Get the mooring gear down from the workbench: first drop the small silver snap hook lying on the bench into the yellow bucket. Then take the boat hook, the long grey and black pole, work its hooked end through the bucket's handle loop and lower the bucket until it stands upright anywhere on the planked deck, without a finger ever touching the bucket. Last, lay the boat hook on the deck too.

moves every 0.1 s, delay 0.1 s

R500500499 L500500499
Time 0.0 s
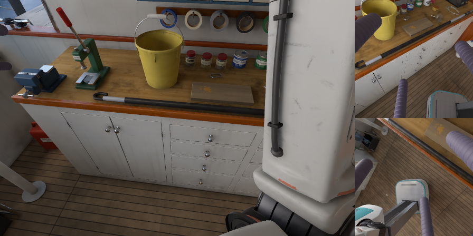C548 R568529381444578526536494593116e529492303 L418536333571535561570466438116e382508196 E466547

R500498499 L501498499
R501492499e500492500 L501493499e500492500
R501485498e499483501 L501484498e499483500
R501478498e500478500 L500478498e500478500
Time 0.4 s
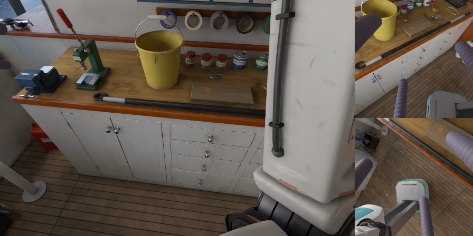C548 R568528381444578526536495593116e529493303 L418536333571535561570465438116e382509196 E466547

R500474498e502478498 L500474498e502478501
R500477499e502479498 L501477499e501479501
R501480499e501479500 L501479499e500480501
R501480499e500480501 L500480499e500480501
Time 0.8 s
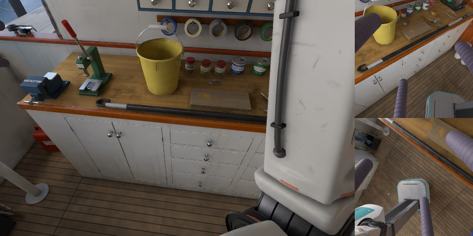C548 R568527381444579526536495593116e530493302 L418535333571535561570465438116e382509196 E466547

R500480499e500480500 L500480499e500480500
R500481499e499480501 L500481499e500480501
R501482498e498480502 L501482499e499480501
R501487498e496481504 L501487499e498481500
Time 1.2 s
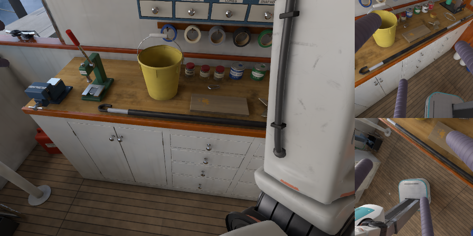C548 R568527381444578526536495593116e530493302 L418535333571535561570465438116e382509196 E466547

R500494499e497489503 L500494498
hold
hold
L501499499
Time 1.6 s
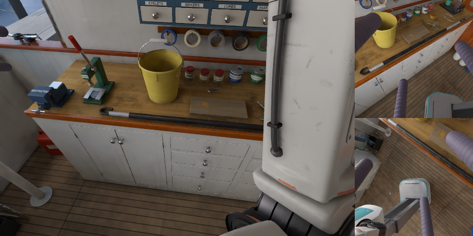C548 R568529381444578526536495593116e529492303 L418537332571535561570465438116e382508196 E466547

hold
hold
R503504500501499501500
R507509502502499503496
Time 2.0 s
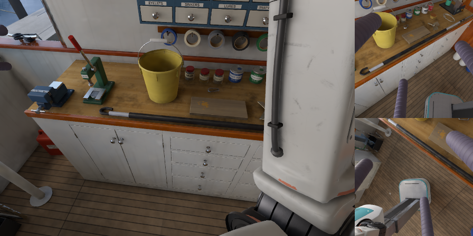C548 R568529381444578526536494593116e529492303 L418536332571535561570465438116e382508196 E466547

R514518504503498505500
R520526506505497508493e520505516
R524534508507496510500e529508521
R528540510508495511496e538510523
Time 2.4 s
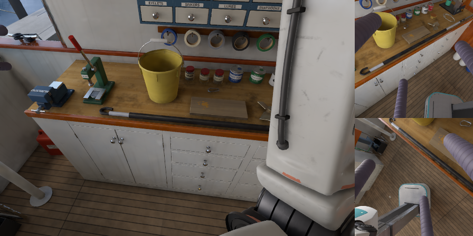C548 R575538384436571528533492594109e535493307 L418536332571535561570465438116e382508196 E466547

R530542509508495512500e545513522
R531541508508495513496e549516521
R530541507509496513500e551520519
R529541507510496512497e552523516
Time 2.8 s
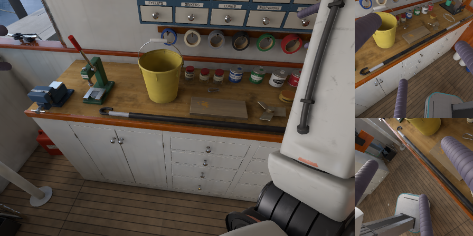C548 R588556388421554530527486595101e554499317 L418536332571535561570465438116e382508196 E466547

R528541507509496511500e553527513
R527539507509496511496e551531511
R525538506509497510500
R524538505509498510500
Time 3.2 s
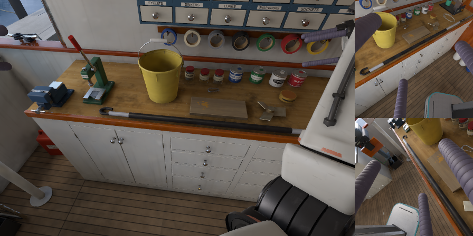C548 R600574392411535531524478595094e578511323 L418536332571535561570465438116e381508196 E466547

R522537506509498510496
R521537507509498509500e540544504
R519536507509498508497e533547507
R516536508508499506500e528547506
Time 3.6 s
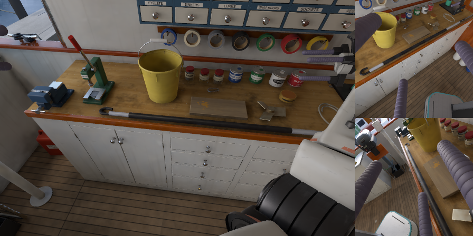C548 R609590395406517530524469592087e598529325 L418536333571535561570465438116e381508196 E466547

R514535509508499505500e524548504
R512534510509499505496
R508531511508500504500
R504528511507501502500
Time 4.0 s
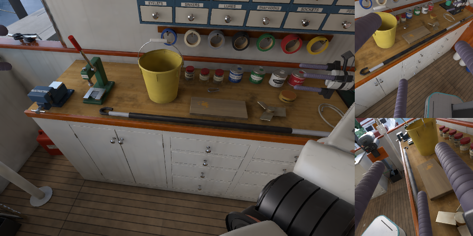C548 R615606400404505529525459588083e610551326 L418536333571535561570465438116e381508196 E466547

R502527511507501501497
R500524511506501501500
R498518510504501499500
R497514509504502498500
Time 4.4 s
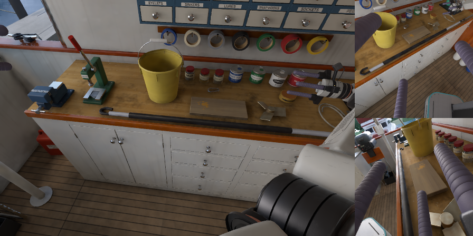C548 R616617405405500530526452584080e615569325 L418536333571535561570465438116e381508196 E466547

R495514509504502498500e506518495
R495514509503501498500
R496514510504501498500
R494516512504502496496
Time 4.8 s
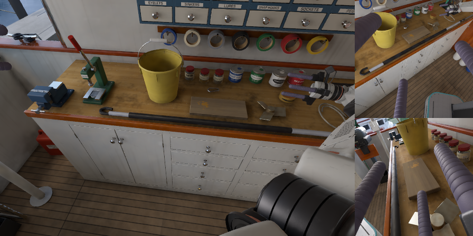C548 R614622410405501531526447580080e617577323 L418536333571535561570465438116e381508196 E466547

R490517515505503495500
R486517518505503493500
R484519519505503492495
R478519523505503490500
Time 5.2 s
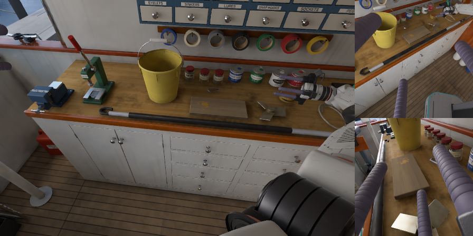C548 R609630417406506535524439575073e618585321 L418536333571535561570465438116e381508196 E466547

R471521528506504486496
R466519531507505483500
R464516530507506482497
R463514528506506482500e489457514
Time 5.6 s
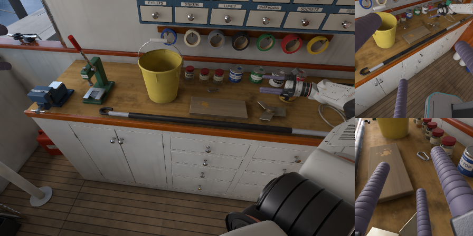C548 R595638430411520542515428567066e617582322 L418536333571535561570465438116e381508196 E466547

R464512525505506481500e482452519
R463511524505506481500e479455519
R464508521505506481500e478458516
R466507517505506481500e479462512
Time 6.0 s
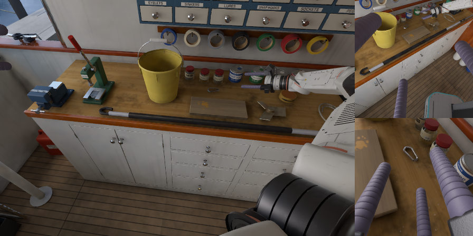C548 R579642441423538551500420560066e611565329 L418536332571535561570465438116e382508196 E466547

R468504514505506481500
R469502512505506482500
R470500509505506482500
R474500505505505484500
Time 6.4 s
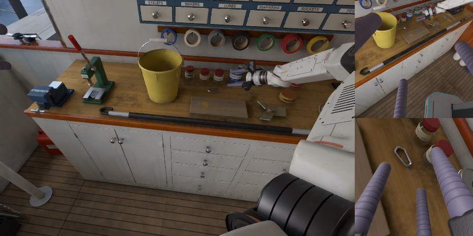C548 R565644448440553560482418554066e603550333 L418536332571535561570465438116e382508196 E466547

R478498502505505486500
R485498500504504490500
R491498498503503493500
R496500498
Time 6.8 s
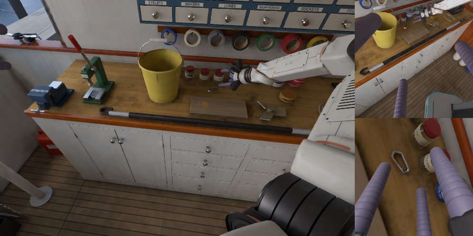C548 R557643449455558568470419550066e601544332 L418536332571535561570465438116e382508196 E466547

hold
hold
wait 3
R500499498
hold
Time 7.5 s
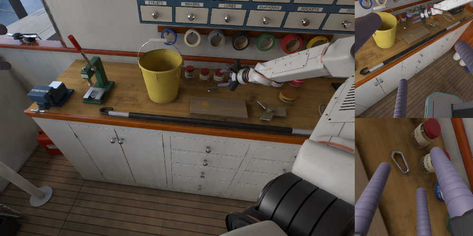C548 R556643449456558568469419550066e603545331 L418536332571535561570465438116e382508196 E466547

hold
R500500498
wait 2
R499502501500501499510
R497505505500503499520
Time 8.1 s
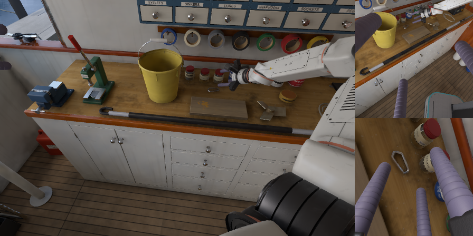C548 R556643449456558568469419549066e603545330 L418536332571535561570465438116e382508196 E466547

R494508510501505500500
R493509514501507501509
R494508513500507500500
R495507509500506500500
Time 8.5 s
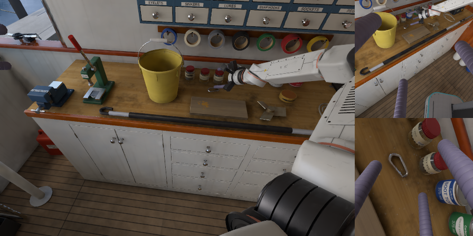C548 R553646453461558571472419551096e605552332 L418536332571535561570465438116e382508196 E466547

R495506508501505500500
R496506508501505500500
R497505508501505500500
R496506508501505500500
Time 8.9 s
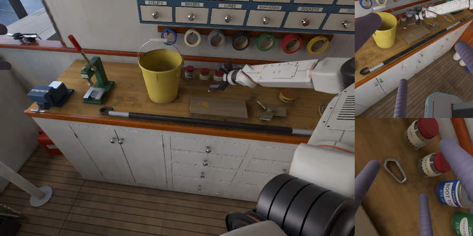C548 R551649458467558574476419553096e607563333 L418536332571535561570465438116e382508196 E466547

R496506508501504500500
R497506508500504501500
R496507507500504501500
R495510506501504500500
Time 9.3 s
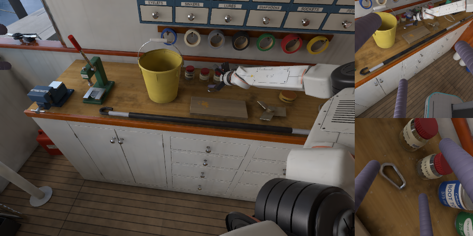C548 R550652462472558577480419555096e605568335 L418536332571535561570465438116e382508196 E466547

R496513506501504500500
R498512503
R499510500
R500507499
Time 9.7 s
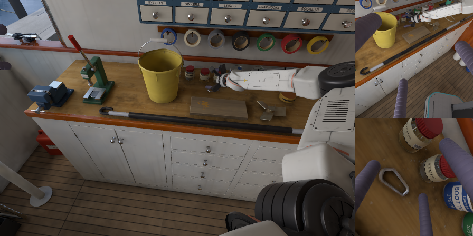C548 R548657464476558578483418555096e602572338 L418536332571535561570465438116e382508195 E466547

R500505499
hold
hold
hold
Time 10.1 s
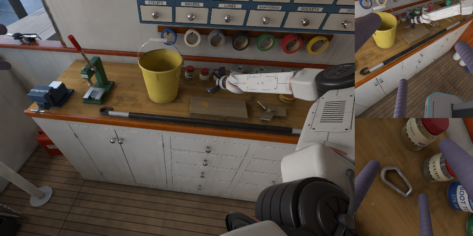C548 R548660464476557578483418555096e601573339 L418536332571535561570465438116e382508196 E466547

R500500499
R500502499
R499504499
R499505499
R499505499
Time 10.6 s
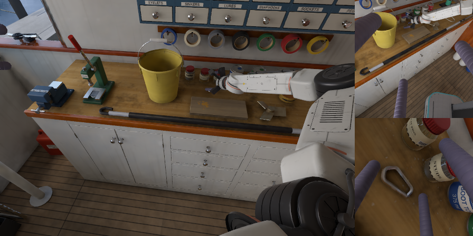C548 R548661464476557578483418555096e601574339 L418536332571535561570465438116e382508196 E466547

R499504499
R500505498
R500505499
R500505499
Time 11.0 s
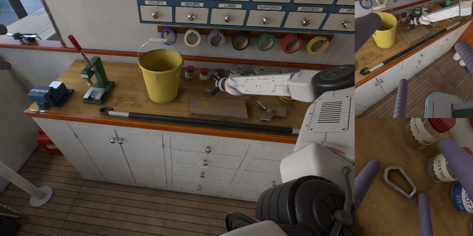C548 R548663464476557578483418555096e600575340 L418536332571535561570465438116e382508196 E466547

R500505499
R500505499
R500506499
R500501499
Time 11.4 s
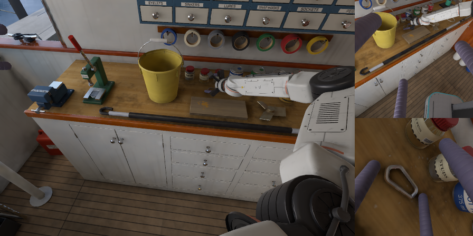C548 R548664465476557579483418554095e600576340 L418536332571535561570466438116e382508196 E466547

hold
hold
hold
hold
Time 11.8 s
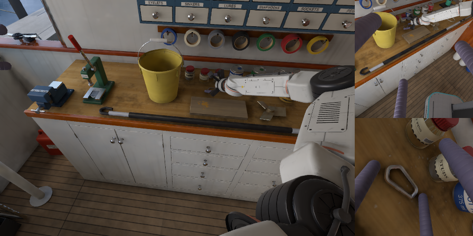C548 R548664465476557578483418555095e600576340 L418536332571535561570465438116e382508196 E466547

hold
R500502499500500500467
R500503499
R500504499
hold
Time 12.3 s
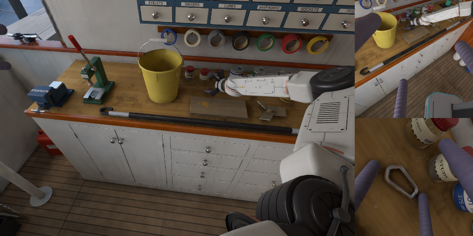C548 R548664465476557578483418555090e600576340 L418536332571535561570465438116e382508196 E466547

R500502500
hold
hold
hold
R501502499
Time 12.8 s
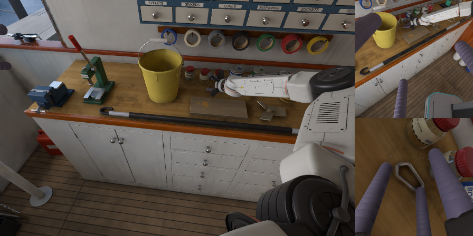C548 R547664465477557579483418554062e600576340 L418536333571535561570465438116e382508196 E466547

R501499499
R501493499
R501486498
R502479495
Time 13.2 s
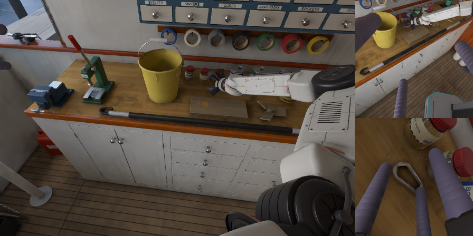C548 R548662464476557578483418555062e600575339 L418536332571535561570465438116e382508196 E466547

R503475492
R503474488e519499484
R504474485
R505476484
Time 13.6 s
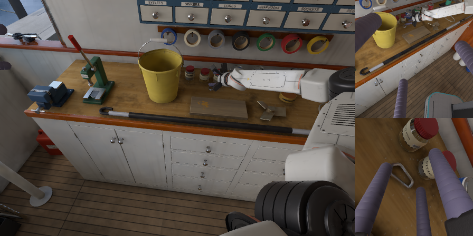C548 R549652460476557578483418555062e606572335 L418536332571535561570465438116e382508196 E466547

R503478485
R502485489
R501490493
hold
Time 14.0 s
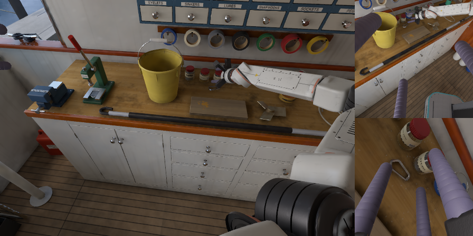C548 R550643455476557578483418555062e614576326 L418536332571535561570465438116e382508196 E466547

R501499498
hold
hold
R500503502501502500516
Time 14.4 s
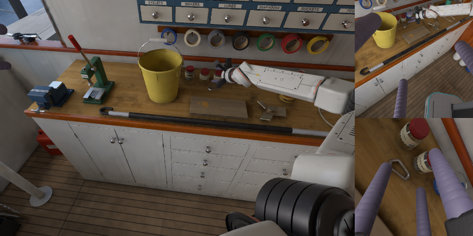C548 R550643455476557578483418555062e615577325 L418536332571535561570465438116e382508196 E466547

R500506506501505500531
R500511510502507500500
R501513513503509500500
R500517514503510500500
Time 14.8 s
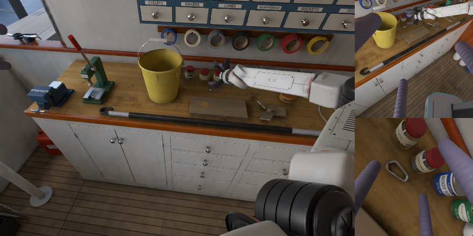C548 R551647458483556581488417554093e612574329 L418536332571535561570465438116e382508196 E466547

R500519516503511501500
R499521516503510501500
R499519513502508500500
R500516509
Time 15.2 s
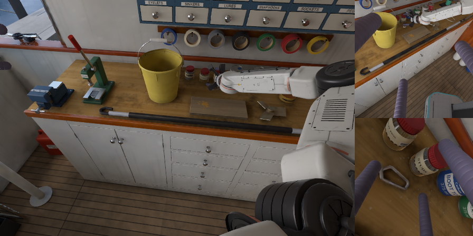C548 R550655466494552585496415552093e601571339 L418536332571535561570465438116e382508196 E466547

R500513505501502500500
R500510503
R500506501
R501504500
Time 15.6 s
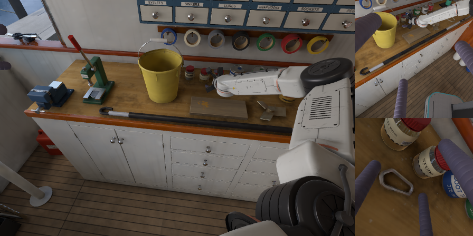C548 R550660469497551586498414551093e594573344 L418536332571535561570465438116e382508196 E466547

hold
hold
hold
R499502499
R499505499
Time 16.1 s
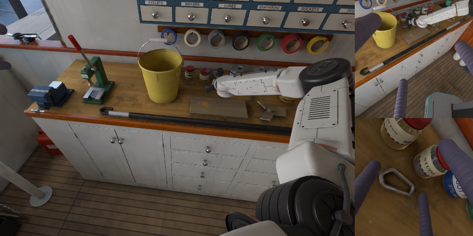C548 R550661469497551586498414551093e594573344 L418536332571535561570465438116e382508196 E466547

R500506499
R500505499
R500504499
R500503499500500500485
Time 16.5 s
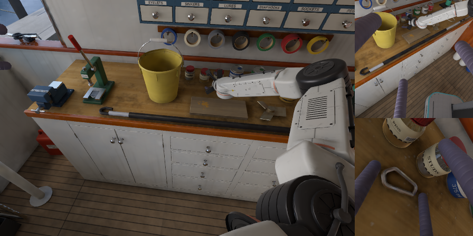C548 R550664469497552586498414551093e593574345 L418536332571535561570465438116e382508196 E466547

R500502499
hold
R500501499
hold
hold
R501501499500500500505
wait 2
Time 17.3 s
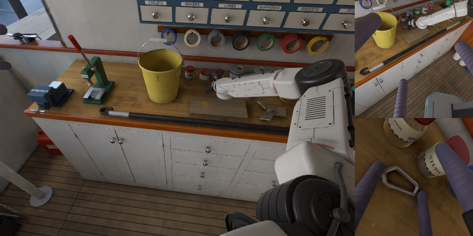C548 R550664469497552586498414552083e592574345 L418536332571535561570465438116e382508196 E466547

R501499499
R500496499
R500490498
R500484495
R500479491
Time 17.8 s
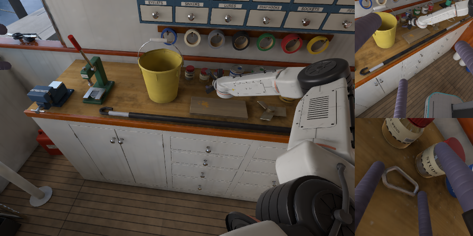C548 R550661468497552586498414552083e593574344 L418536332571535561570465438116e382508195 E466547

R501474487e520496486
R501470482
R501468478
R500471477
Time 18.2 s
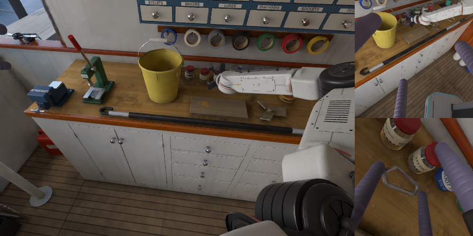C548 R551650462497552586498414552083e602572338 L418536332571535561570465438116e382508196 E466547

R500475479
R500482485
R500489490
R500495495
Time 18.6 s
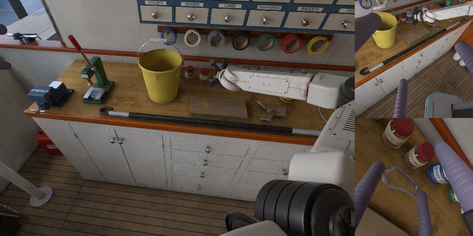C548 R550640455497552586498414552083e611574330 L418536332571535561570465438116e382508196 E466547

hold
R500499499
hold
R500499498
R497496497501499500500
R495493495
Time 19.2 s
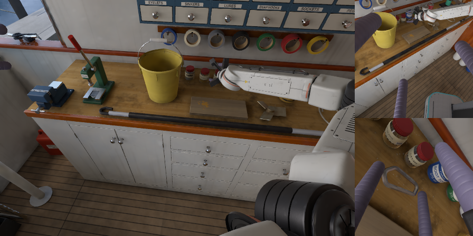C548 R551640454497552586498414552083e613575328 L418536332571535561570465438116e382508196 E466547

R491489492501499501500
R487484490502498501500
R483479487502497501500
R479474484502497501500
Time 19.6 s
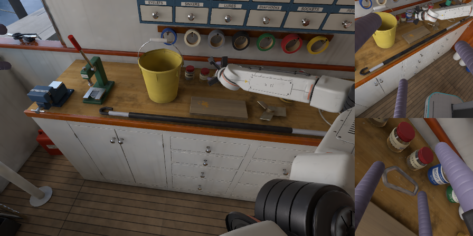C548 R547635451495550586498413550083e614576326 L418536332571535561570465438116e382508196 E466547

R475470482503497501500
R473467481504497501500
R471467481504496501500
R469468481503496501500
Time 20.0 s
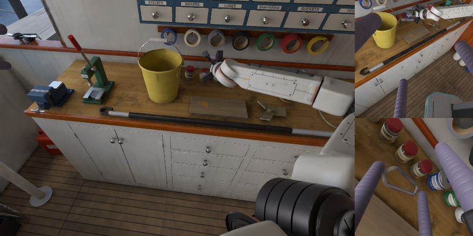C548 R536622444490546588497411546083e616578324 L418536332571535561570465438116e382508196 E466547

R468469482503496501500
R467470483504496501500
R465471484504496502500
R463473484504496502500
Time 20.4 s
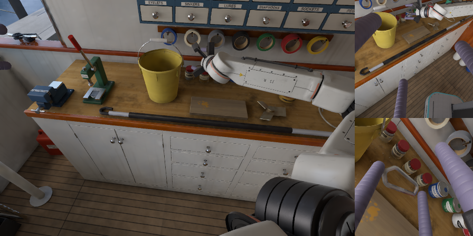C548 R522608436484541590495409541083e615575326 L418536332571535561570465438116e382508196 E466547

R460476486504495501500
R458479488505495501500
R455483491505495501500
R454488495505495501500
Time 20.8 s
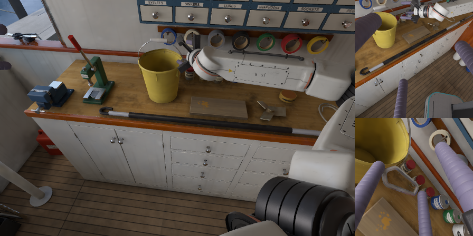C548 R505598430477535591495407535083e609567332 L418536332571535561570465438116e382508196 E466547

R454493500505494501500
R454498505506494501500e468486521
R460503511506495501500
R467506515505495500500
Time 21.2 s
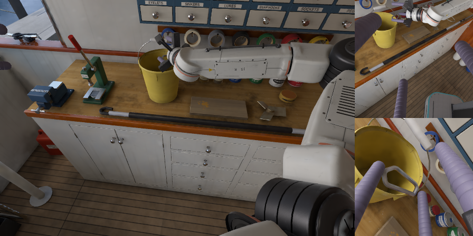C548 R485594431469528591494404527083e595558341 L418536332571535561570465438116e382508196 E466547

R476507516504495500500
R484507515503496500500
R491505512503498500500
R495503508502499500500
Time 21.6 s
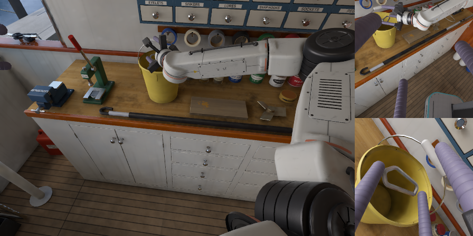C548 R473597438464522590492403521083e585556347 L418536332571535561570465438116e382508196 E466547

R499502504
hold
hold
hold
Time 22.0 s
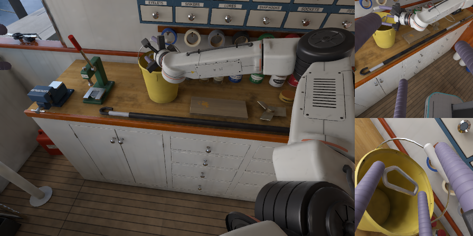C548 R471598440463521590492402519083e583557348 L418536332571535561570465438116e382508196 E466547

R500499499500500500510
R500499499500500500506
hold
hold
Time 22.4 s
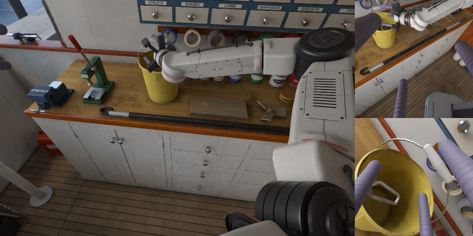C548 R471598440463521590492402519093e583557348 L418536332571535561570465438116e382508196 E466547

hold
hold
hold
hold
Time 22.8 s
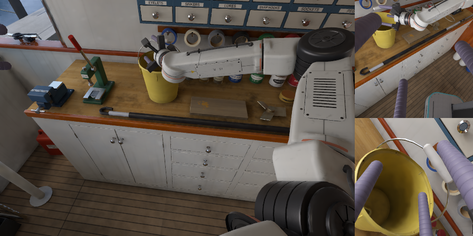C548 R471598440463521590492402519089e583557348 L418536332571535561570465438116e382508196 E466547

R501500498 L501501499
R503499495499500500500 L503504501499498499500
R505497492496501500500 L505508503499496498500
R509495488493502499500 L510513506498494497500
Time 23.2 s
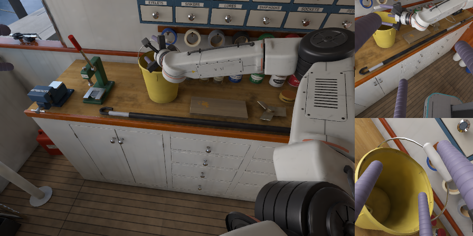C548 R472598439463522590492403521089e584556347 L419537333570535562571464440116e382508196 E466547

R512494483491503499500 L513518510497492495496
R516495478487503499500 L517524515496489494500
R520497475484504498500 L519530518495486493495
R522499474483505497500 L522533519494485492500
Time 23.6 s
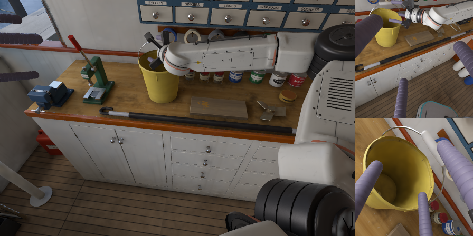C548 R478595431467537587492407537089e589553344 L425546339564533570575455452111e383507197 E466547

R522503474483505497500 L522534519494484491497
R521507475483505498500e512500492 L522534519494484491500
R520510477483505498495 L521532519495485492500
R517511481485504498500 L518527516496487493500
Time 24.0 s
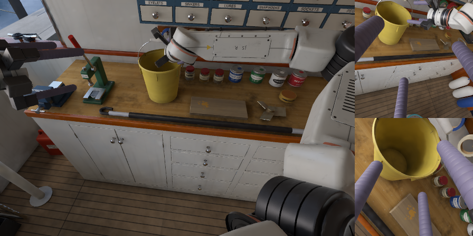C548 R487597421474559577492420559089e595552339 L435561348551533580577442475108e381509205 E466547

R514511486488503498500 L514523511496490494500
R512510488490503498500 L511520509497491495500
R512511488490503498495 L512520510497491495496
R514515486488503498500 L514523512496489494500e487533529
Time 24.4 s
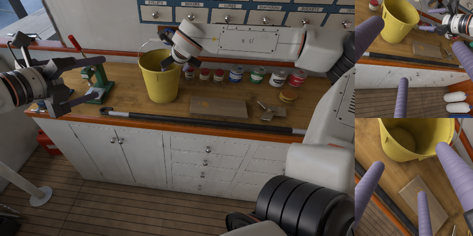C548 R493602415480572566493432573079e598552338 L441571354541534585575434490108e372522215 E466547

R517520485486504498496 L517526514496488493496e496526534
R520525485485504498500 L520529516496487492500
R520529484483505498495 L521533518495485492500
R520533483482505498500 L521535519494484491500
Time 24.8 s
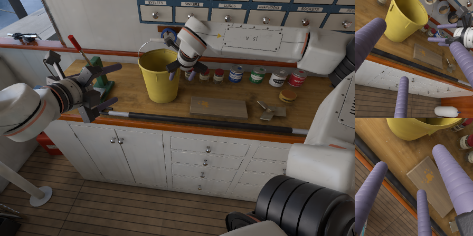C548 R501611409485585550496449586071e600553337 L448583361528536589567426509102e368535229 E466547

R520535483482505498495 L522535519494484491496
R521537485482505497500 L522535518494484492500e525514546
R520539485483504497495 L522535517494484492500e530512545
R520540485483504498500 L522536517494484491500e532514543
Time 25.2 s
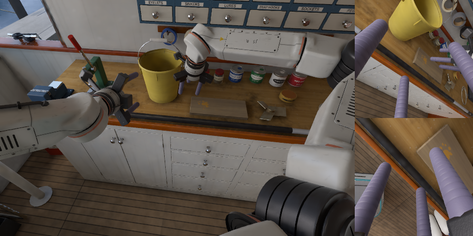C548 R510627402491596526501474597061e600556337 L458598370512542590552420531098e376544250 E466547

R520540485482505498500 L522536517494484491500
R519540486483505497500 L521535517495485492500
R518538487484504497500 L520533516495485492500
R515533488486504498500 L517529513495487493500
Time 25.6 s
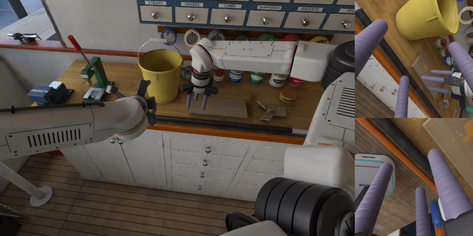C548 R518645396496600501508500600060e598559339 L468614378497549587531418548098e390552267 E466547

R513527489488504499500 L515524510496490494500
R509519492491502499500 L511517507497492496500
R506512494495501499500 L507512504498495497500
R503506496498501500500 L503506501499497499500
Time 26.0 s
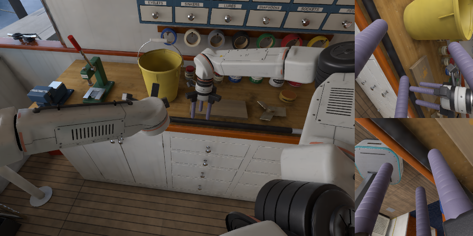C548 R523656392498599484512516598060e595561341 L474623383489555583517419556098e402559277 E466547

hold
R500499499500500500500
hold
R499500499
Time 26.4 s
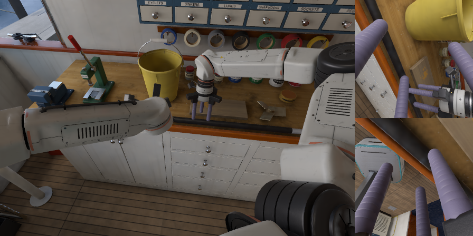C548 R524656392497598483513517598060e595562341 L474625383487556582516419557098e404560278 E466547

hold
hold
R499500499 L500500498
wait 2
R500503499
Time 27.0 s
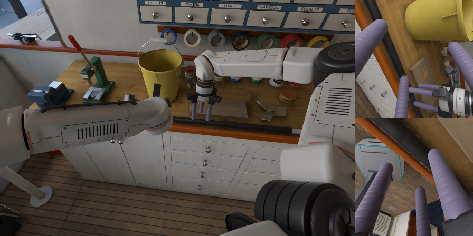C548 R524657392498598483513517598060e595562342 L474625383488556582516419557098e404560278 E466547

R500507498
R500512498
R500515499
R500518499
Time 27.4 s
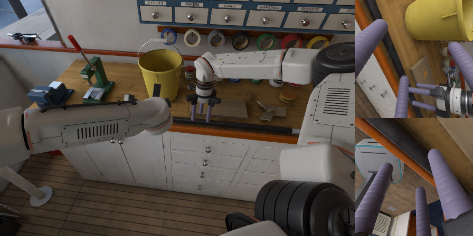C548 R524660392498598483513517598060e594562342 L474625383488556582516419557098e404560278 E466547

R500518499
R500515499
R500511499 L500500498
R500507499
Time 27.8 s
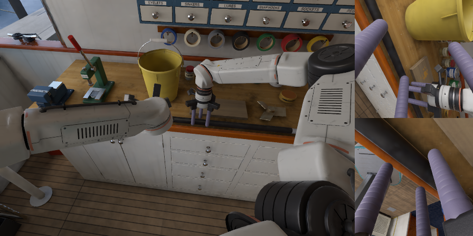C548 R524667392498598483513517598060e592564344 L474625383488556582516419557098e404560278 E466547

R500504499
R499502499
hold
hold
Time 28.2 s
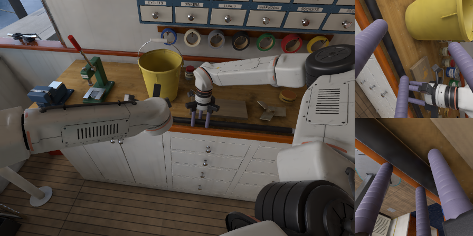C548 R524669392498598483513517598060e592565344 L474625383488556582516419557098e404559278 E466547

R500500499500500500460
R500500499500500500460
R500500499500500500460
R500500499500500500460
R500500498500500500490
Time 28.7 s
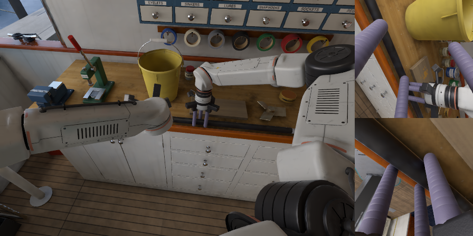C548 R524669392498598483513517598044e592565344 L474625383488556582516419557098e404559278 E466547

R500500498500500500490
R500500499500500500490
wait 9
R500498499501501500500
R500496499502501500500
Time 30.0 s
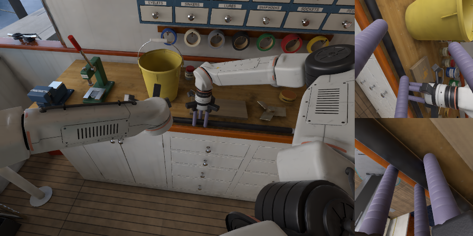C548 R524669392498598483512517598044e592565344 L474625383488556582516419557098e404560278 E466547

R500491499504500500500
R500487499506500500500
R499484499508500500500
R499483499510500500500
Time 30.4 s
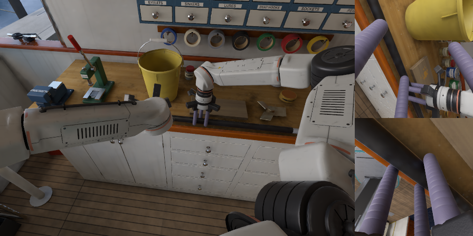C548 R524667392497599488513512598044e595564342 L474625383488556582516419557098e404559278 E466547

R499480500511500500500
R500480500511500500500
R500482499512500500500
R500484499513500499500
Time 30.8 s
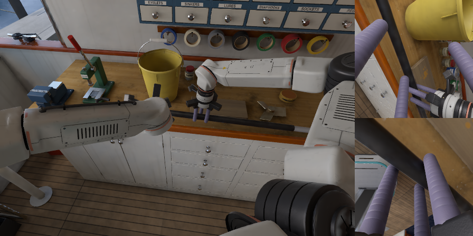C548 R524660393497600504513496599044e602565336 L474625383488556582516419557098e404559278 E466547

R499484499513500499500
R499484499514500499500
R499485499515501499500
R499485498515500499500
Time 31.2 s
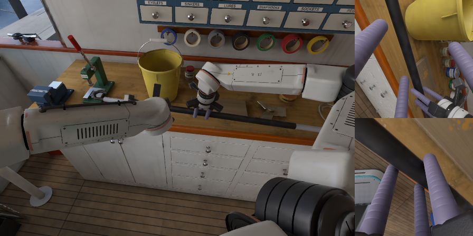C548 R524653393498597525514476596044e609569331 L474625383488556582516419557098e404559278 E466547

R499485499515500500500
R499485499515500500500 L499500499
R499485499515500500500 L499502502
R499486499514500500500 L498506506
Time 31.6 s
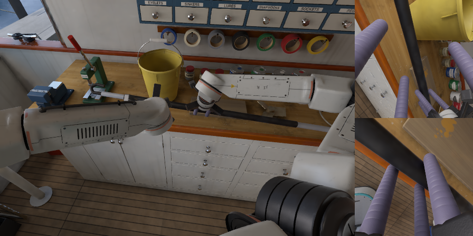C548 R524648393499589546516455588044e613574327 L474625383488556582516419557098e404560278 E466547

R499489499512500500500 L498510512e504508503
R499491499510500500500 L496513519500500500497e507512505
R499493498507499500500 L496516524e510518507
R499494498505499500500 L495519526501500500484e511520507
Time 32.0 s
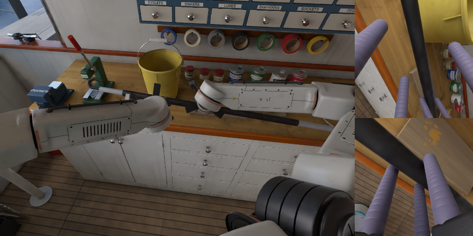C548 R523643394501579561517440578044e615576325 L473628389488556582516420557096e406563280 E466547

R499496498503498500500 L495519526
L495517523
L497513518
L498509513
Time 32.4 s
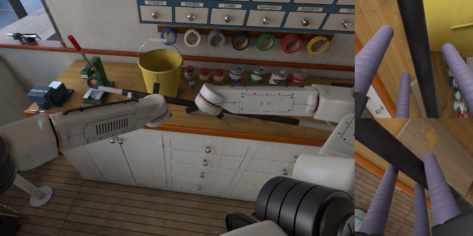C548 R524642393501577564517437576044e616577324 L471637401487556582516419557080e412572283 E466547

L498506508
L499503504
L500501501
hold
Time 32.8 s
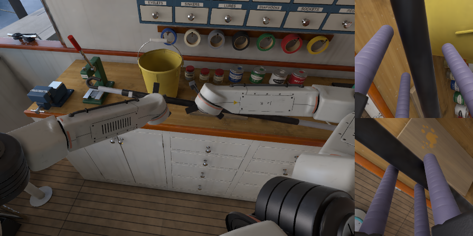C548 R523642393500577564516437576044e616577324 L470640406488556582516419557080e415576284 E466547

R499498499502499500500
L500500498500500500460
L500500498500500500460
L500500498500500500460
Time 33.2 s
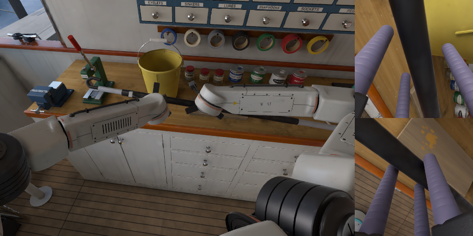C548 R523642394500576565516436575044e616577324 L470640406488556582516419557080e415576284 E466547

L499499498
L499499498500500500460
L499500498500500500490
L500500498500500500490
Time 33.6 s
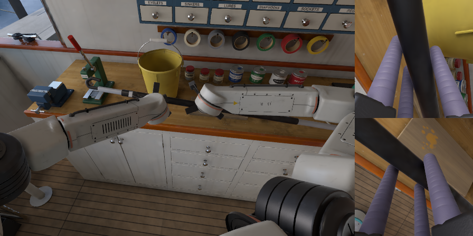C548 R523642394500576565516436575044e616577324 L470640406488556582516419557044e415576284 E466547

L500500498500500499490
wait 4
R499496496501501500500 L499499498500501500500
R497494494501502500500 L498497498501503499500
R495492491502504500500 L496494499501505499500
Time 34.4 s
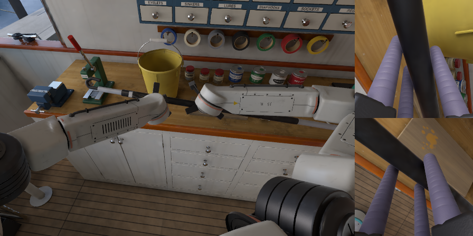C548 R523642393500576565516436575044e616577324 L470640406488555582516419557044e414576284 E466547

R493489488502505499500 L495492498501506499500
R491487482502508499500 L495490498502508499500
R489484477503512499500e475471524 L496488499502511499500
R487483477503511499500e468470525 L493487499502510499500
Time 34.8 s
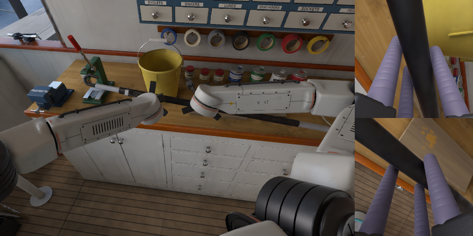C548 R520639390505575566521435573044e611572328 L469636405495553584520418553044e408575281 E466547

R486482482504508497500e468470523 L492489498503508497500
R487483482504508497500e465471521 L493489497503508497500
R487484481504508498500 L494489497503508497500
R487483481504508498500 L495488498503508498500
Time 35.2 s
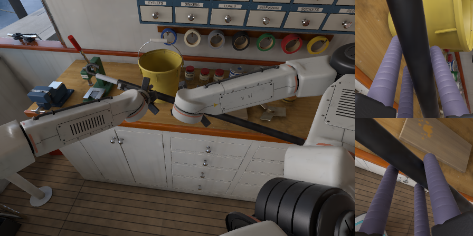C548 R515633381518572567532431565044e597559339 L467630405511550586527415546044e399574277 E466547

R488484482504508497500 L497489498503508497500
R491485483504508497500 L500491499503507497500
R494486484504508497500 L504491499503507497500
R497486483505508497500 L508491499504507497500
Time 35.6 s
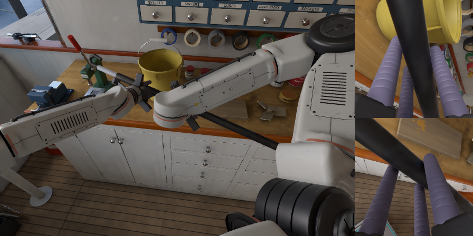C548 R511627374530568567540428557044e582548346 L466624405525546585531413537044e394573273 E466547

R500486482505508497500 L511491498504507497500
R500486480505508496500 L512492495503508496500
R500486477504509496500 L513492492503508496500
R498487473504509496500 L511492487503508496500
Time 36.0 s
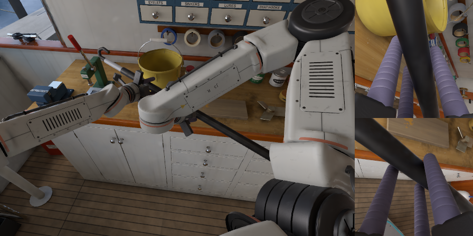C548 R510623367542563565545423546044e569541347 L471619404540539583532409527044e392571272 E466547

R496486470505508496500 L510491484503507496500
R493487468505508495500e456479497 L508491481503507496500
R491487468504508495500e452476492 L506493480503507495500
R491488468504508494500e452476489 L506494480502507495500
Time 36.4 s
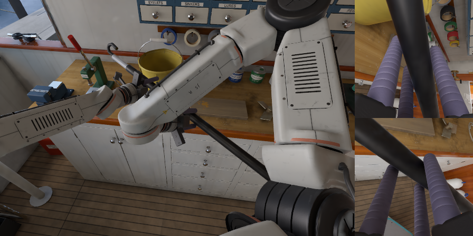C548 R509618355555558560547419535044e553534347 L476614397554533577531407517044e388568269 E466547

R492489470503507494500e456478486 L507496480501507495500
R495490472503506495500e462481485 L510496481501506496500
R498490474503505494500e467484485 L511497482501506495500
R501491476503505494500e472486486 L514498483500505495500
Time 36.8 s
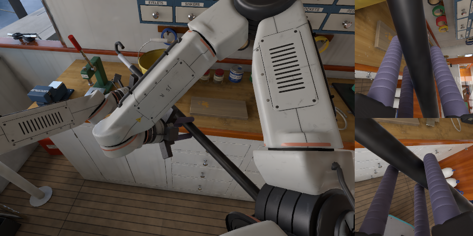C548 R506615342567552553546415525044e536526343 L479611389567525570526404509044e385565266 E466547

R504492478502505494500e477487486 L517500485500505496500
R508493481502504495500e483487487 L520501487499504496500
R512494484501503495500e487488488 L523503489499503496500
R515496488501503495500e490488489 L525504493499503496500
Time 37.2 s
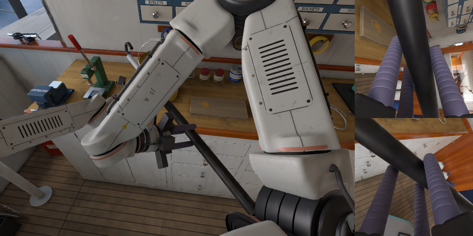C548 R508612334575546547543411519044e528521339 L486609383575519563521402505044e385566266 E466547

R517498491501502495500e494490491 L527507496498503496500
R518500495501502495500e499495496 L527509498498502497500
R519501497500501496500e502499498 L526510500498501497500
R517501498501500496500e503499500 L523508501498501498500
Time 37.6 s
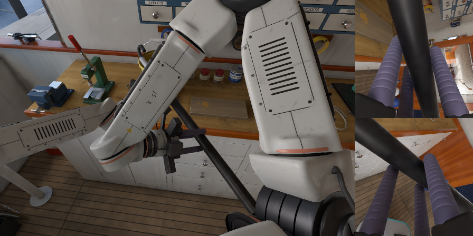C548 R516613330580542542539409516044e528519337 L496610381580515559516401503044e388571269 E466547

R514500498500500497500e502500500 L519508500
R509499498500499497500e500499499 L514507500498500499500
R505499498e497499498 L509506500
Re495498498 L505505500
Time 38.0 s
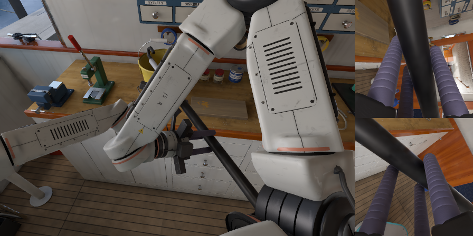C548 R522614330582540540538409515044e531520338 L504612381581513557514401503044e392575273 E466547

R500497499 L502504500498499500500
R499497498
hold
R498497499
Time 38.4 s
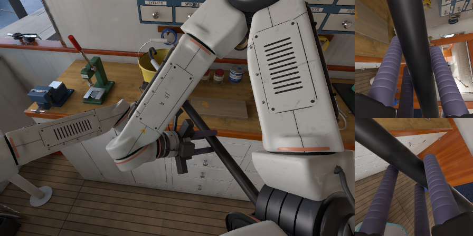C548 R523614330583540540537408515044e532520338 L505613381581513556514401503044e393576273 E466547

R499497502500499498500 L502504503497499499500
R501496506499499497500 L504505507
R503495512499499497500 L506504513497499498500e514501509
R504493518499498496500 L506503519497499498500e518502511
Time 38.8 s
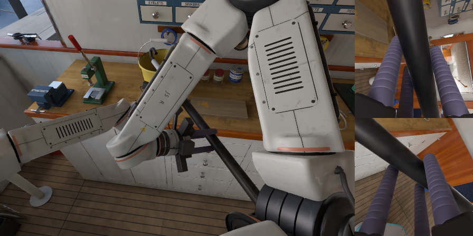C548 R524614332583540539536408516044e532519338 L506613383582513556513401504044e395575274 E466547

R504492524499497496500 L505501524497498498500e521501513
R504491528500496496500 L503500528497497498500e524500513
R504490529500496496500 L503499529497496498500
R503490529500496496500 L502499529497496498500
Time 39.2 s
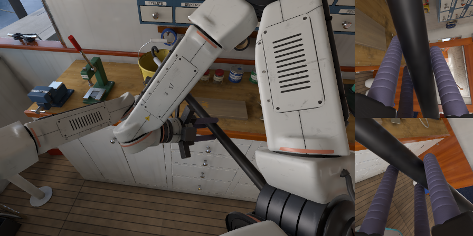C548 R526612342584538539533407518044e536515335 L508613393582511556509401506044e403576279 E466547

R501490528500496496500 L500498528497496498500
R499489527 L498497526498496498500
R499487523500496497500 L498494523
R499484519 L498491518498497499500
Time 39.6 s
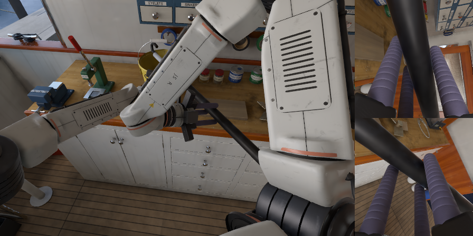C548 R527609355584536542530407521044e538512332 L507611405580510559506401508044e414576284 E466547

R499482513501497498500 L499487512499497499500
R500479508501497497500 L499484508499497499500
R500476504502497498500 L500480504499497500500
R500474501 L500479502499497500500
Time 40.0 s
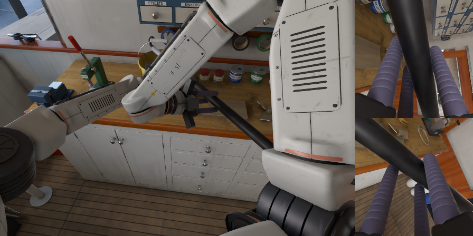C548 R528602362583535544528406522044e540507328 L507605411579509561504400509044e419573285 E466547

R501472500501497498500 L500477500499497500500
R501472499502496499500 L499476499499496500500
R502471498502495499500 L498474497500495501500
R502472496503495500500 L498473494500495501500
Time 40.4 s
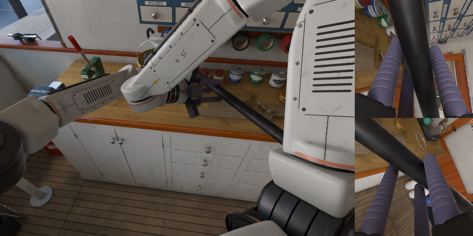C548 R529592363582535546527406523044e545501320 L506595412577509563504400509044e417566284 E466547

R502475495502495500500 L497476493500495501500
R501479496502495499500 L497480494500496500500
R500484497502496499500 L498487495500497500500
R499489497502497499500 L498492496
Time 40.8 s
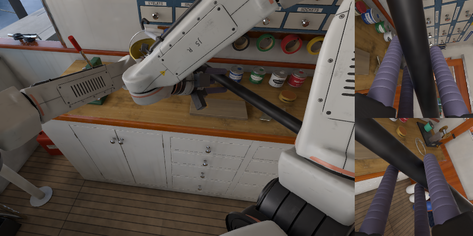C548 R531583362579535551526406523044e552496312 L505585410572509569505400508044e412560282 E466547

L499496498499499500500
hold
hold
hold
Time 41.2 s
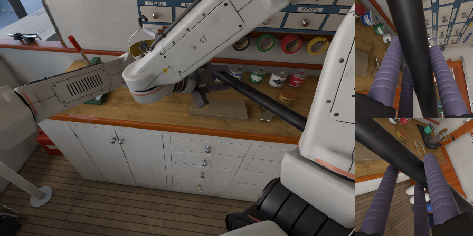C548 R531581362578535552526406523044e553495310 L505582409571509570505400508044e411559281 E466547

hold
hold
hold
hold
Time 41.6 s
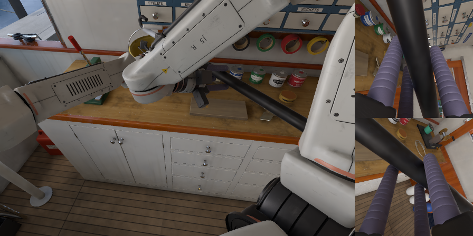C548 R531581362578535552526406523044e553495310 L505582409571509570505400508044e411559281 E466547

R499497498501498499500
hold
hold
hold
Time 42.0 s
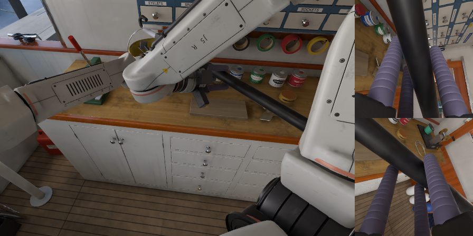C548 R531580362578535553526406523044e554495309 L505582409571509570505400508044e411560281 E466547

hold
hold
hold
hold
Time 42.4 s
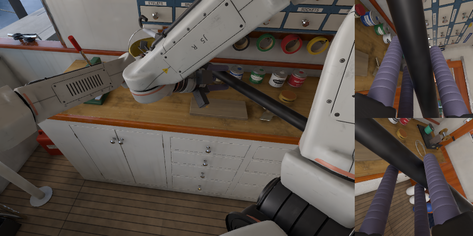C548 R531581362578535553526406523044e554495309 L505582409571509570505400508044e411560281 E466547

hold
hold
hold
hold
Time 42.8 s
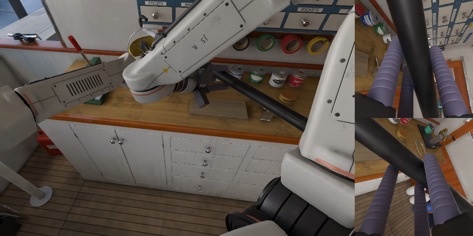C548 R531581362578535553526406523044e554495309 L505582409571509570505400508044e411560281 E466547

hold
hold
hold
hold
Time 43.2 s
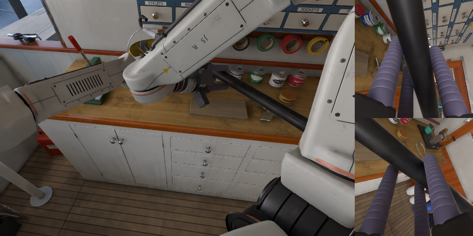C548 R531581362577535553526406523044e554495309 L505582409571509570505400508044e411560281 E466547

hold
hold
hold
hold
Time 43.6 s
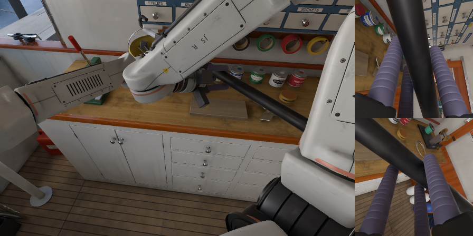C548 R531581362577535553526406523044e554495309 L505582409571509570505400508044e411560281 E466547

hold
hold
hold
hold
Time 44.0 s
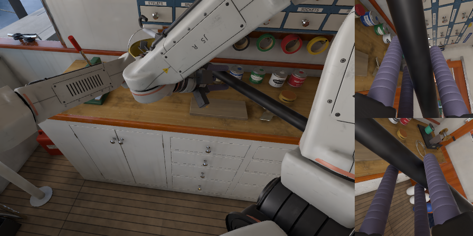C548 R531581362577535553527406523044e554495309 L505582409571509570505400508044e410560281 E466547

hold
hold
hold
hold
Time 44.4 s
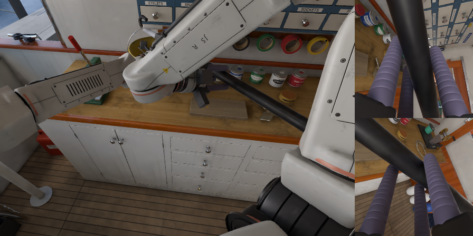C548 R531581362577535553527406523044e554495309 L505582409571509570505400508044e411560281 E466547

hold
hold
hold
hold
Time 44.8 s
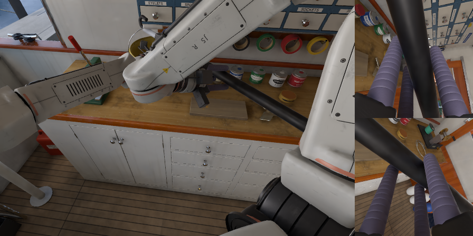C548 R531581362577535553527406523044e554495309 L505582409571509570505400508044e410560281 E466547

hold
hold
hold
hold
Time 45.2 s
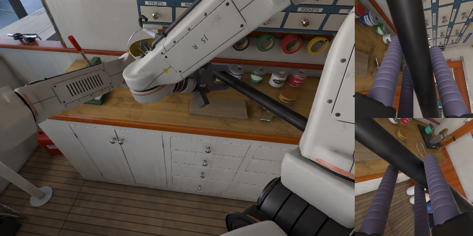C548 R531581362577535553527406523044e554495309 L505582409571509570505400508044e410560281 E466547

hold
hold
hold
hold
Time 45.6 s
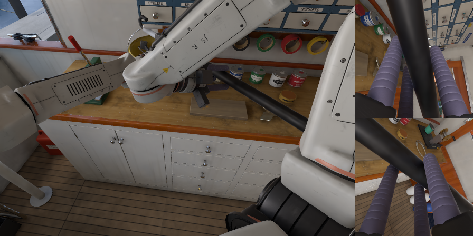C548 R531581362577535553527406523044e554495309 L505582409571509570505400508044e411560281 E466547

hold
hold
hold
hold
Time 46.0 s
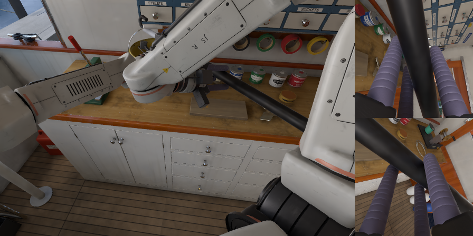C548 R531581362577535553527406523044e554495309 L505582409571509570505400508044e410560281 E466547

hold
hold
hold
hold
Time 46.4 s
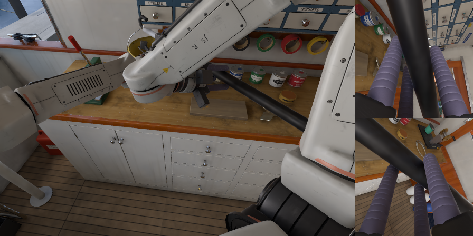C548 R531581362577535553527406523044e554495309 L505582409571509570505400508044e410560281 E466547

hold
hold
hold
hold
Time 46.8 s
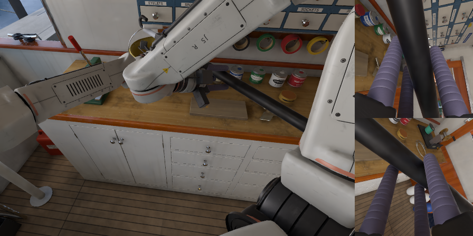C548 R531581362577535553527406523044e554495309 L505582409571509570505400508044e410560281 E466547

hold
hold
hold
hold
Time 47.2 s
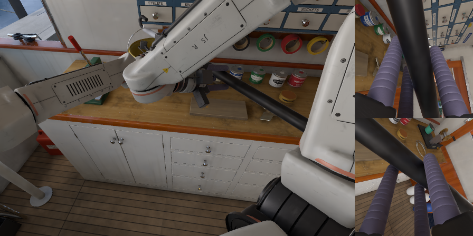C548 R531581362577535553527406523044e554495309 L505582409571509570505400508044e410560281 E466547

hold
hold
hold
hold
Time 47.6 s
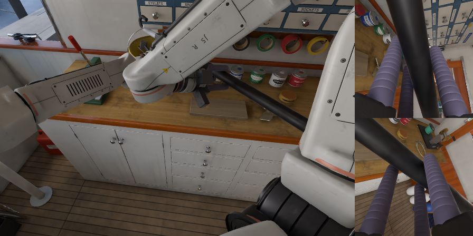C548 R531581362577535553527406523044e554495309 L505582409571509570505400508044e411560281 E466547

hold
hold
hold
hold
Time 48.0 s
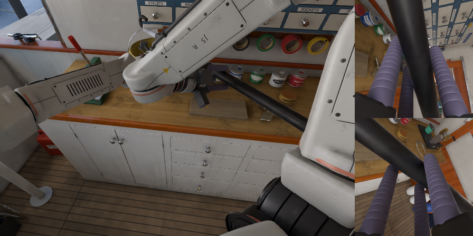C548 R531581362577535553527406523044e554495309 L505582409571509570505400508044e410560281 E466547

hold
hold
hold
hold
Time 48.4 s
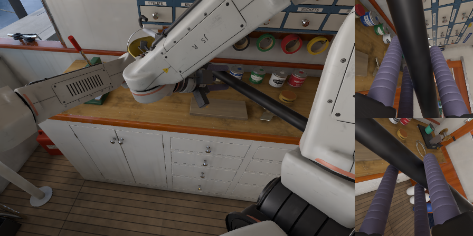C548 R531581362577535553527406523044e554495309 L505582409571509570505400508044e411560281 E466547

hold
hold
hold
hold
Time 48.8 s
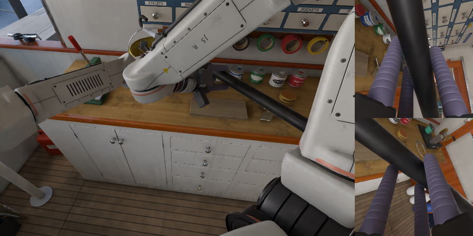C548 R531581362577535553527406523044e554495309 L505582409571509570505400508044e411560281 E466547

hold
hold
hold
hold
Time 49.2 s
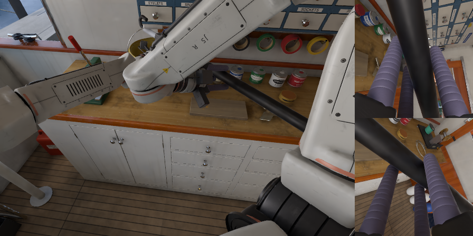C548 R531581362577535553527406523044e554495309 L505582409571509570505400508044e410560281 E466547

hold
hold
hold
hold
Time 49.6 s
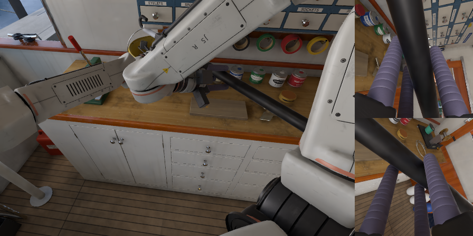C548 R531581362577535553527406523044e554495309 L505582409571509570505400508044e411560281 E466547

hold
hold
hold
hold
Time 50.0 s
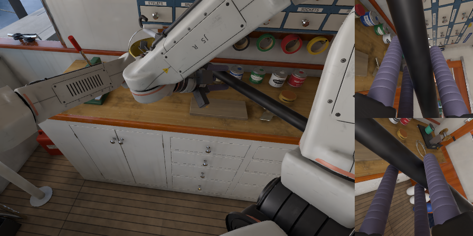C548 R531581362577535553527406523044e554495309 L505582409571509570505400508044e411560281 E466547

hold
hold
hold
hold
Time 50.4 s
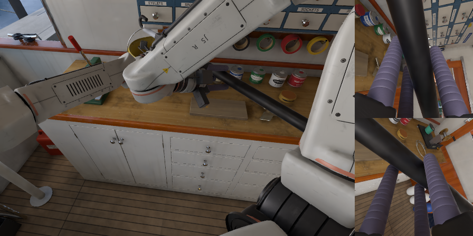C548 R531581362577535553527406523044e554495309 L505582409571509570505400508044e411560281 E466547

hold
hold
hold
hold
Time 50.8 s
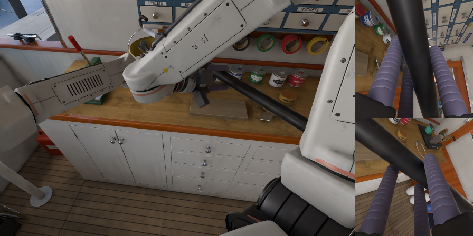C548 R531581362577535553527406523044e554495309 L505582409571509570505400508044e411560281 E466547

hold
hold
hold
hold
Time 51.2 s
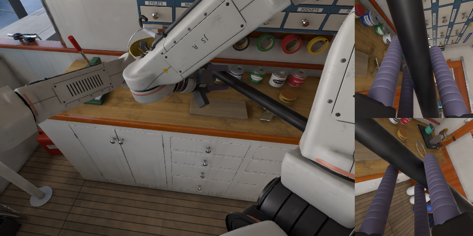C548 R531581362577535553527406523044e554495309 L505582409571509570505400508044e411560281 E466547

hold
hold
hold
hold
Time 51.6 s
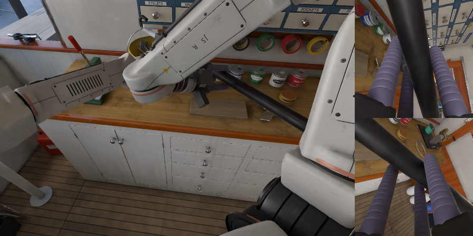C548 R531581362577535553527406523044e554495309 L505582409571509570505400508044e411560281 E466547

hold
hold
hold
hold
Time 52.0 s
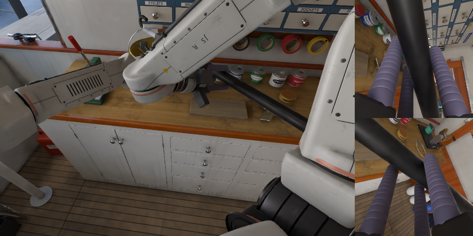C548 R531581362577535553527406523044e554495309 L505582409571509570505400508044e411560281 E466547

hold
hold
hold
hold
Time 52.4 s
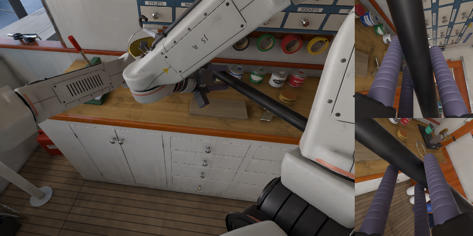C548 R531581362577535553527406523044e554495309 L505582409571509570505400508044e411560281 E466547

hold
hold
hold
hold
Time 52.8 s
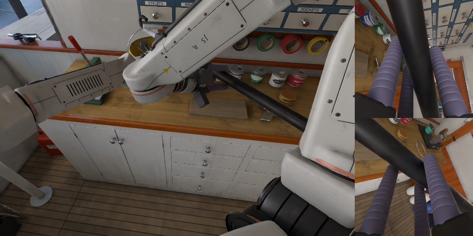C548 R531581362577535553527406523044e554495309 L505582409571509570505400508044e411560281 E466547

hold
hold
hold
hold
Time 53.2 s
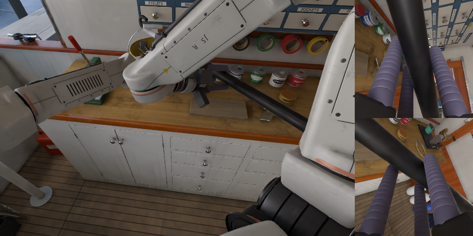C548 R531581362577535553527406523044e554495309 L505582409571509570505400508044e411560281 E466547

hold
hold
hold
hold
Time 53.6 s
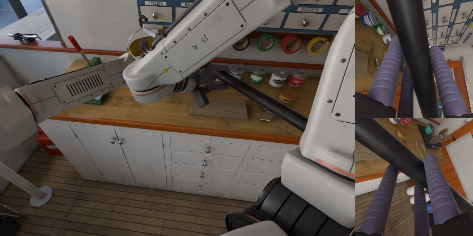C548 R531581362577535553527406523044e554495309 L505582409571509570505400508044e411560281 E466547

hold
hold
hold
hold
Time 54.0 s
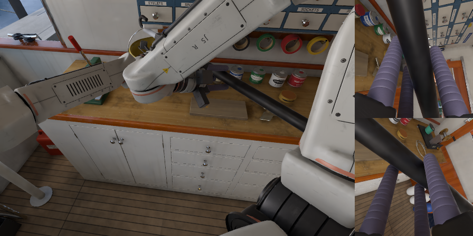C548 R531581362577535553527406523044e554495309 L505582409571509570505400508044e411560281 E466547

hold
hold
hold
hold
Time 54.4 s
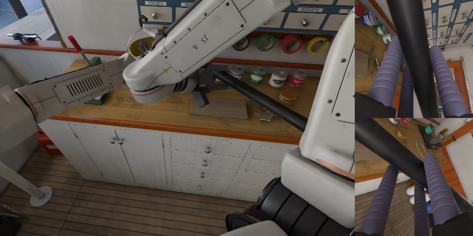C548 R531581362577535553527406523044e554495309 L505582409571509570505400508044e411560281 E466547

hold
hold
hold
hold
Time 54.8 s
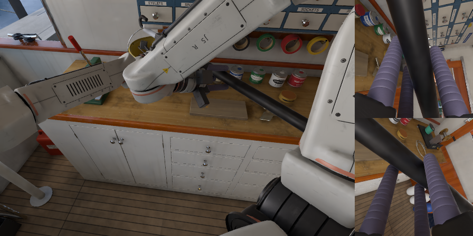C548 R531581362577535553527406523044e554495309 L505582409571509570505400508044e411560281 E466547

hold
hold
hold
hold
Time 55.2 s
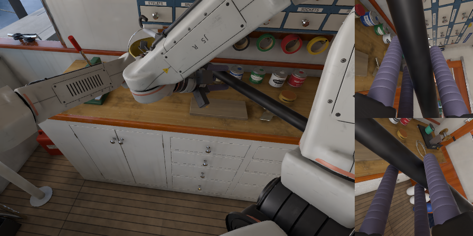C548 R531581362577535553527406523044e554495309 L505582409571509570505400508044e411560281 E466547

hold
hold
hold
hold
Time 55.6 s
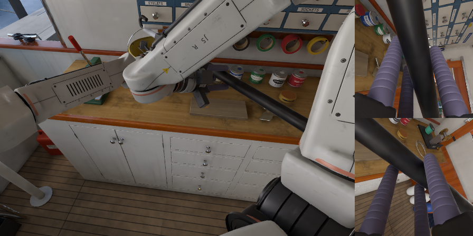C548 R531581362577535553527406523044e554495309 L505582409571509570505400508044e411560281 E466547

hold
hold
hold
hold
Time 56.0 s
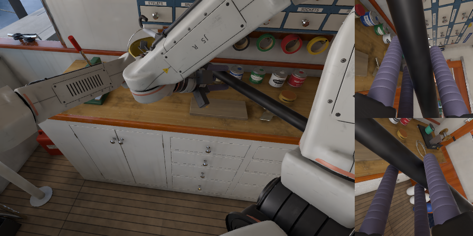C548 R531581362577535553527406523044e554495309 L505582409571509570505400508044e411560281 E466547

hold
E509503
E532512
E562523
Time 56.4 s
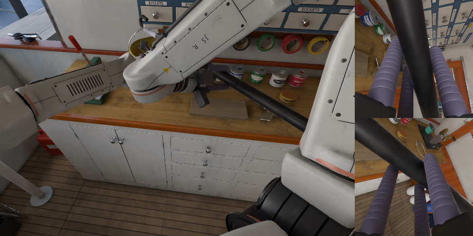C548 R532580361578535552527406523044e555495309 L506582409571509569505400508044e411560282 E466547

E585532
E590533
E572527
hold
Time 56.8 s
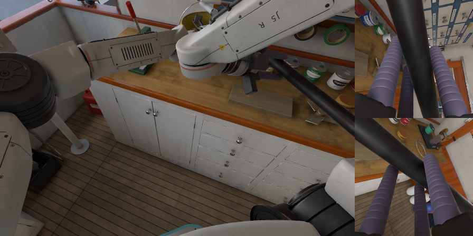C555 R570578347590535527532406514044e577492290 L560580400589509545507400506044e431557306 E484554

hold
hold
hold
hold
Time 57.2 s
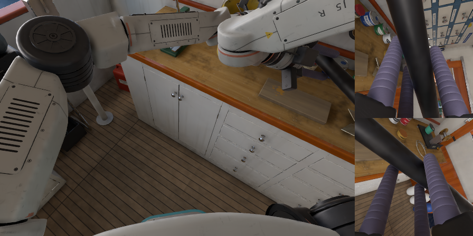C558 R587577336593535513534406509044e584491279 L584579390594509532508400505044e443556316 E492557

hold
hold
R496497498 L496501499
R494497497501498498500 L493500499
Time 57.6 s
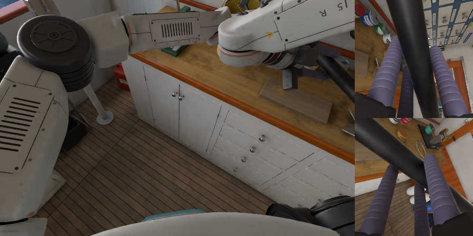C558 R587577336593535513534406509044e585491278 L584579390595509531508400505044e443556316 E492557

R492497496501497498500 L489500498499498501500
R490497494501496499500 L485500496499498501500
R487496492500496499500 L481500494498497501500
R484495491500496499500 L478499492499497501500
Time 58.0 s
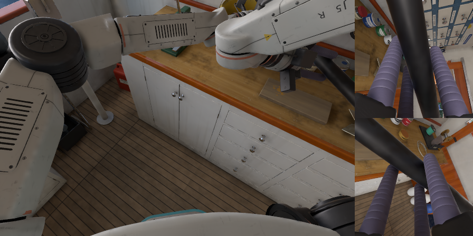C558 R584577335592535516534407510044e584491278 L581578389594509534508400504044e438558317 E492557

R481496490501495499500 L474499491499497501500
R480496489501494500500 L471500490499496502500
R478496489500493500500 L468501489498495502500
R477496488500493500500 L465501488498495501500
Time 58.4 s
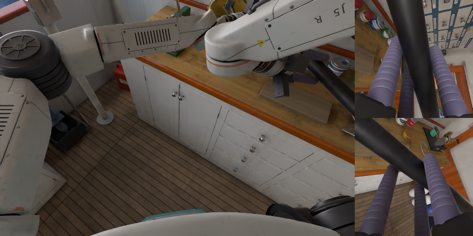C558 R578576331591537521535407511044e583490277 L571577385591511540510401505044e424564316 E492557

R475495488500492500500 L462500488498495501500
R474495489500492500500 L460499488498494501500
R475495490499491500500 L461500488497494501500e465500489
R475494492499491501500 L461500489497494502500e467496488
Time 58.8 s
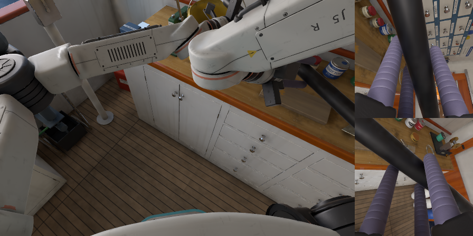C558 R568575327587538531535408516044e581489276 L555577380586513550511401507044e409575313 E492557

R476493494499491501500 L461499490497493502500e468497487
R476493495499490500500 L461499491497493502500
R476494497499490500500 L461500492496493501500
R476493498498490500500e498502504 L461501493496493501500
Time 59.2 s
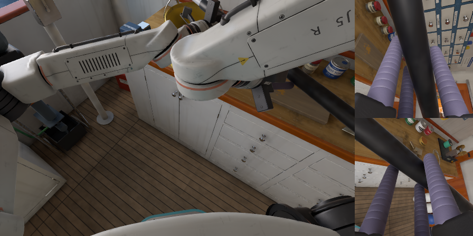C558 R558573325582541540535409523044e580488274 L538576376578517560512401511044e395576308 E492557

R476495500498490500500e501505511 L461503494495493501500
R477497502497490500500e499504510 L462505496495493501500
R477500503497491500500e494503509 L463509496495493501500
R477503503496492500500e490502510 L464513496494494501500
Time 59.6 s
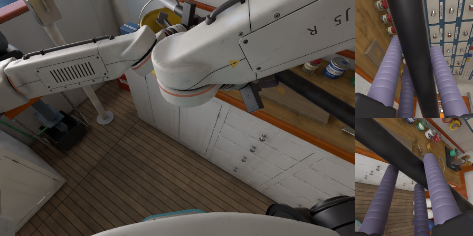C558 R548572326575545549532411532044e580489278 L521576373570521569512402518044e384575301 E492557

R477506503496492500500e488503512 L465517497494494501500
R478509504495493500500e487504515 L467521497493495500500
R479514504495494499500e485506518 L470527497492496500500
R480517504495494499500e483508520 L472531498492497500500
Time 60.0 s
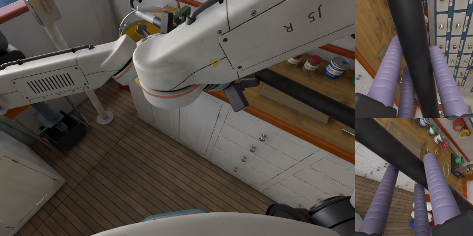C558 R538575328569550553529414542044e576491284 L507583372562527574511404526044e375576294 E492557

R481521504494495499500e482509521 L474535498492497499500
R482523504493496498500 L477539498491498499500
R484524503494497499500 L480539499491499499500
R486524503495497499500 L483538499492499499500
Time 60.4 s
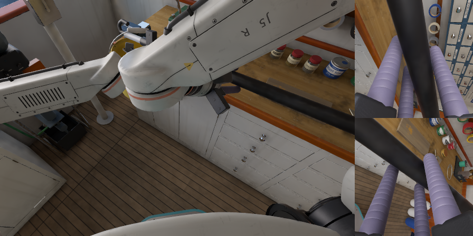C558 R530585330566555551526419553044e568495294 L496597371558534574508407537044e369581287 E492557

R489522503495498498500 L486535499493499499500
R490520502495498498500 L489533498493500499500
R492517501496499499500e485507510 L491528499494500499500
R494514501497499499500e486506507 L493524499495500500500
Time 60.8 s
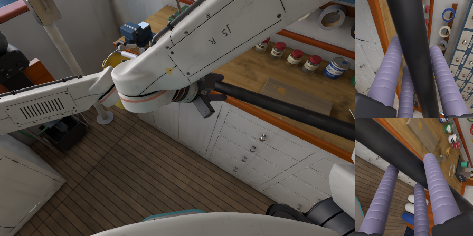C558 R524595332566558547524424561044e561501302 L490612371558540571505411546044e366587282 E492557

R495511501498499499500e489506507 L494519499495500500500
R496509500499499499500e491506506 L496517500496500500500
R497505500500499499500e493504504 L497512500497500500500
R498502500500499499500e494502502 L498508500
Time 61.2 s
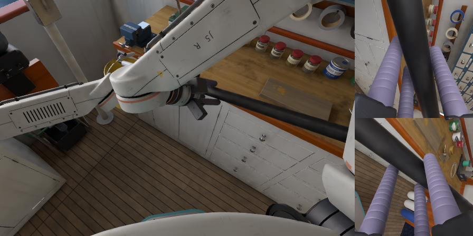C558 R522602333567560544523427565044e557504306 L488621371558543569505414550044e365589280 E492557

R499500499e496500499 L498504500498500500500
Re497499498
hold
hold
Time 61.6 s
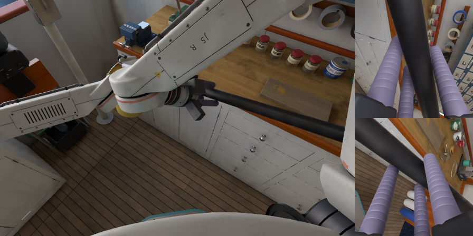C558 R521603333567561543523428565044e556505307 L488623371559544568505414551044e365589280 E492557

hold
L500501500499500500500
hold
hold
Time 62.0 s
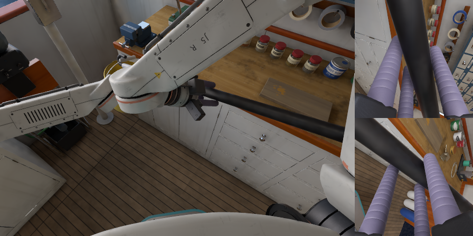C558 R521603333567560543523428565044e556505307 L488623371559544568505414551044e365589280 E492557

hold
hold
hold
hold
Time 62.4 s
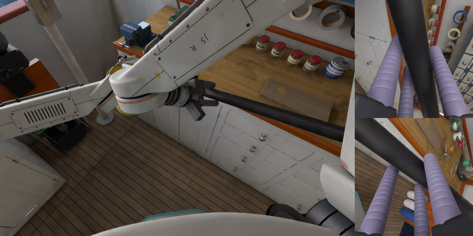C558 R521603333567560543523428565044e556505307 L488623371559544568505415552044e365589280 E492557

hold
hold
hold
hold
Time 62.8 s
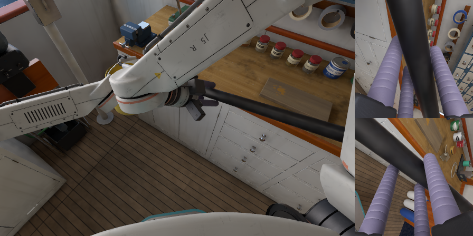C558 R521603333567560543523428565044e556505307 L488623371559544568505415552044e365589280 E492557

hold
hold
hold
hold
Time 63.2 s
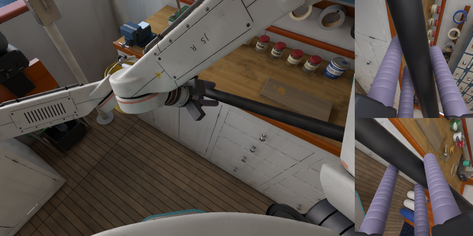C558 R521603333567560543523428565044e556505307 L488623371559544568505414552044e365589280 E492557

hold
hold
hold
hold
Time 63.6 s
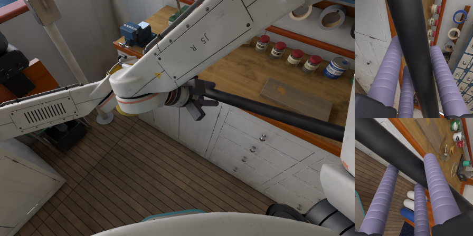C558 R521603333567560543523428565044e556505307 L488623371559544568505414552044e365589280 E492557

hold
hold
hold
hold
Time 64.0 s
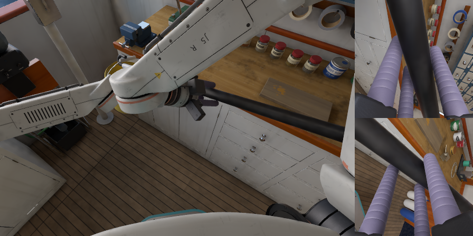C558 R521603333567560543523428565044e556505307 L488623371559544568505414552044e365589280 E492557

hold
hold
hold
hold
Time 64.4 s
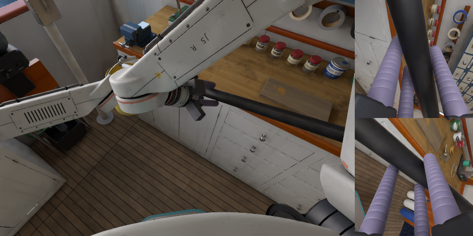C558 R521603333567560543523428565044e556505307 L488623371559544568505414552044e365589280 E492557

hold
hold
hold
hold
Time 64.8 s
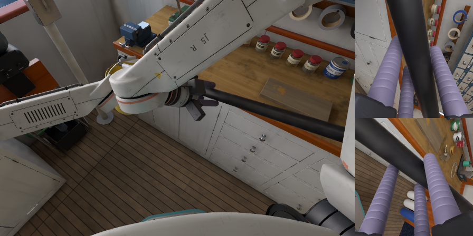C558 R521603333567560543523428565044e556505307 L488623371559544568505414552044e365589280 E492557

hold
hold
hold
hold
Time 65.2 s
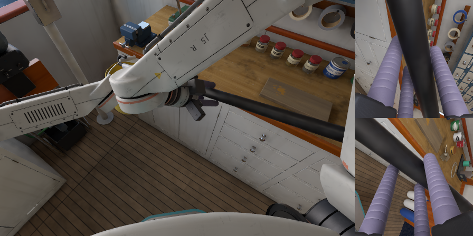C558 R521603333567560543523428565044e556505307 L488623371559544568505414552044e365589280 E492557

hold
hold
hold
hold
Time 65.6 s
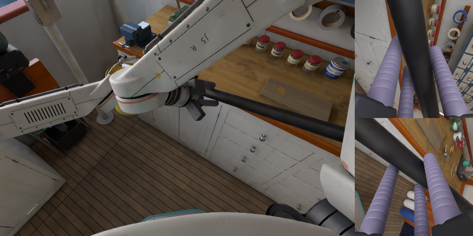C558 R521603333567560543523428565044e556505307 L488623371559544568505414552044e365589280 E492557

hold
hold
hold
R500498499 L499503500
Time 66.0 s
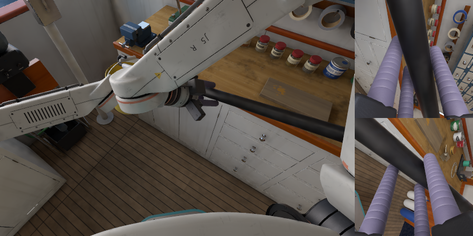C558 R521603333567560543523428565044e556505307 L488623371559544568505414552044e365589280 E492557

R499501499500500499500 L498506500498500500500
R498504499 L498511500
R498508500499500498500 L498514500498500499500
R497512500499500498500 L498520499497500499500
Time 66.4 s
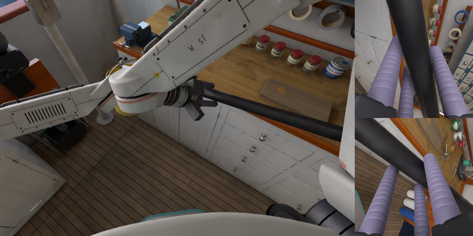C558 R521605333567561542523429566044e555506308 L487625371559545567505415553044e365590280 E492557

R498515499499500498500 L498523498497500499500
R499518497499500497500 L500527497497500498500
R500521496498500496500 L502531495496500498500
R500524495498500496500 L503536494496500497500
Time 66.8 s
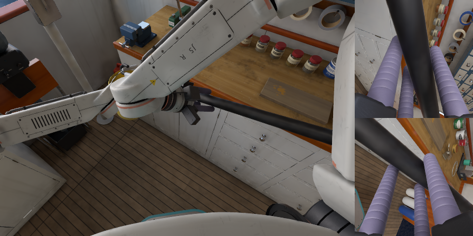C558 R520612333569561540521430569044e551510312 L487635370561545565503417555044e365595278 E492557

R500527494498500495500 L504539493496500497500
R501530492498500495500 L505542491496501496500
R503531491499500494500 L507543490496501496500
R506532490499500494500 L510544489496500496500
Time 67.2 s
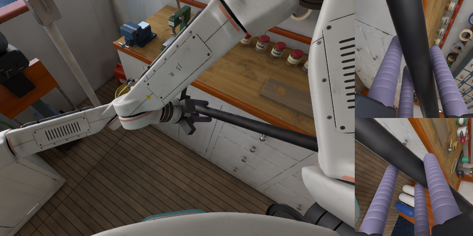C558 R520625331573558536518433572044e543519318 L489651367564545562499419559044e367605275 E492557

R508531488498499494500 L513544486496500495500
R509529487498499493500 L514542485496500495500
R510528486499500493500 L516541484496500495500
R511528485499499493500 L517540483496500495500
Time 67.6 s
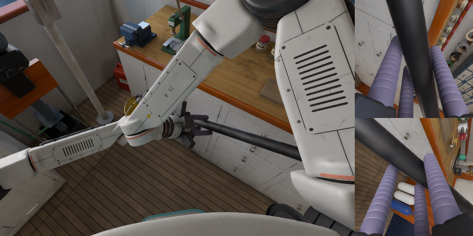C558 R522639327577554533513435574044e535531323 L494670362568542560493422563044e372620270 E492557

R511527485498499494500 L517540482496500496500
R511526484498499494500 L517539480495500496500e519531482
R512526484498499494500 L517538480495500496500e520530480
R512525483498499494500 L518537479495500496500e521527480
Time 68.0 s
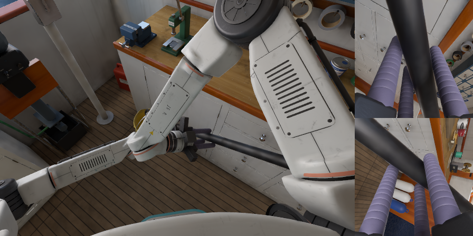C558 R527652321582549531508437577044e528543327 L502686355572539558487426566044e380635262 E492557

R513524482498499494500 L518536478495500496500e520523482
R513524481497498494500 L518536476495499496500e520521483
R514524481497498495500 L518535475495498497500
R514523479497498495500 L519534473495499497500
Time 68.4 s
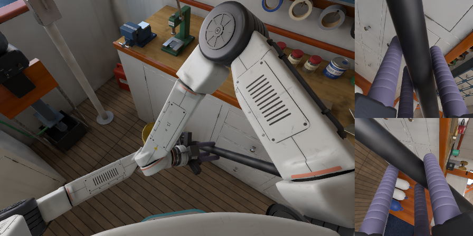C558 R533665314585544529503441581044e524556328 L510702346574537556481431570044e390647252 E492557

R514522478498498494500 L519533473496499496500
R515522477498497494500 L519532472496498496500
R516521476498497495500 L520531470495498497500
R516519477498497495500 L519529471496498497500
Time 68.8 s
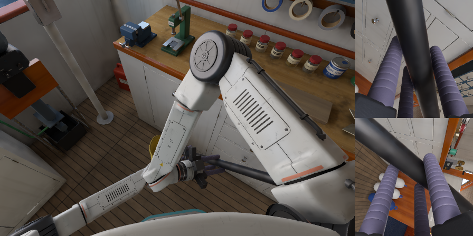C558 R539676305587540529497446584044e520570328 L518717334575534556474437573044e400655241 E492557

R514518479498497495500e497531497 L518527473496498497500
R512516481499497495500e502532498 L516524476496498497500
R512514482499497496500e500528496 L514522478497498498500
R511511484500497497500e496520495 L512518480497498499500
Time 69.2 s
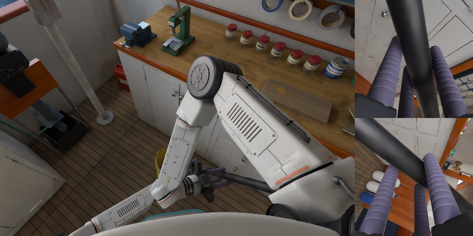C558 R546685297588536530491450586044e520584327 L526728323575533558468442575044e411661232 E492557

R509509486500497497500e494517494 L511515482497498499500
R507506488500498497500 L509513486498499499500
R505505490500498497500 L508510489498500499500
R504502493e503512498 L505507493499500500500
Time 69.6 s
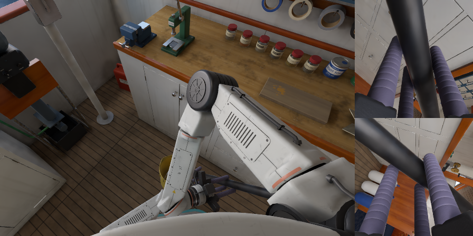C558 R550690291588534533486452587044e519592326 L531735315574532559464445575044e418663225 E492557

R503501495 L503505494499500500500
hold
R500498498 L500502499
hold
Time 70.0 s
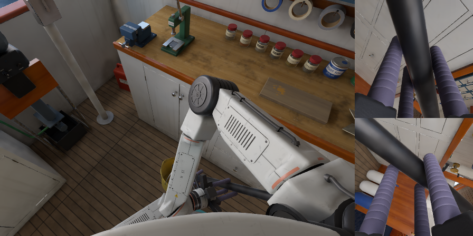C558 R551692289588534533485453587044e521596325 L532737313574532560463446575044e421663223 E492557

L500501500
hold
hold
hold
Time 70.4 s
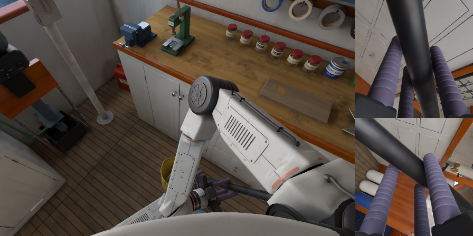C558 R551692289588533533485453587044e521596325 L532737313574532559463446575044e421663223 E492557

hold
hold
E508501
E532506
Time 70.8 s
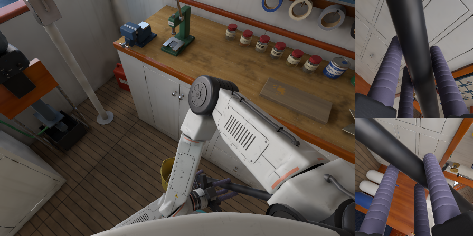C558 R551692289588533533485453587044e521596325 L532737313574532559463446575044e421663223 E492557

E565513
E596520
E616524
E619525
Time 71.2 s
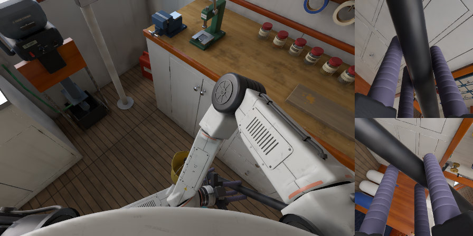C560 R563691276593533513505453588044e541595319 L550736304585532542481446582044e421662241 E505560

E605522
E575516
hold
hold
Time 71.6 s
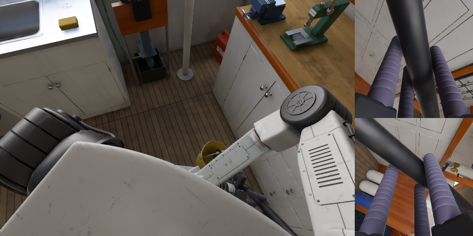C566 R577689244589533470544453577044e576593292 L577734274595532499519446582044e434661276 E532565

hold
hold
hold
hold
hold
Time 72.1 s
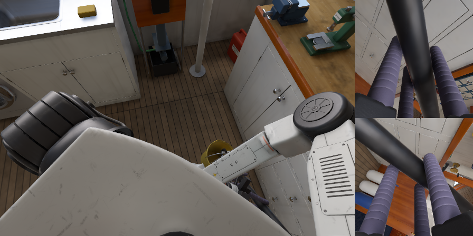C567 R577689239587533464548453574044e580593287 L579734270595532493524446580044e437660280 E535566

R499499499 L500503499
R500501498 L500505498
R500504496 L501508497
R501507494 L501511495
R501510493500499498500 L501514494
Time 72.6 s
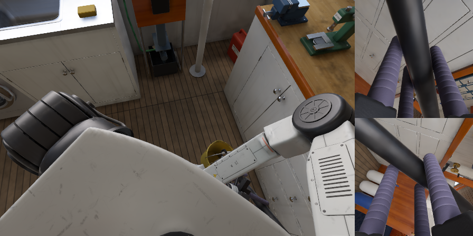C567 R577690239587533464548453574044e580595286 L580735269595532493524446580044e438661280 E535566

R500512493 L501516493499500501500
R499511494 L499516494
R496511495 L496516494
R492509496 L493514495
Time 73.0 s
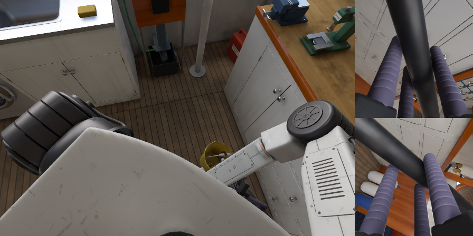C567 R578696236587533465548452574044e579600285 L580741267595531494524445580044e442661277 E535566

R488506497 L489511496
R484503497 L485509497499500501500e491499496
R482502497e491512498 L481507496
R481501497e495513496 L480506497
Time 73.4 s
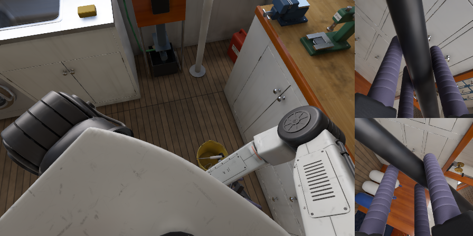C567 R573700235588533464548453574044e575605284 L576745265595531493524445580044e442661276 E535566

R481501498 L481506497
R481501498 L482506498
R481502499 L482507498
R484505501e490510497 L484510500
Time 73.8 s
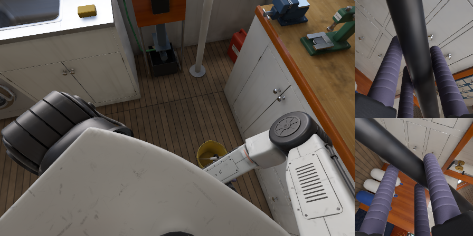C567 R566701233588532465548453574044e571610283 L568746264595531493524446580044e436661275 E535566

R487508502e495513494 L487513502
R492512504 L491516504
R494514505 L493518506
R496515506 L495519507
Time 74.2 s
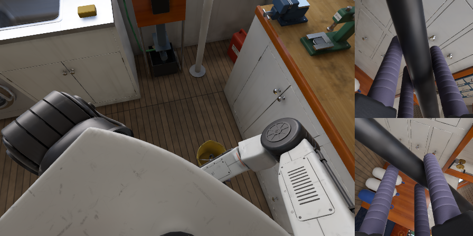C567 R560706235588532465547453574044e568615281 L563751265595531493524446580044e435660276 E535566

R497514507 L497519507499500501500
R498513506 L497517507
R498511505e500508494 L498515506
R499507504500499499500e502508494 L499511504
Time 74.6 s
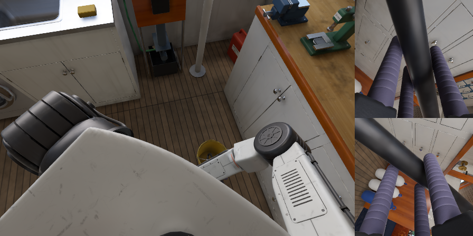C567 R559713237588533465548453574044e565619279 L561758268595532494524445580044e440661277 E535566

R499504502e501504497 L499508503500500501500
R499501500e499501499 L499506501
Re498499500
hold
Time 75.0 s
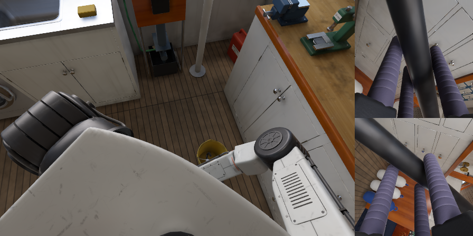C567 R559716239588533465548453574044e566622277 L561760269595532494524445580044e443661277 E535566

hold
R499498503500500499500 L499503502
R498498506 L499503505499501502500
R498499512499501500500 L498504510499502502500
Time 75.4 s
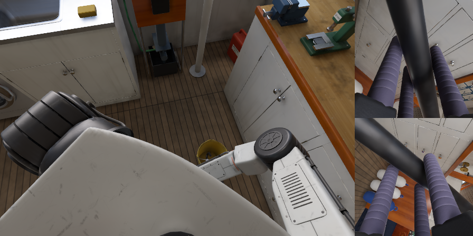C567 R559716239587534465548453574044e566622277 L561761270594532494524445580044e443661278 E535566

R497499517499502500500 L498505515498503502500
R497500521499503501500 L498506519498503503500
R497500523499503501500 L498506522499503503500
R497501525499503501500 L498506523499503503500
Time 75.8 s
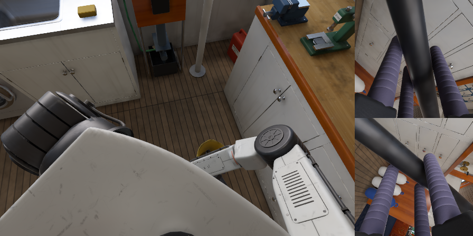C567 R558717247585535461552456573044e566620278 L560762276593534489529448581044e444661284 E535566

R496501524499503501500 L497506522499504503500e509494528
R497500522500503501500 L497506520499503503500e510494527
R498500518500502501500 L498505517499503503500e510494522
R498500513500501500500 L498505512e508496516
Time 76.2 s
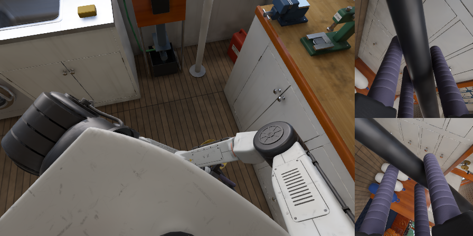C567 R557718257582536456557459571044e565618279 L559764285592537484534451580044e447658295 E535566

R499499508500501500500 L499504507
R499498504 L499503502499501501500
L500502500
L500502499
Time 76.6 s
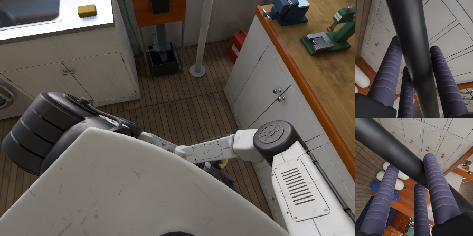C567 R556718261581537454558460571044e564618280 L558764289591538482536451580044e449657300 E535566

hold
R499497499
R500497496 L501502495
R502497492 L503502492
R505497487500499499500 L505502486
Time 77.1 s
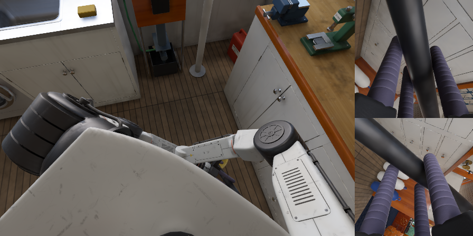C567 R556718260581537454558460570044e565618280 L559764288591538482536451579044e449657299 E535566

R507497481 L507501481500500501500
R508496476501499498500 L509500476
R509496473 L510500473500500500500
R509495472500499498500 L510499471
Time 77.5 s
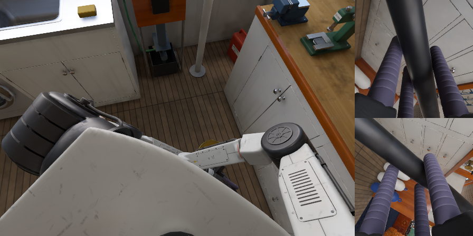C567 R560718252581539455558458570044e570618278 L562764281591538483536450579044e449658296 E535566

R509494472500499498500 L509498472500499501500
R507493474 L508498474
R505493478499499497500 L507498478499500500500
R503494484 L505499484499500500500
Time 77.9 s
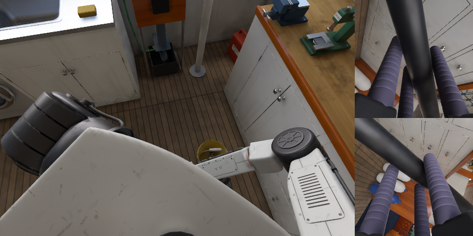C567 R564717241581539457558457570044e577619276 L566762270591538485535448578044e449660289 E535566

R502496490 L502500489
R501496495 L500501494499500501500
R500497498
L500502499
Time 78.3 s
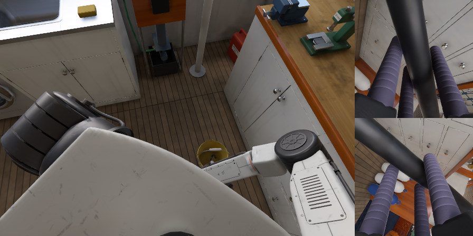C567 R566716236582539457557457570044e579620275 L567761266591538485534448578044e449661286 E535566

R499498500500500498500
hold
hold
R500495497 L500500496
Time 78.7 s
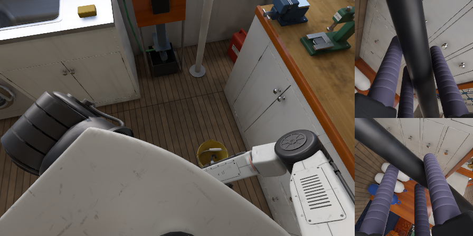C567 R565716236582539457557457570044e579620275 L568761266591538485534448578044e450660286 E535566

R501493494 L501498493
R502490490 L502495490
R502487486 L502492486
R503482481500500499500 L503487481500501501500
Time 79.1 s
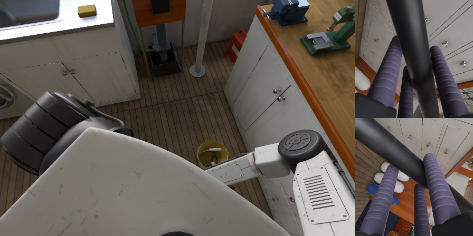C567 R567714233582539457557456569044e581619274 L569759263591538485534448578044e448661286 E535566

R505479478 L505484479
R507476479500500499500 L507481479500501501500
R508474481500501499500 L508479482
R511472485500501499500 L510476487500501501500
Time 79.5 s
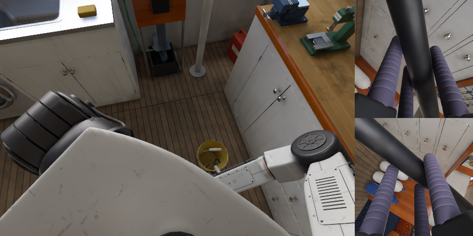C567 R570705224581541458558456568044e587616273 L571750255590540485536447577044e442661281 E535566

R514471490501501499500 L514475492501501501500
R518472495501502500500 L517475498501502501500
R521473500501502500500 L520476503501502502500
R524473505501502500500 L523476508501502502500
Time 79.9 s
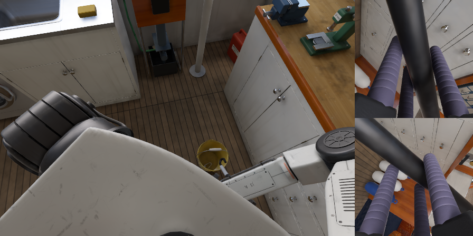C567 R577695221579545458560455566044e598607272 L578738253589543485539446574044e439661277 E535566

R526474508501502499500 L525476512501501501500
R526476512502502500500 L526477517502501501500e515500514
R526476516503502500500 L525476522503501501500
R525476521503502500500 L524476528503501502500
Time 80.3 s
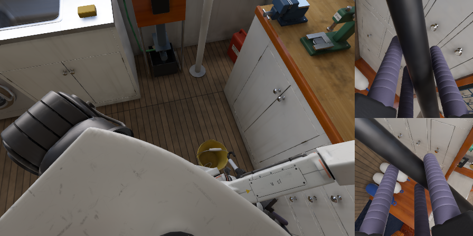C567 R589685225577549458563455563044e610592269 L589727259587546485542444572044e443661278 E535566

R524477525503501500500 L522477531503501502500
R523477528503501500500 L521477535503501502500
R522477531503501500500 L519476538504500502500
R522478533503501500500 L518476540504500502500
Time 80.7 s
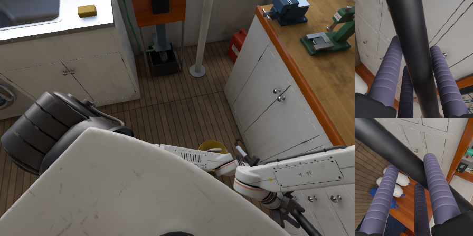C567 R600676237574554461565454560044e619573264 L599716273585550487545442568044e449660287 E535566

R522478533503501501500 L518477540504500502500
R522478532503501501500 L518476539504500502500
R522478531504500501500 L518475539504500502500
R522477530504500501500e508472480 L518475538504499502500
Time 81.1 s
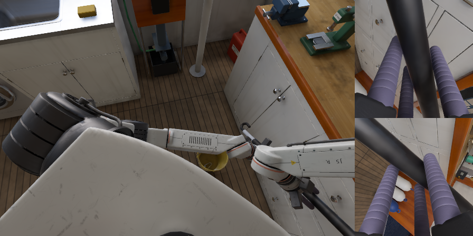C567 R610667251572559464567453557044e624557257 L607705290583555491547439564044e456657300 E535566

R522478528503500500500 L516476535504499502500
R519481525503499500500 L514480531503499502500
R515484520502500500500 L511484525502499501500
R509488514 L507490518501499501500
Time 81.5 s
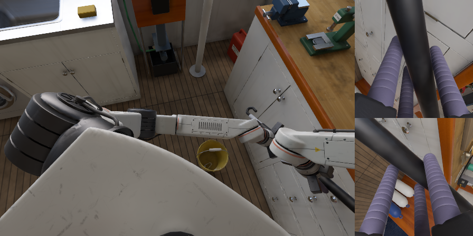C567 R618660263570564469568451555044e628547247 L614695304581558495549437560044e464652309 E535566

R506491509500500499500 L503494512
R502494504 L500498506
L499501502
hold
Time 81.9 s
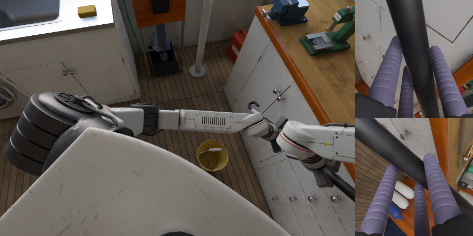C567 R621658266570565470569451554044e628544245 L616692308581559496549436560044e466650313 E535566

hold
E498500
L498502501 E485498
E459496
E427492
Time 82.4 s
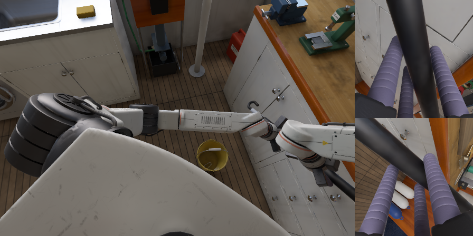C567 R620658268570565471568451555044e628544247 L615692310581559498548436560044e465650312 E534566

E396489
E371486
E354484
E348484
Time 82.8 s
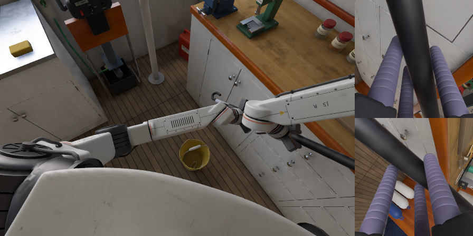C564 R598658311576565500542451576044e613544294 L577693348576558529521436574044e437651293 E512564

E353484
E368486
E393489
E425492
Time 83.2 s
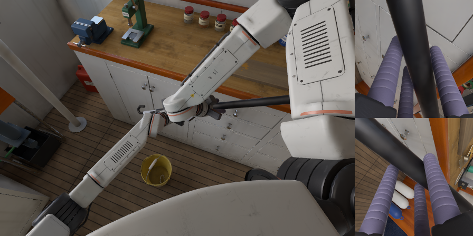C560 R530660354561565545488451586044e553546349 L492694371544558568473436572044e412652244 E475560

hold
hold
hold
hold
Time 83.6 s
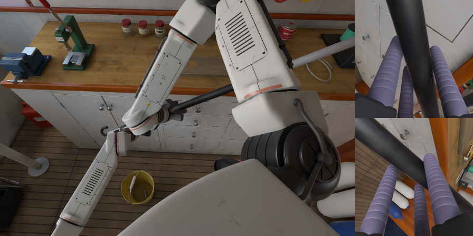C559 R498660358547565559467451581044e521546359 L457695364525558577456436563044e412652221 E460558

hold
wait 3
R500500500e495502498 L498505498e498502501
R500503500e495505498 L498509498e498506501
R500506499e495508498 L499512499e499509501
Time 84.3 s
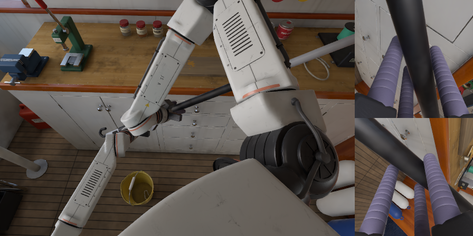C559 R497660358547566559466451581044e520546359 L456695364524558577455436563044e412652221 E460558

R500509499e494511498 L499515499e500512500
R499512499e494514498 L498518498e500515500
R499515499e495517498 L498521498e500518500
R500518499e494519499 L499524498e500520500
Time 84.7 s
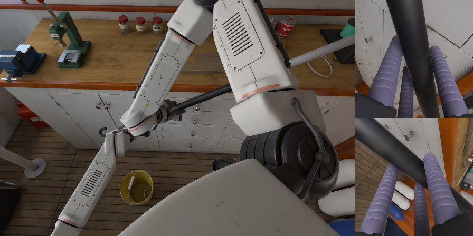C559 R497660358547565559466451581044e520545359 L456695364525558577455436563044e411651221 E460558

R500521499e493522499 L499527498e501521500
R500522500e493523499 L499528498e502521500
R500519500e494520498 L498525499e501520501
R500517499e494519498 L498523499e500520501
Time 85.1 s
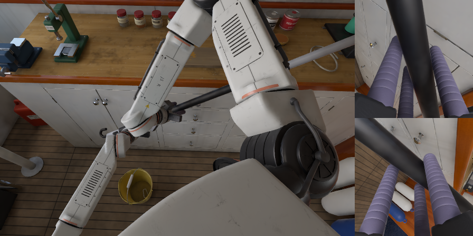C559 R498662358547565559466451581044e520547360 L456696364525558577455436562044e412651221 E460558

R499517499e494519498 L498522498e500520501
R499517499e494518498 L498523498e500520500
R500517500e494518498 L499523498e500520501
R500517499e494519498 L499523499e500520501
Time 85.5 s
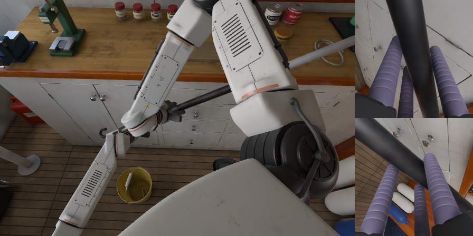C559 R497662358547565559466451581044e520547360 L456696364525558577455436562044e412651221 E460558

R500517499e494519498 L499523499e500520501
R499517499e494519498 L499523498e500520501
R499517500e495518498 L498523498e500520500
R500518500e494519498 L499524498e500520501
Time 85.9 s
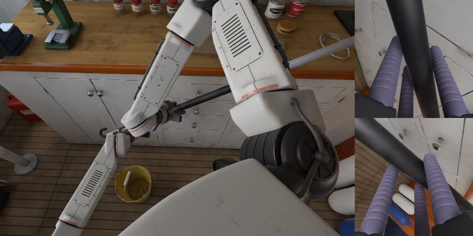C559 R497662358547565559466451581044e520547360 L456696364525558577455436562044e412651221 E460558

R500517499e494519498 L499523499e500520501
R500516499e494518498 L499522499499500499500e500520500
R499516499e494518498 L498522498e500520500
R499516500e495518498 L498522498e500520500
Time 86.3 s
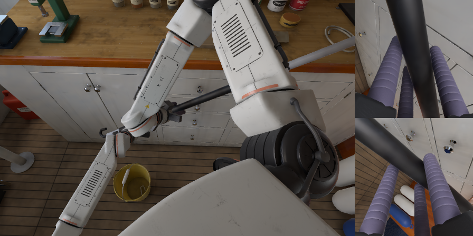C559 R497662358547565559466451581044e520547360 L456696364525558577456436563044e412651221 E460558

R500516500e494518498 L499522499e499520501
R500518500e494519498 L499524499e500520501
R500518499e493520498 L499524499e500520500
R499517499e494519498 L498523498e500520500
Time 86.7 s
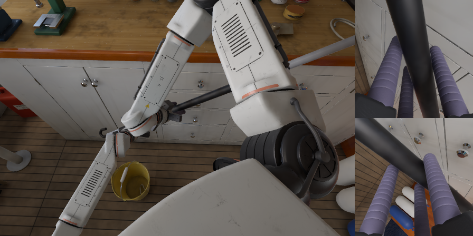C559 R497662358547565559466451581044e520546360 L456696364525558577456436563044e412651221 E460558

R499516499e494518498 L498522498e499520500
R500518500e494519498 L499524499e500520501
R500517500e494519498 L499523499e500520501
R499518500e494519498 L499524499e500520500
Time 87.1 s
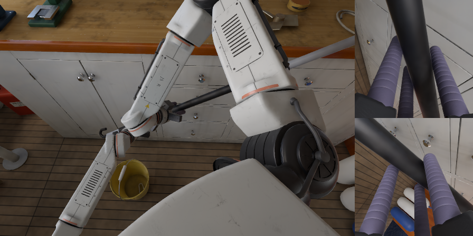C559 R498662358547565559466451581044e520547360 L456696364525558577456436563044e412651221 E460558

R499517499e494518498 L498523498e499520500
R500517499e494519498 L499523499e500520500
R500517500e494519498 L499523499e500520501
R499518500e494519498 L499524499e500520501
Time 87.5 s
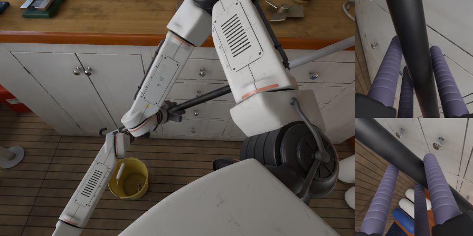C559 R498662358547565559466451581044e520547360 L456696364525558577456436563044e412651221 E460558

R499517500e494519498 L498523499e500520500
R499516499e494518498 L499522498e500520500
R500517499e494518498 L499523498e499520500
R500517500e494519498 L499523499e500520501
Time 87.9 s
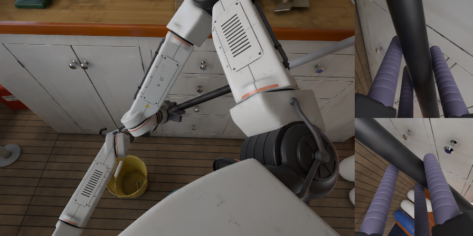C559 R497662358547565559466451581044e520547360 L456696364525558577456436563044e412651221 E460558

R499516500e495518498 L498522499e500520501
R499518500e494519498 L499524499e500520501
R499518500e494520498 L499524499e500520501
R500517500e495518498 L499522499e500520500
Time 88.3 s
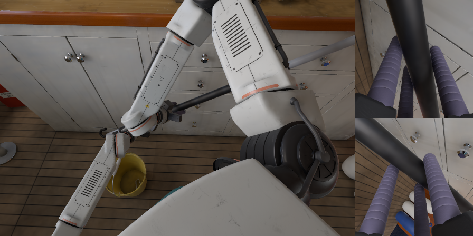C559 R497662358547565559466452581044e520546360 L456696364525558577455436563044e412651221 E460558

R500515499e495517498 L499520499e499520500
R499513499e496515497 L499519499e498520501
R499509500e496512497 L498516499e498517501
R499506500e495509498 L498512499e499511500
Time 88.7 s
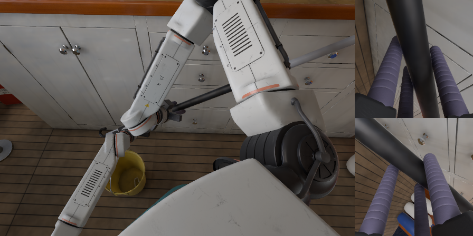C559 R497660358547565559466451581044e520546359 L456695364525558577456436563044e411651221 E460558

R500503499 L499509499e500505500
hold
hold
hold
R499498500
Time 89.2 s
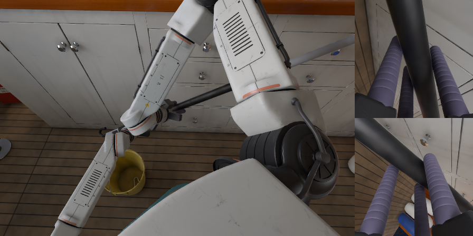C559 R497660358547565559466451581044e520546359 L456694364525558577456436563044e411652221 E460558

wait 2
R498498499 L496503499
R495499499502500500500 L492503499499500500500
R490500499502500501500 L486503499499500502500
R486502499501500501500 L481504498498500502500
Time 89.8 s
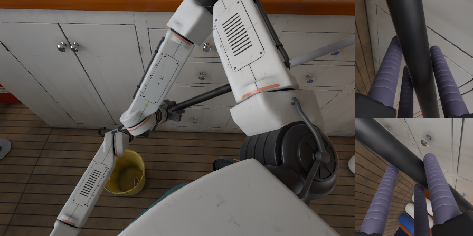C559 R497660358547566559467451581044e520547360 L454694364525558577456435562044e410652221 E460558

R481505498501500502500 L475506498498500503500
R477509498501501504500 L470506499499501505500
R473513498501501506500 L464508500498501507500
R470516499500501507500 L460509500498500508500
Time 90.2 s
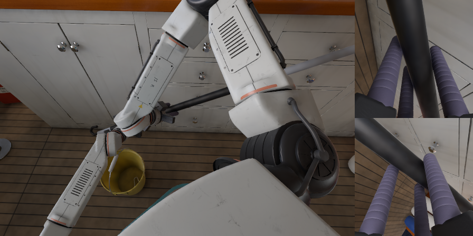C559 R489664357543569558471449581044e517551360 L445695364522560577462433563044e405649221 E460558

R468520500500501507500 L457512500498500508500
R467523501500501508500 L456514500498500508500
R467526501499501508500 L457517501497500509500
R468528502499501508500 L459518501497501509500
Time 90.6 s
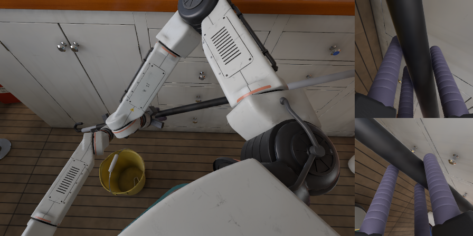C559 R476674357535575556480447582044e513560360 L428698365515564576472429565044e398644222 E460558

R470530502499501508500 L461520502497500509500
R473531503499501508500 L464521502497500509500
R477531504499501507500 L469522502496500508500
R481531504498500507500 L473522502496500508500
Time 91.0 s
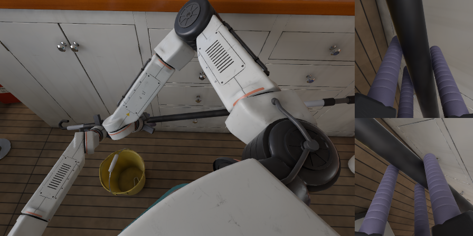C559 R463688358524581553490448585044e511572361 L412705366507568573485428568044e394640225 E460558

R486530504498500507500 L479522502496500507500
R490529504498500506500 L483522502496500507500
R494526503498500505500 L488521502496500506500
R498525504499500505500 L492519502496499505500
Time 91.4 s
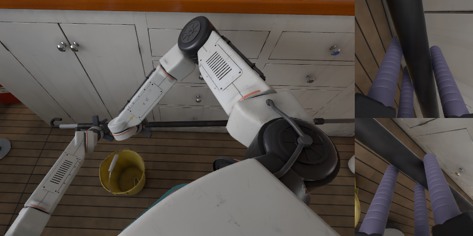C559 R456703360513586549498451587044e514584361 L403714368498571570495430571044e396639230 E460558

R501523504499500504500e510520499 L496518502496499505500
R503522505498500504500e511519499 L497518502496499505500
R504521505498499504500 L498517503496499505500
R504521506498499504500 L498517503496498505500
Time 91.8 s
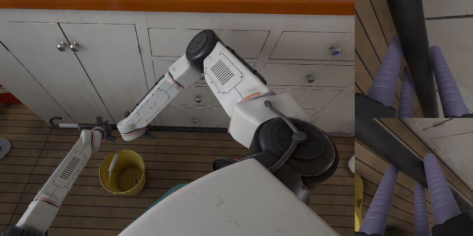C559 R455714362504589545503455589044e521592361 L402720369490574567502433574044e400639235 E460558

R504521506498499503500 L499518502496498504500
R504521507498499503500 L498517503496498504500
R505520507498499503500 L499516503495498504500
R505520507498499503500 L500516503495499504500
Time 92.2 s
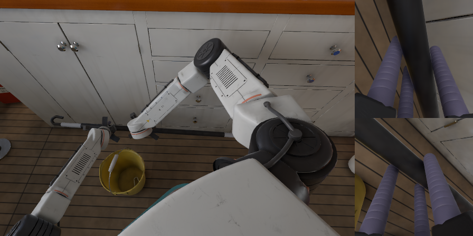C559 R456725365495592540505460592044e527599360 L402726371482575563507437577044e406639241 E460558

R505518506499499502500 L500515503496499503500
R504515506499499502500 L500513502496498502500
R504512505500499501500 L499511501497498502500
R504509504500499500500 L499509501497498501500
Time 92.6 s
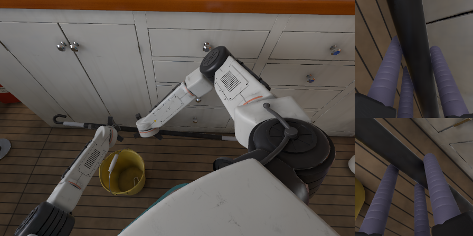C559 R457734368487593535507466594044e532604359 L403732373475577559510442581044e414638249 E460558

R503506503501500500500 L498506500497499501500
R502504503501500501500 L498502500498499502500
R502503503 L498501500
hold
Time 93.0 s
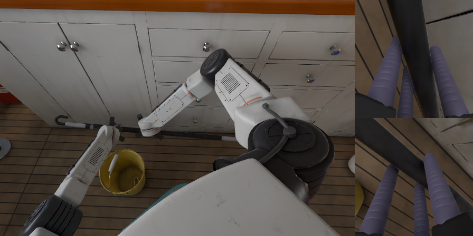C559 R458737369486593533506467594044e532606358 L404735374474578557510444582044e418637252 E460558

hold
R502501501 L500500500500500500500
hold
hold
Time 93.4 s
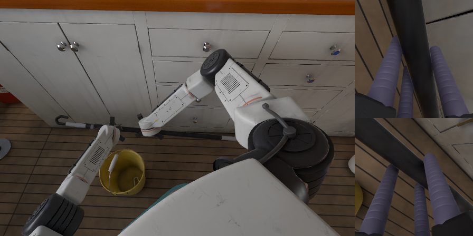C559 R458737369486593534506467594044e532606358 L404735374474578557510444582044e419637253 E460558

hold
L500500500
hold
hold
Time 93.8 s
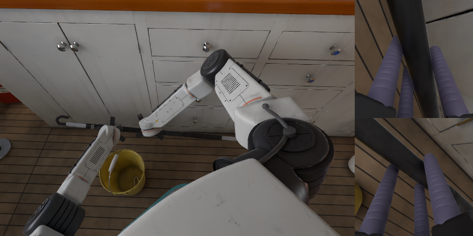C559 R458738369486593534506467594044e532606358 L404735374474578557510444582044e419637253 E460558

hold
hold
L500499499500500500527
hold
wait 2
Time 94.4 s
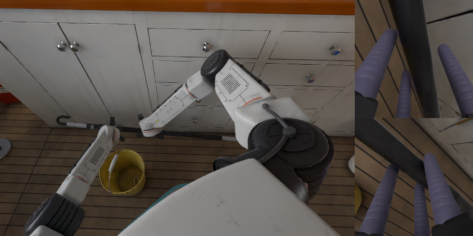C559 R458738369486593534506467594044e532606358 L404735374474578557510444582071e419637253 E460558

hold
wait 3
L500497499
L499493496500500501500
R500499500500500501500 L499487493499499502500
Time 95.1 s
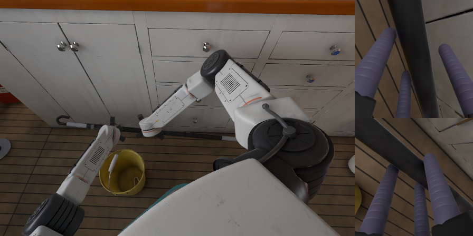C559 R458738369486593534506467594044e532606358 L404735374474578557510444582071e418637253 E460558

R500501499 L503481490
R500505498499500501500 L504474487500500501503
R500510497498500500500 L501469485
R499515496497500500500 L498462487500500500506
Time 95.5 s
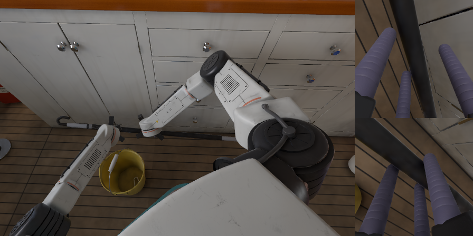C559 R458739369487594533506468594044e532607358 L405727370472578556510445583071e409638245 E460558

R499518495497500500500 L493458489
R499521494496499499500 L489455492
R498523493495499499500 L486454493
R498524494495499499500 L485455494e476484490
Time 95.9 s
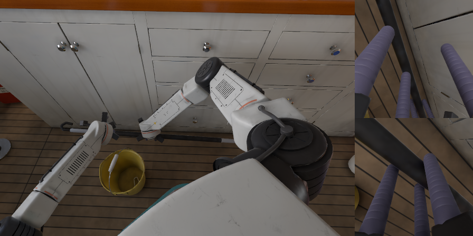C559 R458748367489596527504473596044e527612355 L402709365472578556510444583077e395633238 E460558

R499524494495499499500 L486460495
R499522495496500499500 L489469496500500499503
R498520495496500499500 L492478497
R499518495496500499500 L496488498
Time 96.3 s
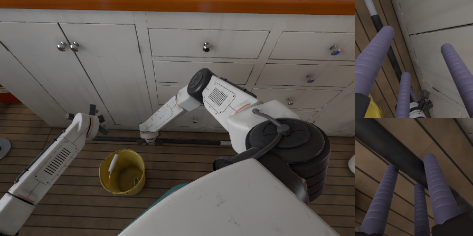C559 R458760364493598519501481598044e521619350 L396692363473578556510444582077e386627234 E460558

R499516497497500500500 L498494500
R499515497497500500500
R498513497497500500500
R499512498498500500500 L500501499
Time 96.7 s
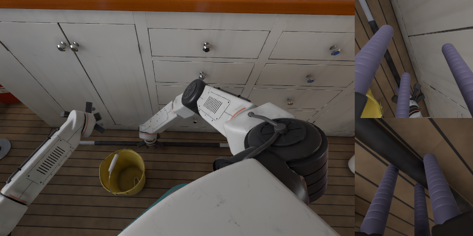C559 R457768362496599512500488599044e517626344 L395688362473578556510444583080e384625234 E460558

R499512498498500500500
R499511498498500500500
R498510498498500501500
R499509499499500501500
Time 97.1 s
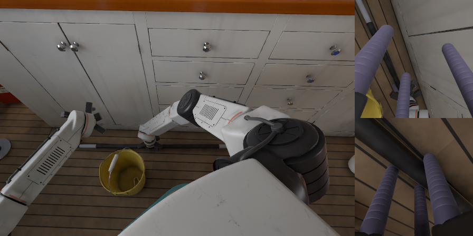C559 R457774361499600508499492600044e513631338 L395688362473578556510444583080e384625234 E460558

R500510498499500501500
R501512497499500500500
R502513496498500500500
hold
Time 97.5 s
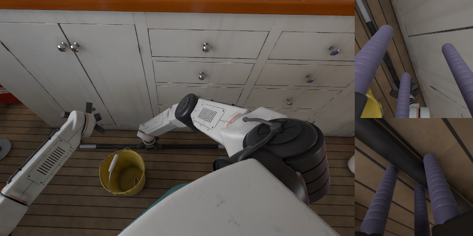C559 R456775362499600506499494600044e511633336 L395689363473578556510444582080e384625234 E460558

R504514495
hold
hold
hold
hold
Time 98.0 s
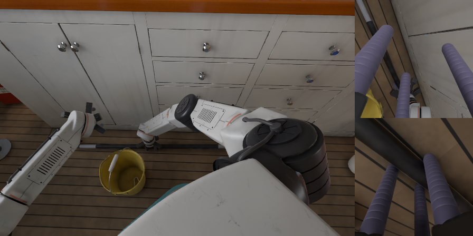C559 R456775362499600506499494600044e511633336 L395688363473578556510444582080e384625234 E460558

L500501501
L500501502
hold
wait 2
R502507497
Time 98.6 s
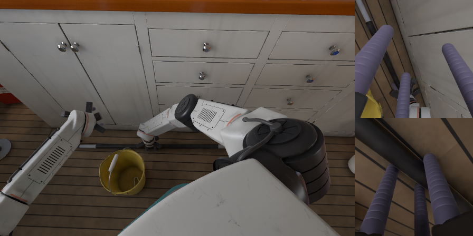C559 R456775362499600506499494600044e511633336 L395688363473578556510444582080e384625235 E460558

R501503499499500499527
R501501499
hold
hold
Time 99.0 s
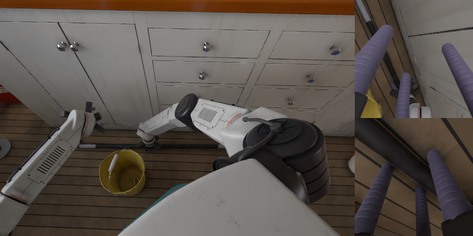C559 R456775362499600505499495600070e511633336 L395688363473578556510444583080e384625234 E460558

hold
hold
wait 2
R500500500
R500496500
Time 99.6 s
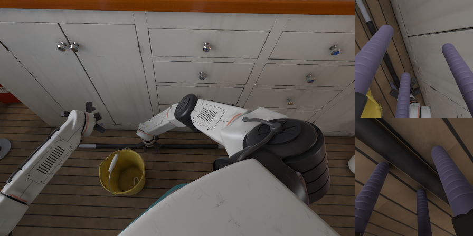C559 R456775362500600505499495600071e511633336 L395688363473578556510444583080e384625234 E460558

R500491500
R502484501
R504478500500500500506
R504469500501500500500
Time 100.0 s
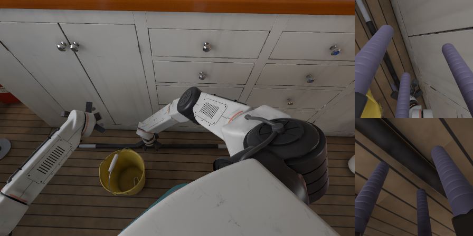C559 R457769362499600505499495600071e513629340 L395688363473578556510444583080e384625234 E460558

R506464499501500499513
R508460500502501499500
R511459501504502499500e522467523
R511461501504502500500
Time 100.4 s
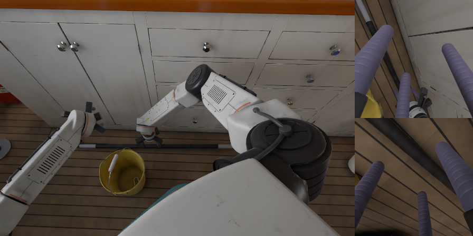C559 R459753362500600508500492600084e520615352 L395688363473578556510444583080e384625234 E460558

R510466500504502500500
R508475500503502499500
R505485500
R502494500
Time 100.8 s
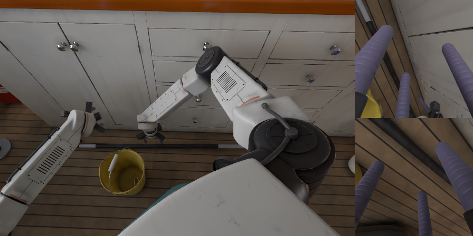C559 R463739362500599514503486599084e528604359 L395688363473578556510444583080e384625234 E460558

R501499500500500500500
hold
hold
hold
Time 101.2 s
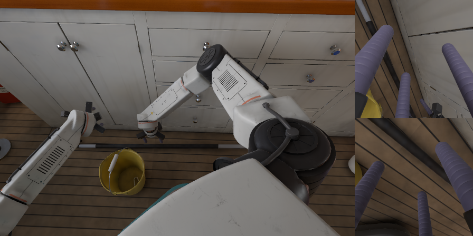C559 R464738362500599514503486599084e529603359 L395688363473578556510444583080e384625234 E460558

hold
hold
R500501500
hold
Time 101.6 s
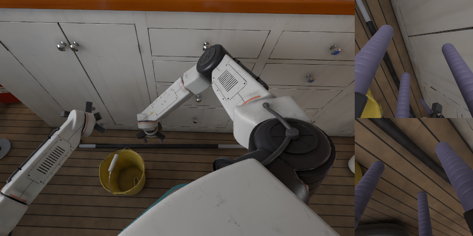C559 R464738362500599514503486599084e529603359 L395688363473578556510444583080e384625234 E460558

hold
hold
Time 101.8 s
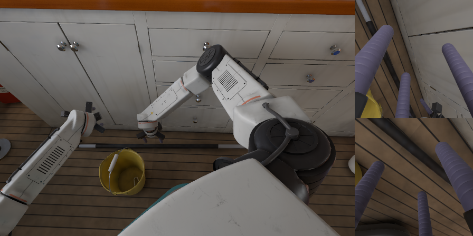C559 R464738362500599514503486599084e529603359 L395688363473578556510444583080e384625234 E460558

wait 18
R500500500
done
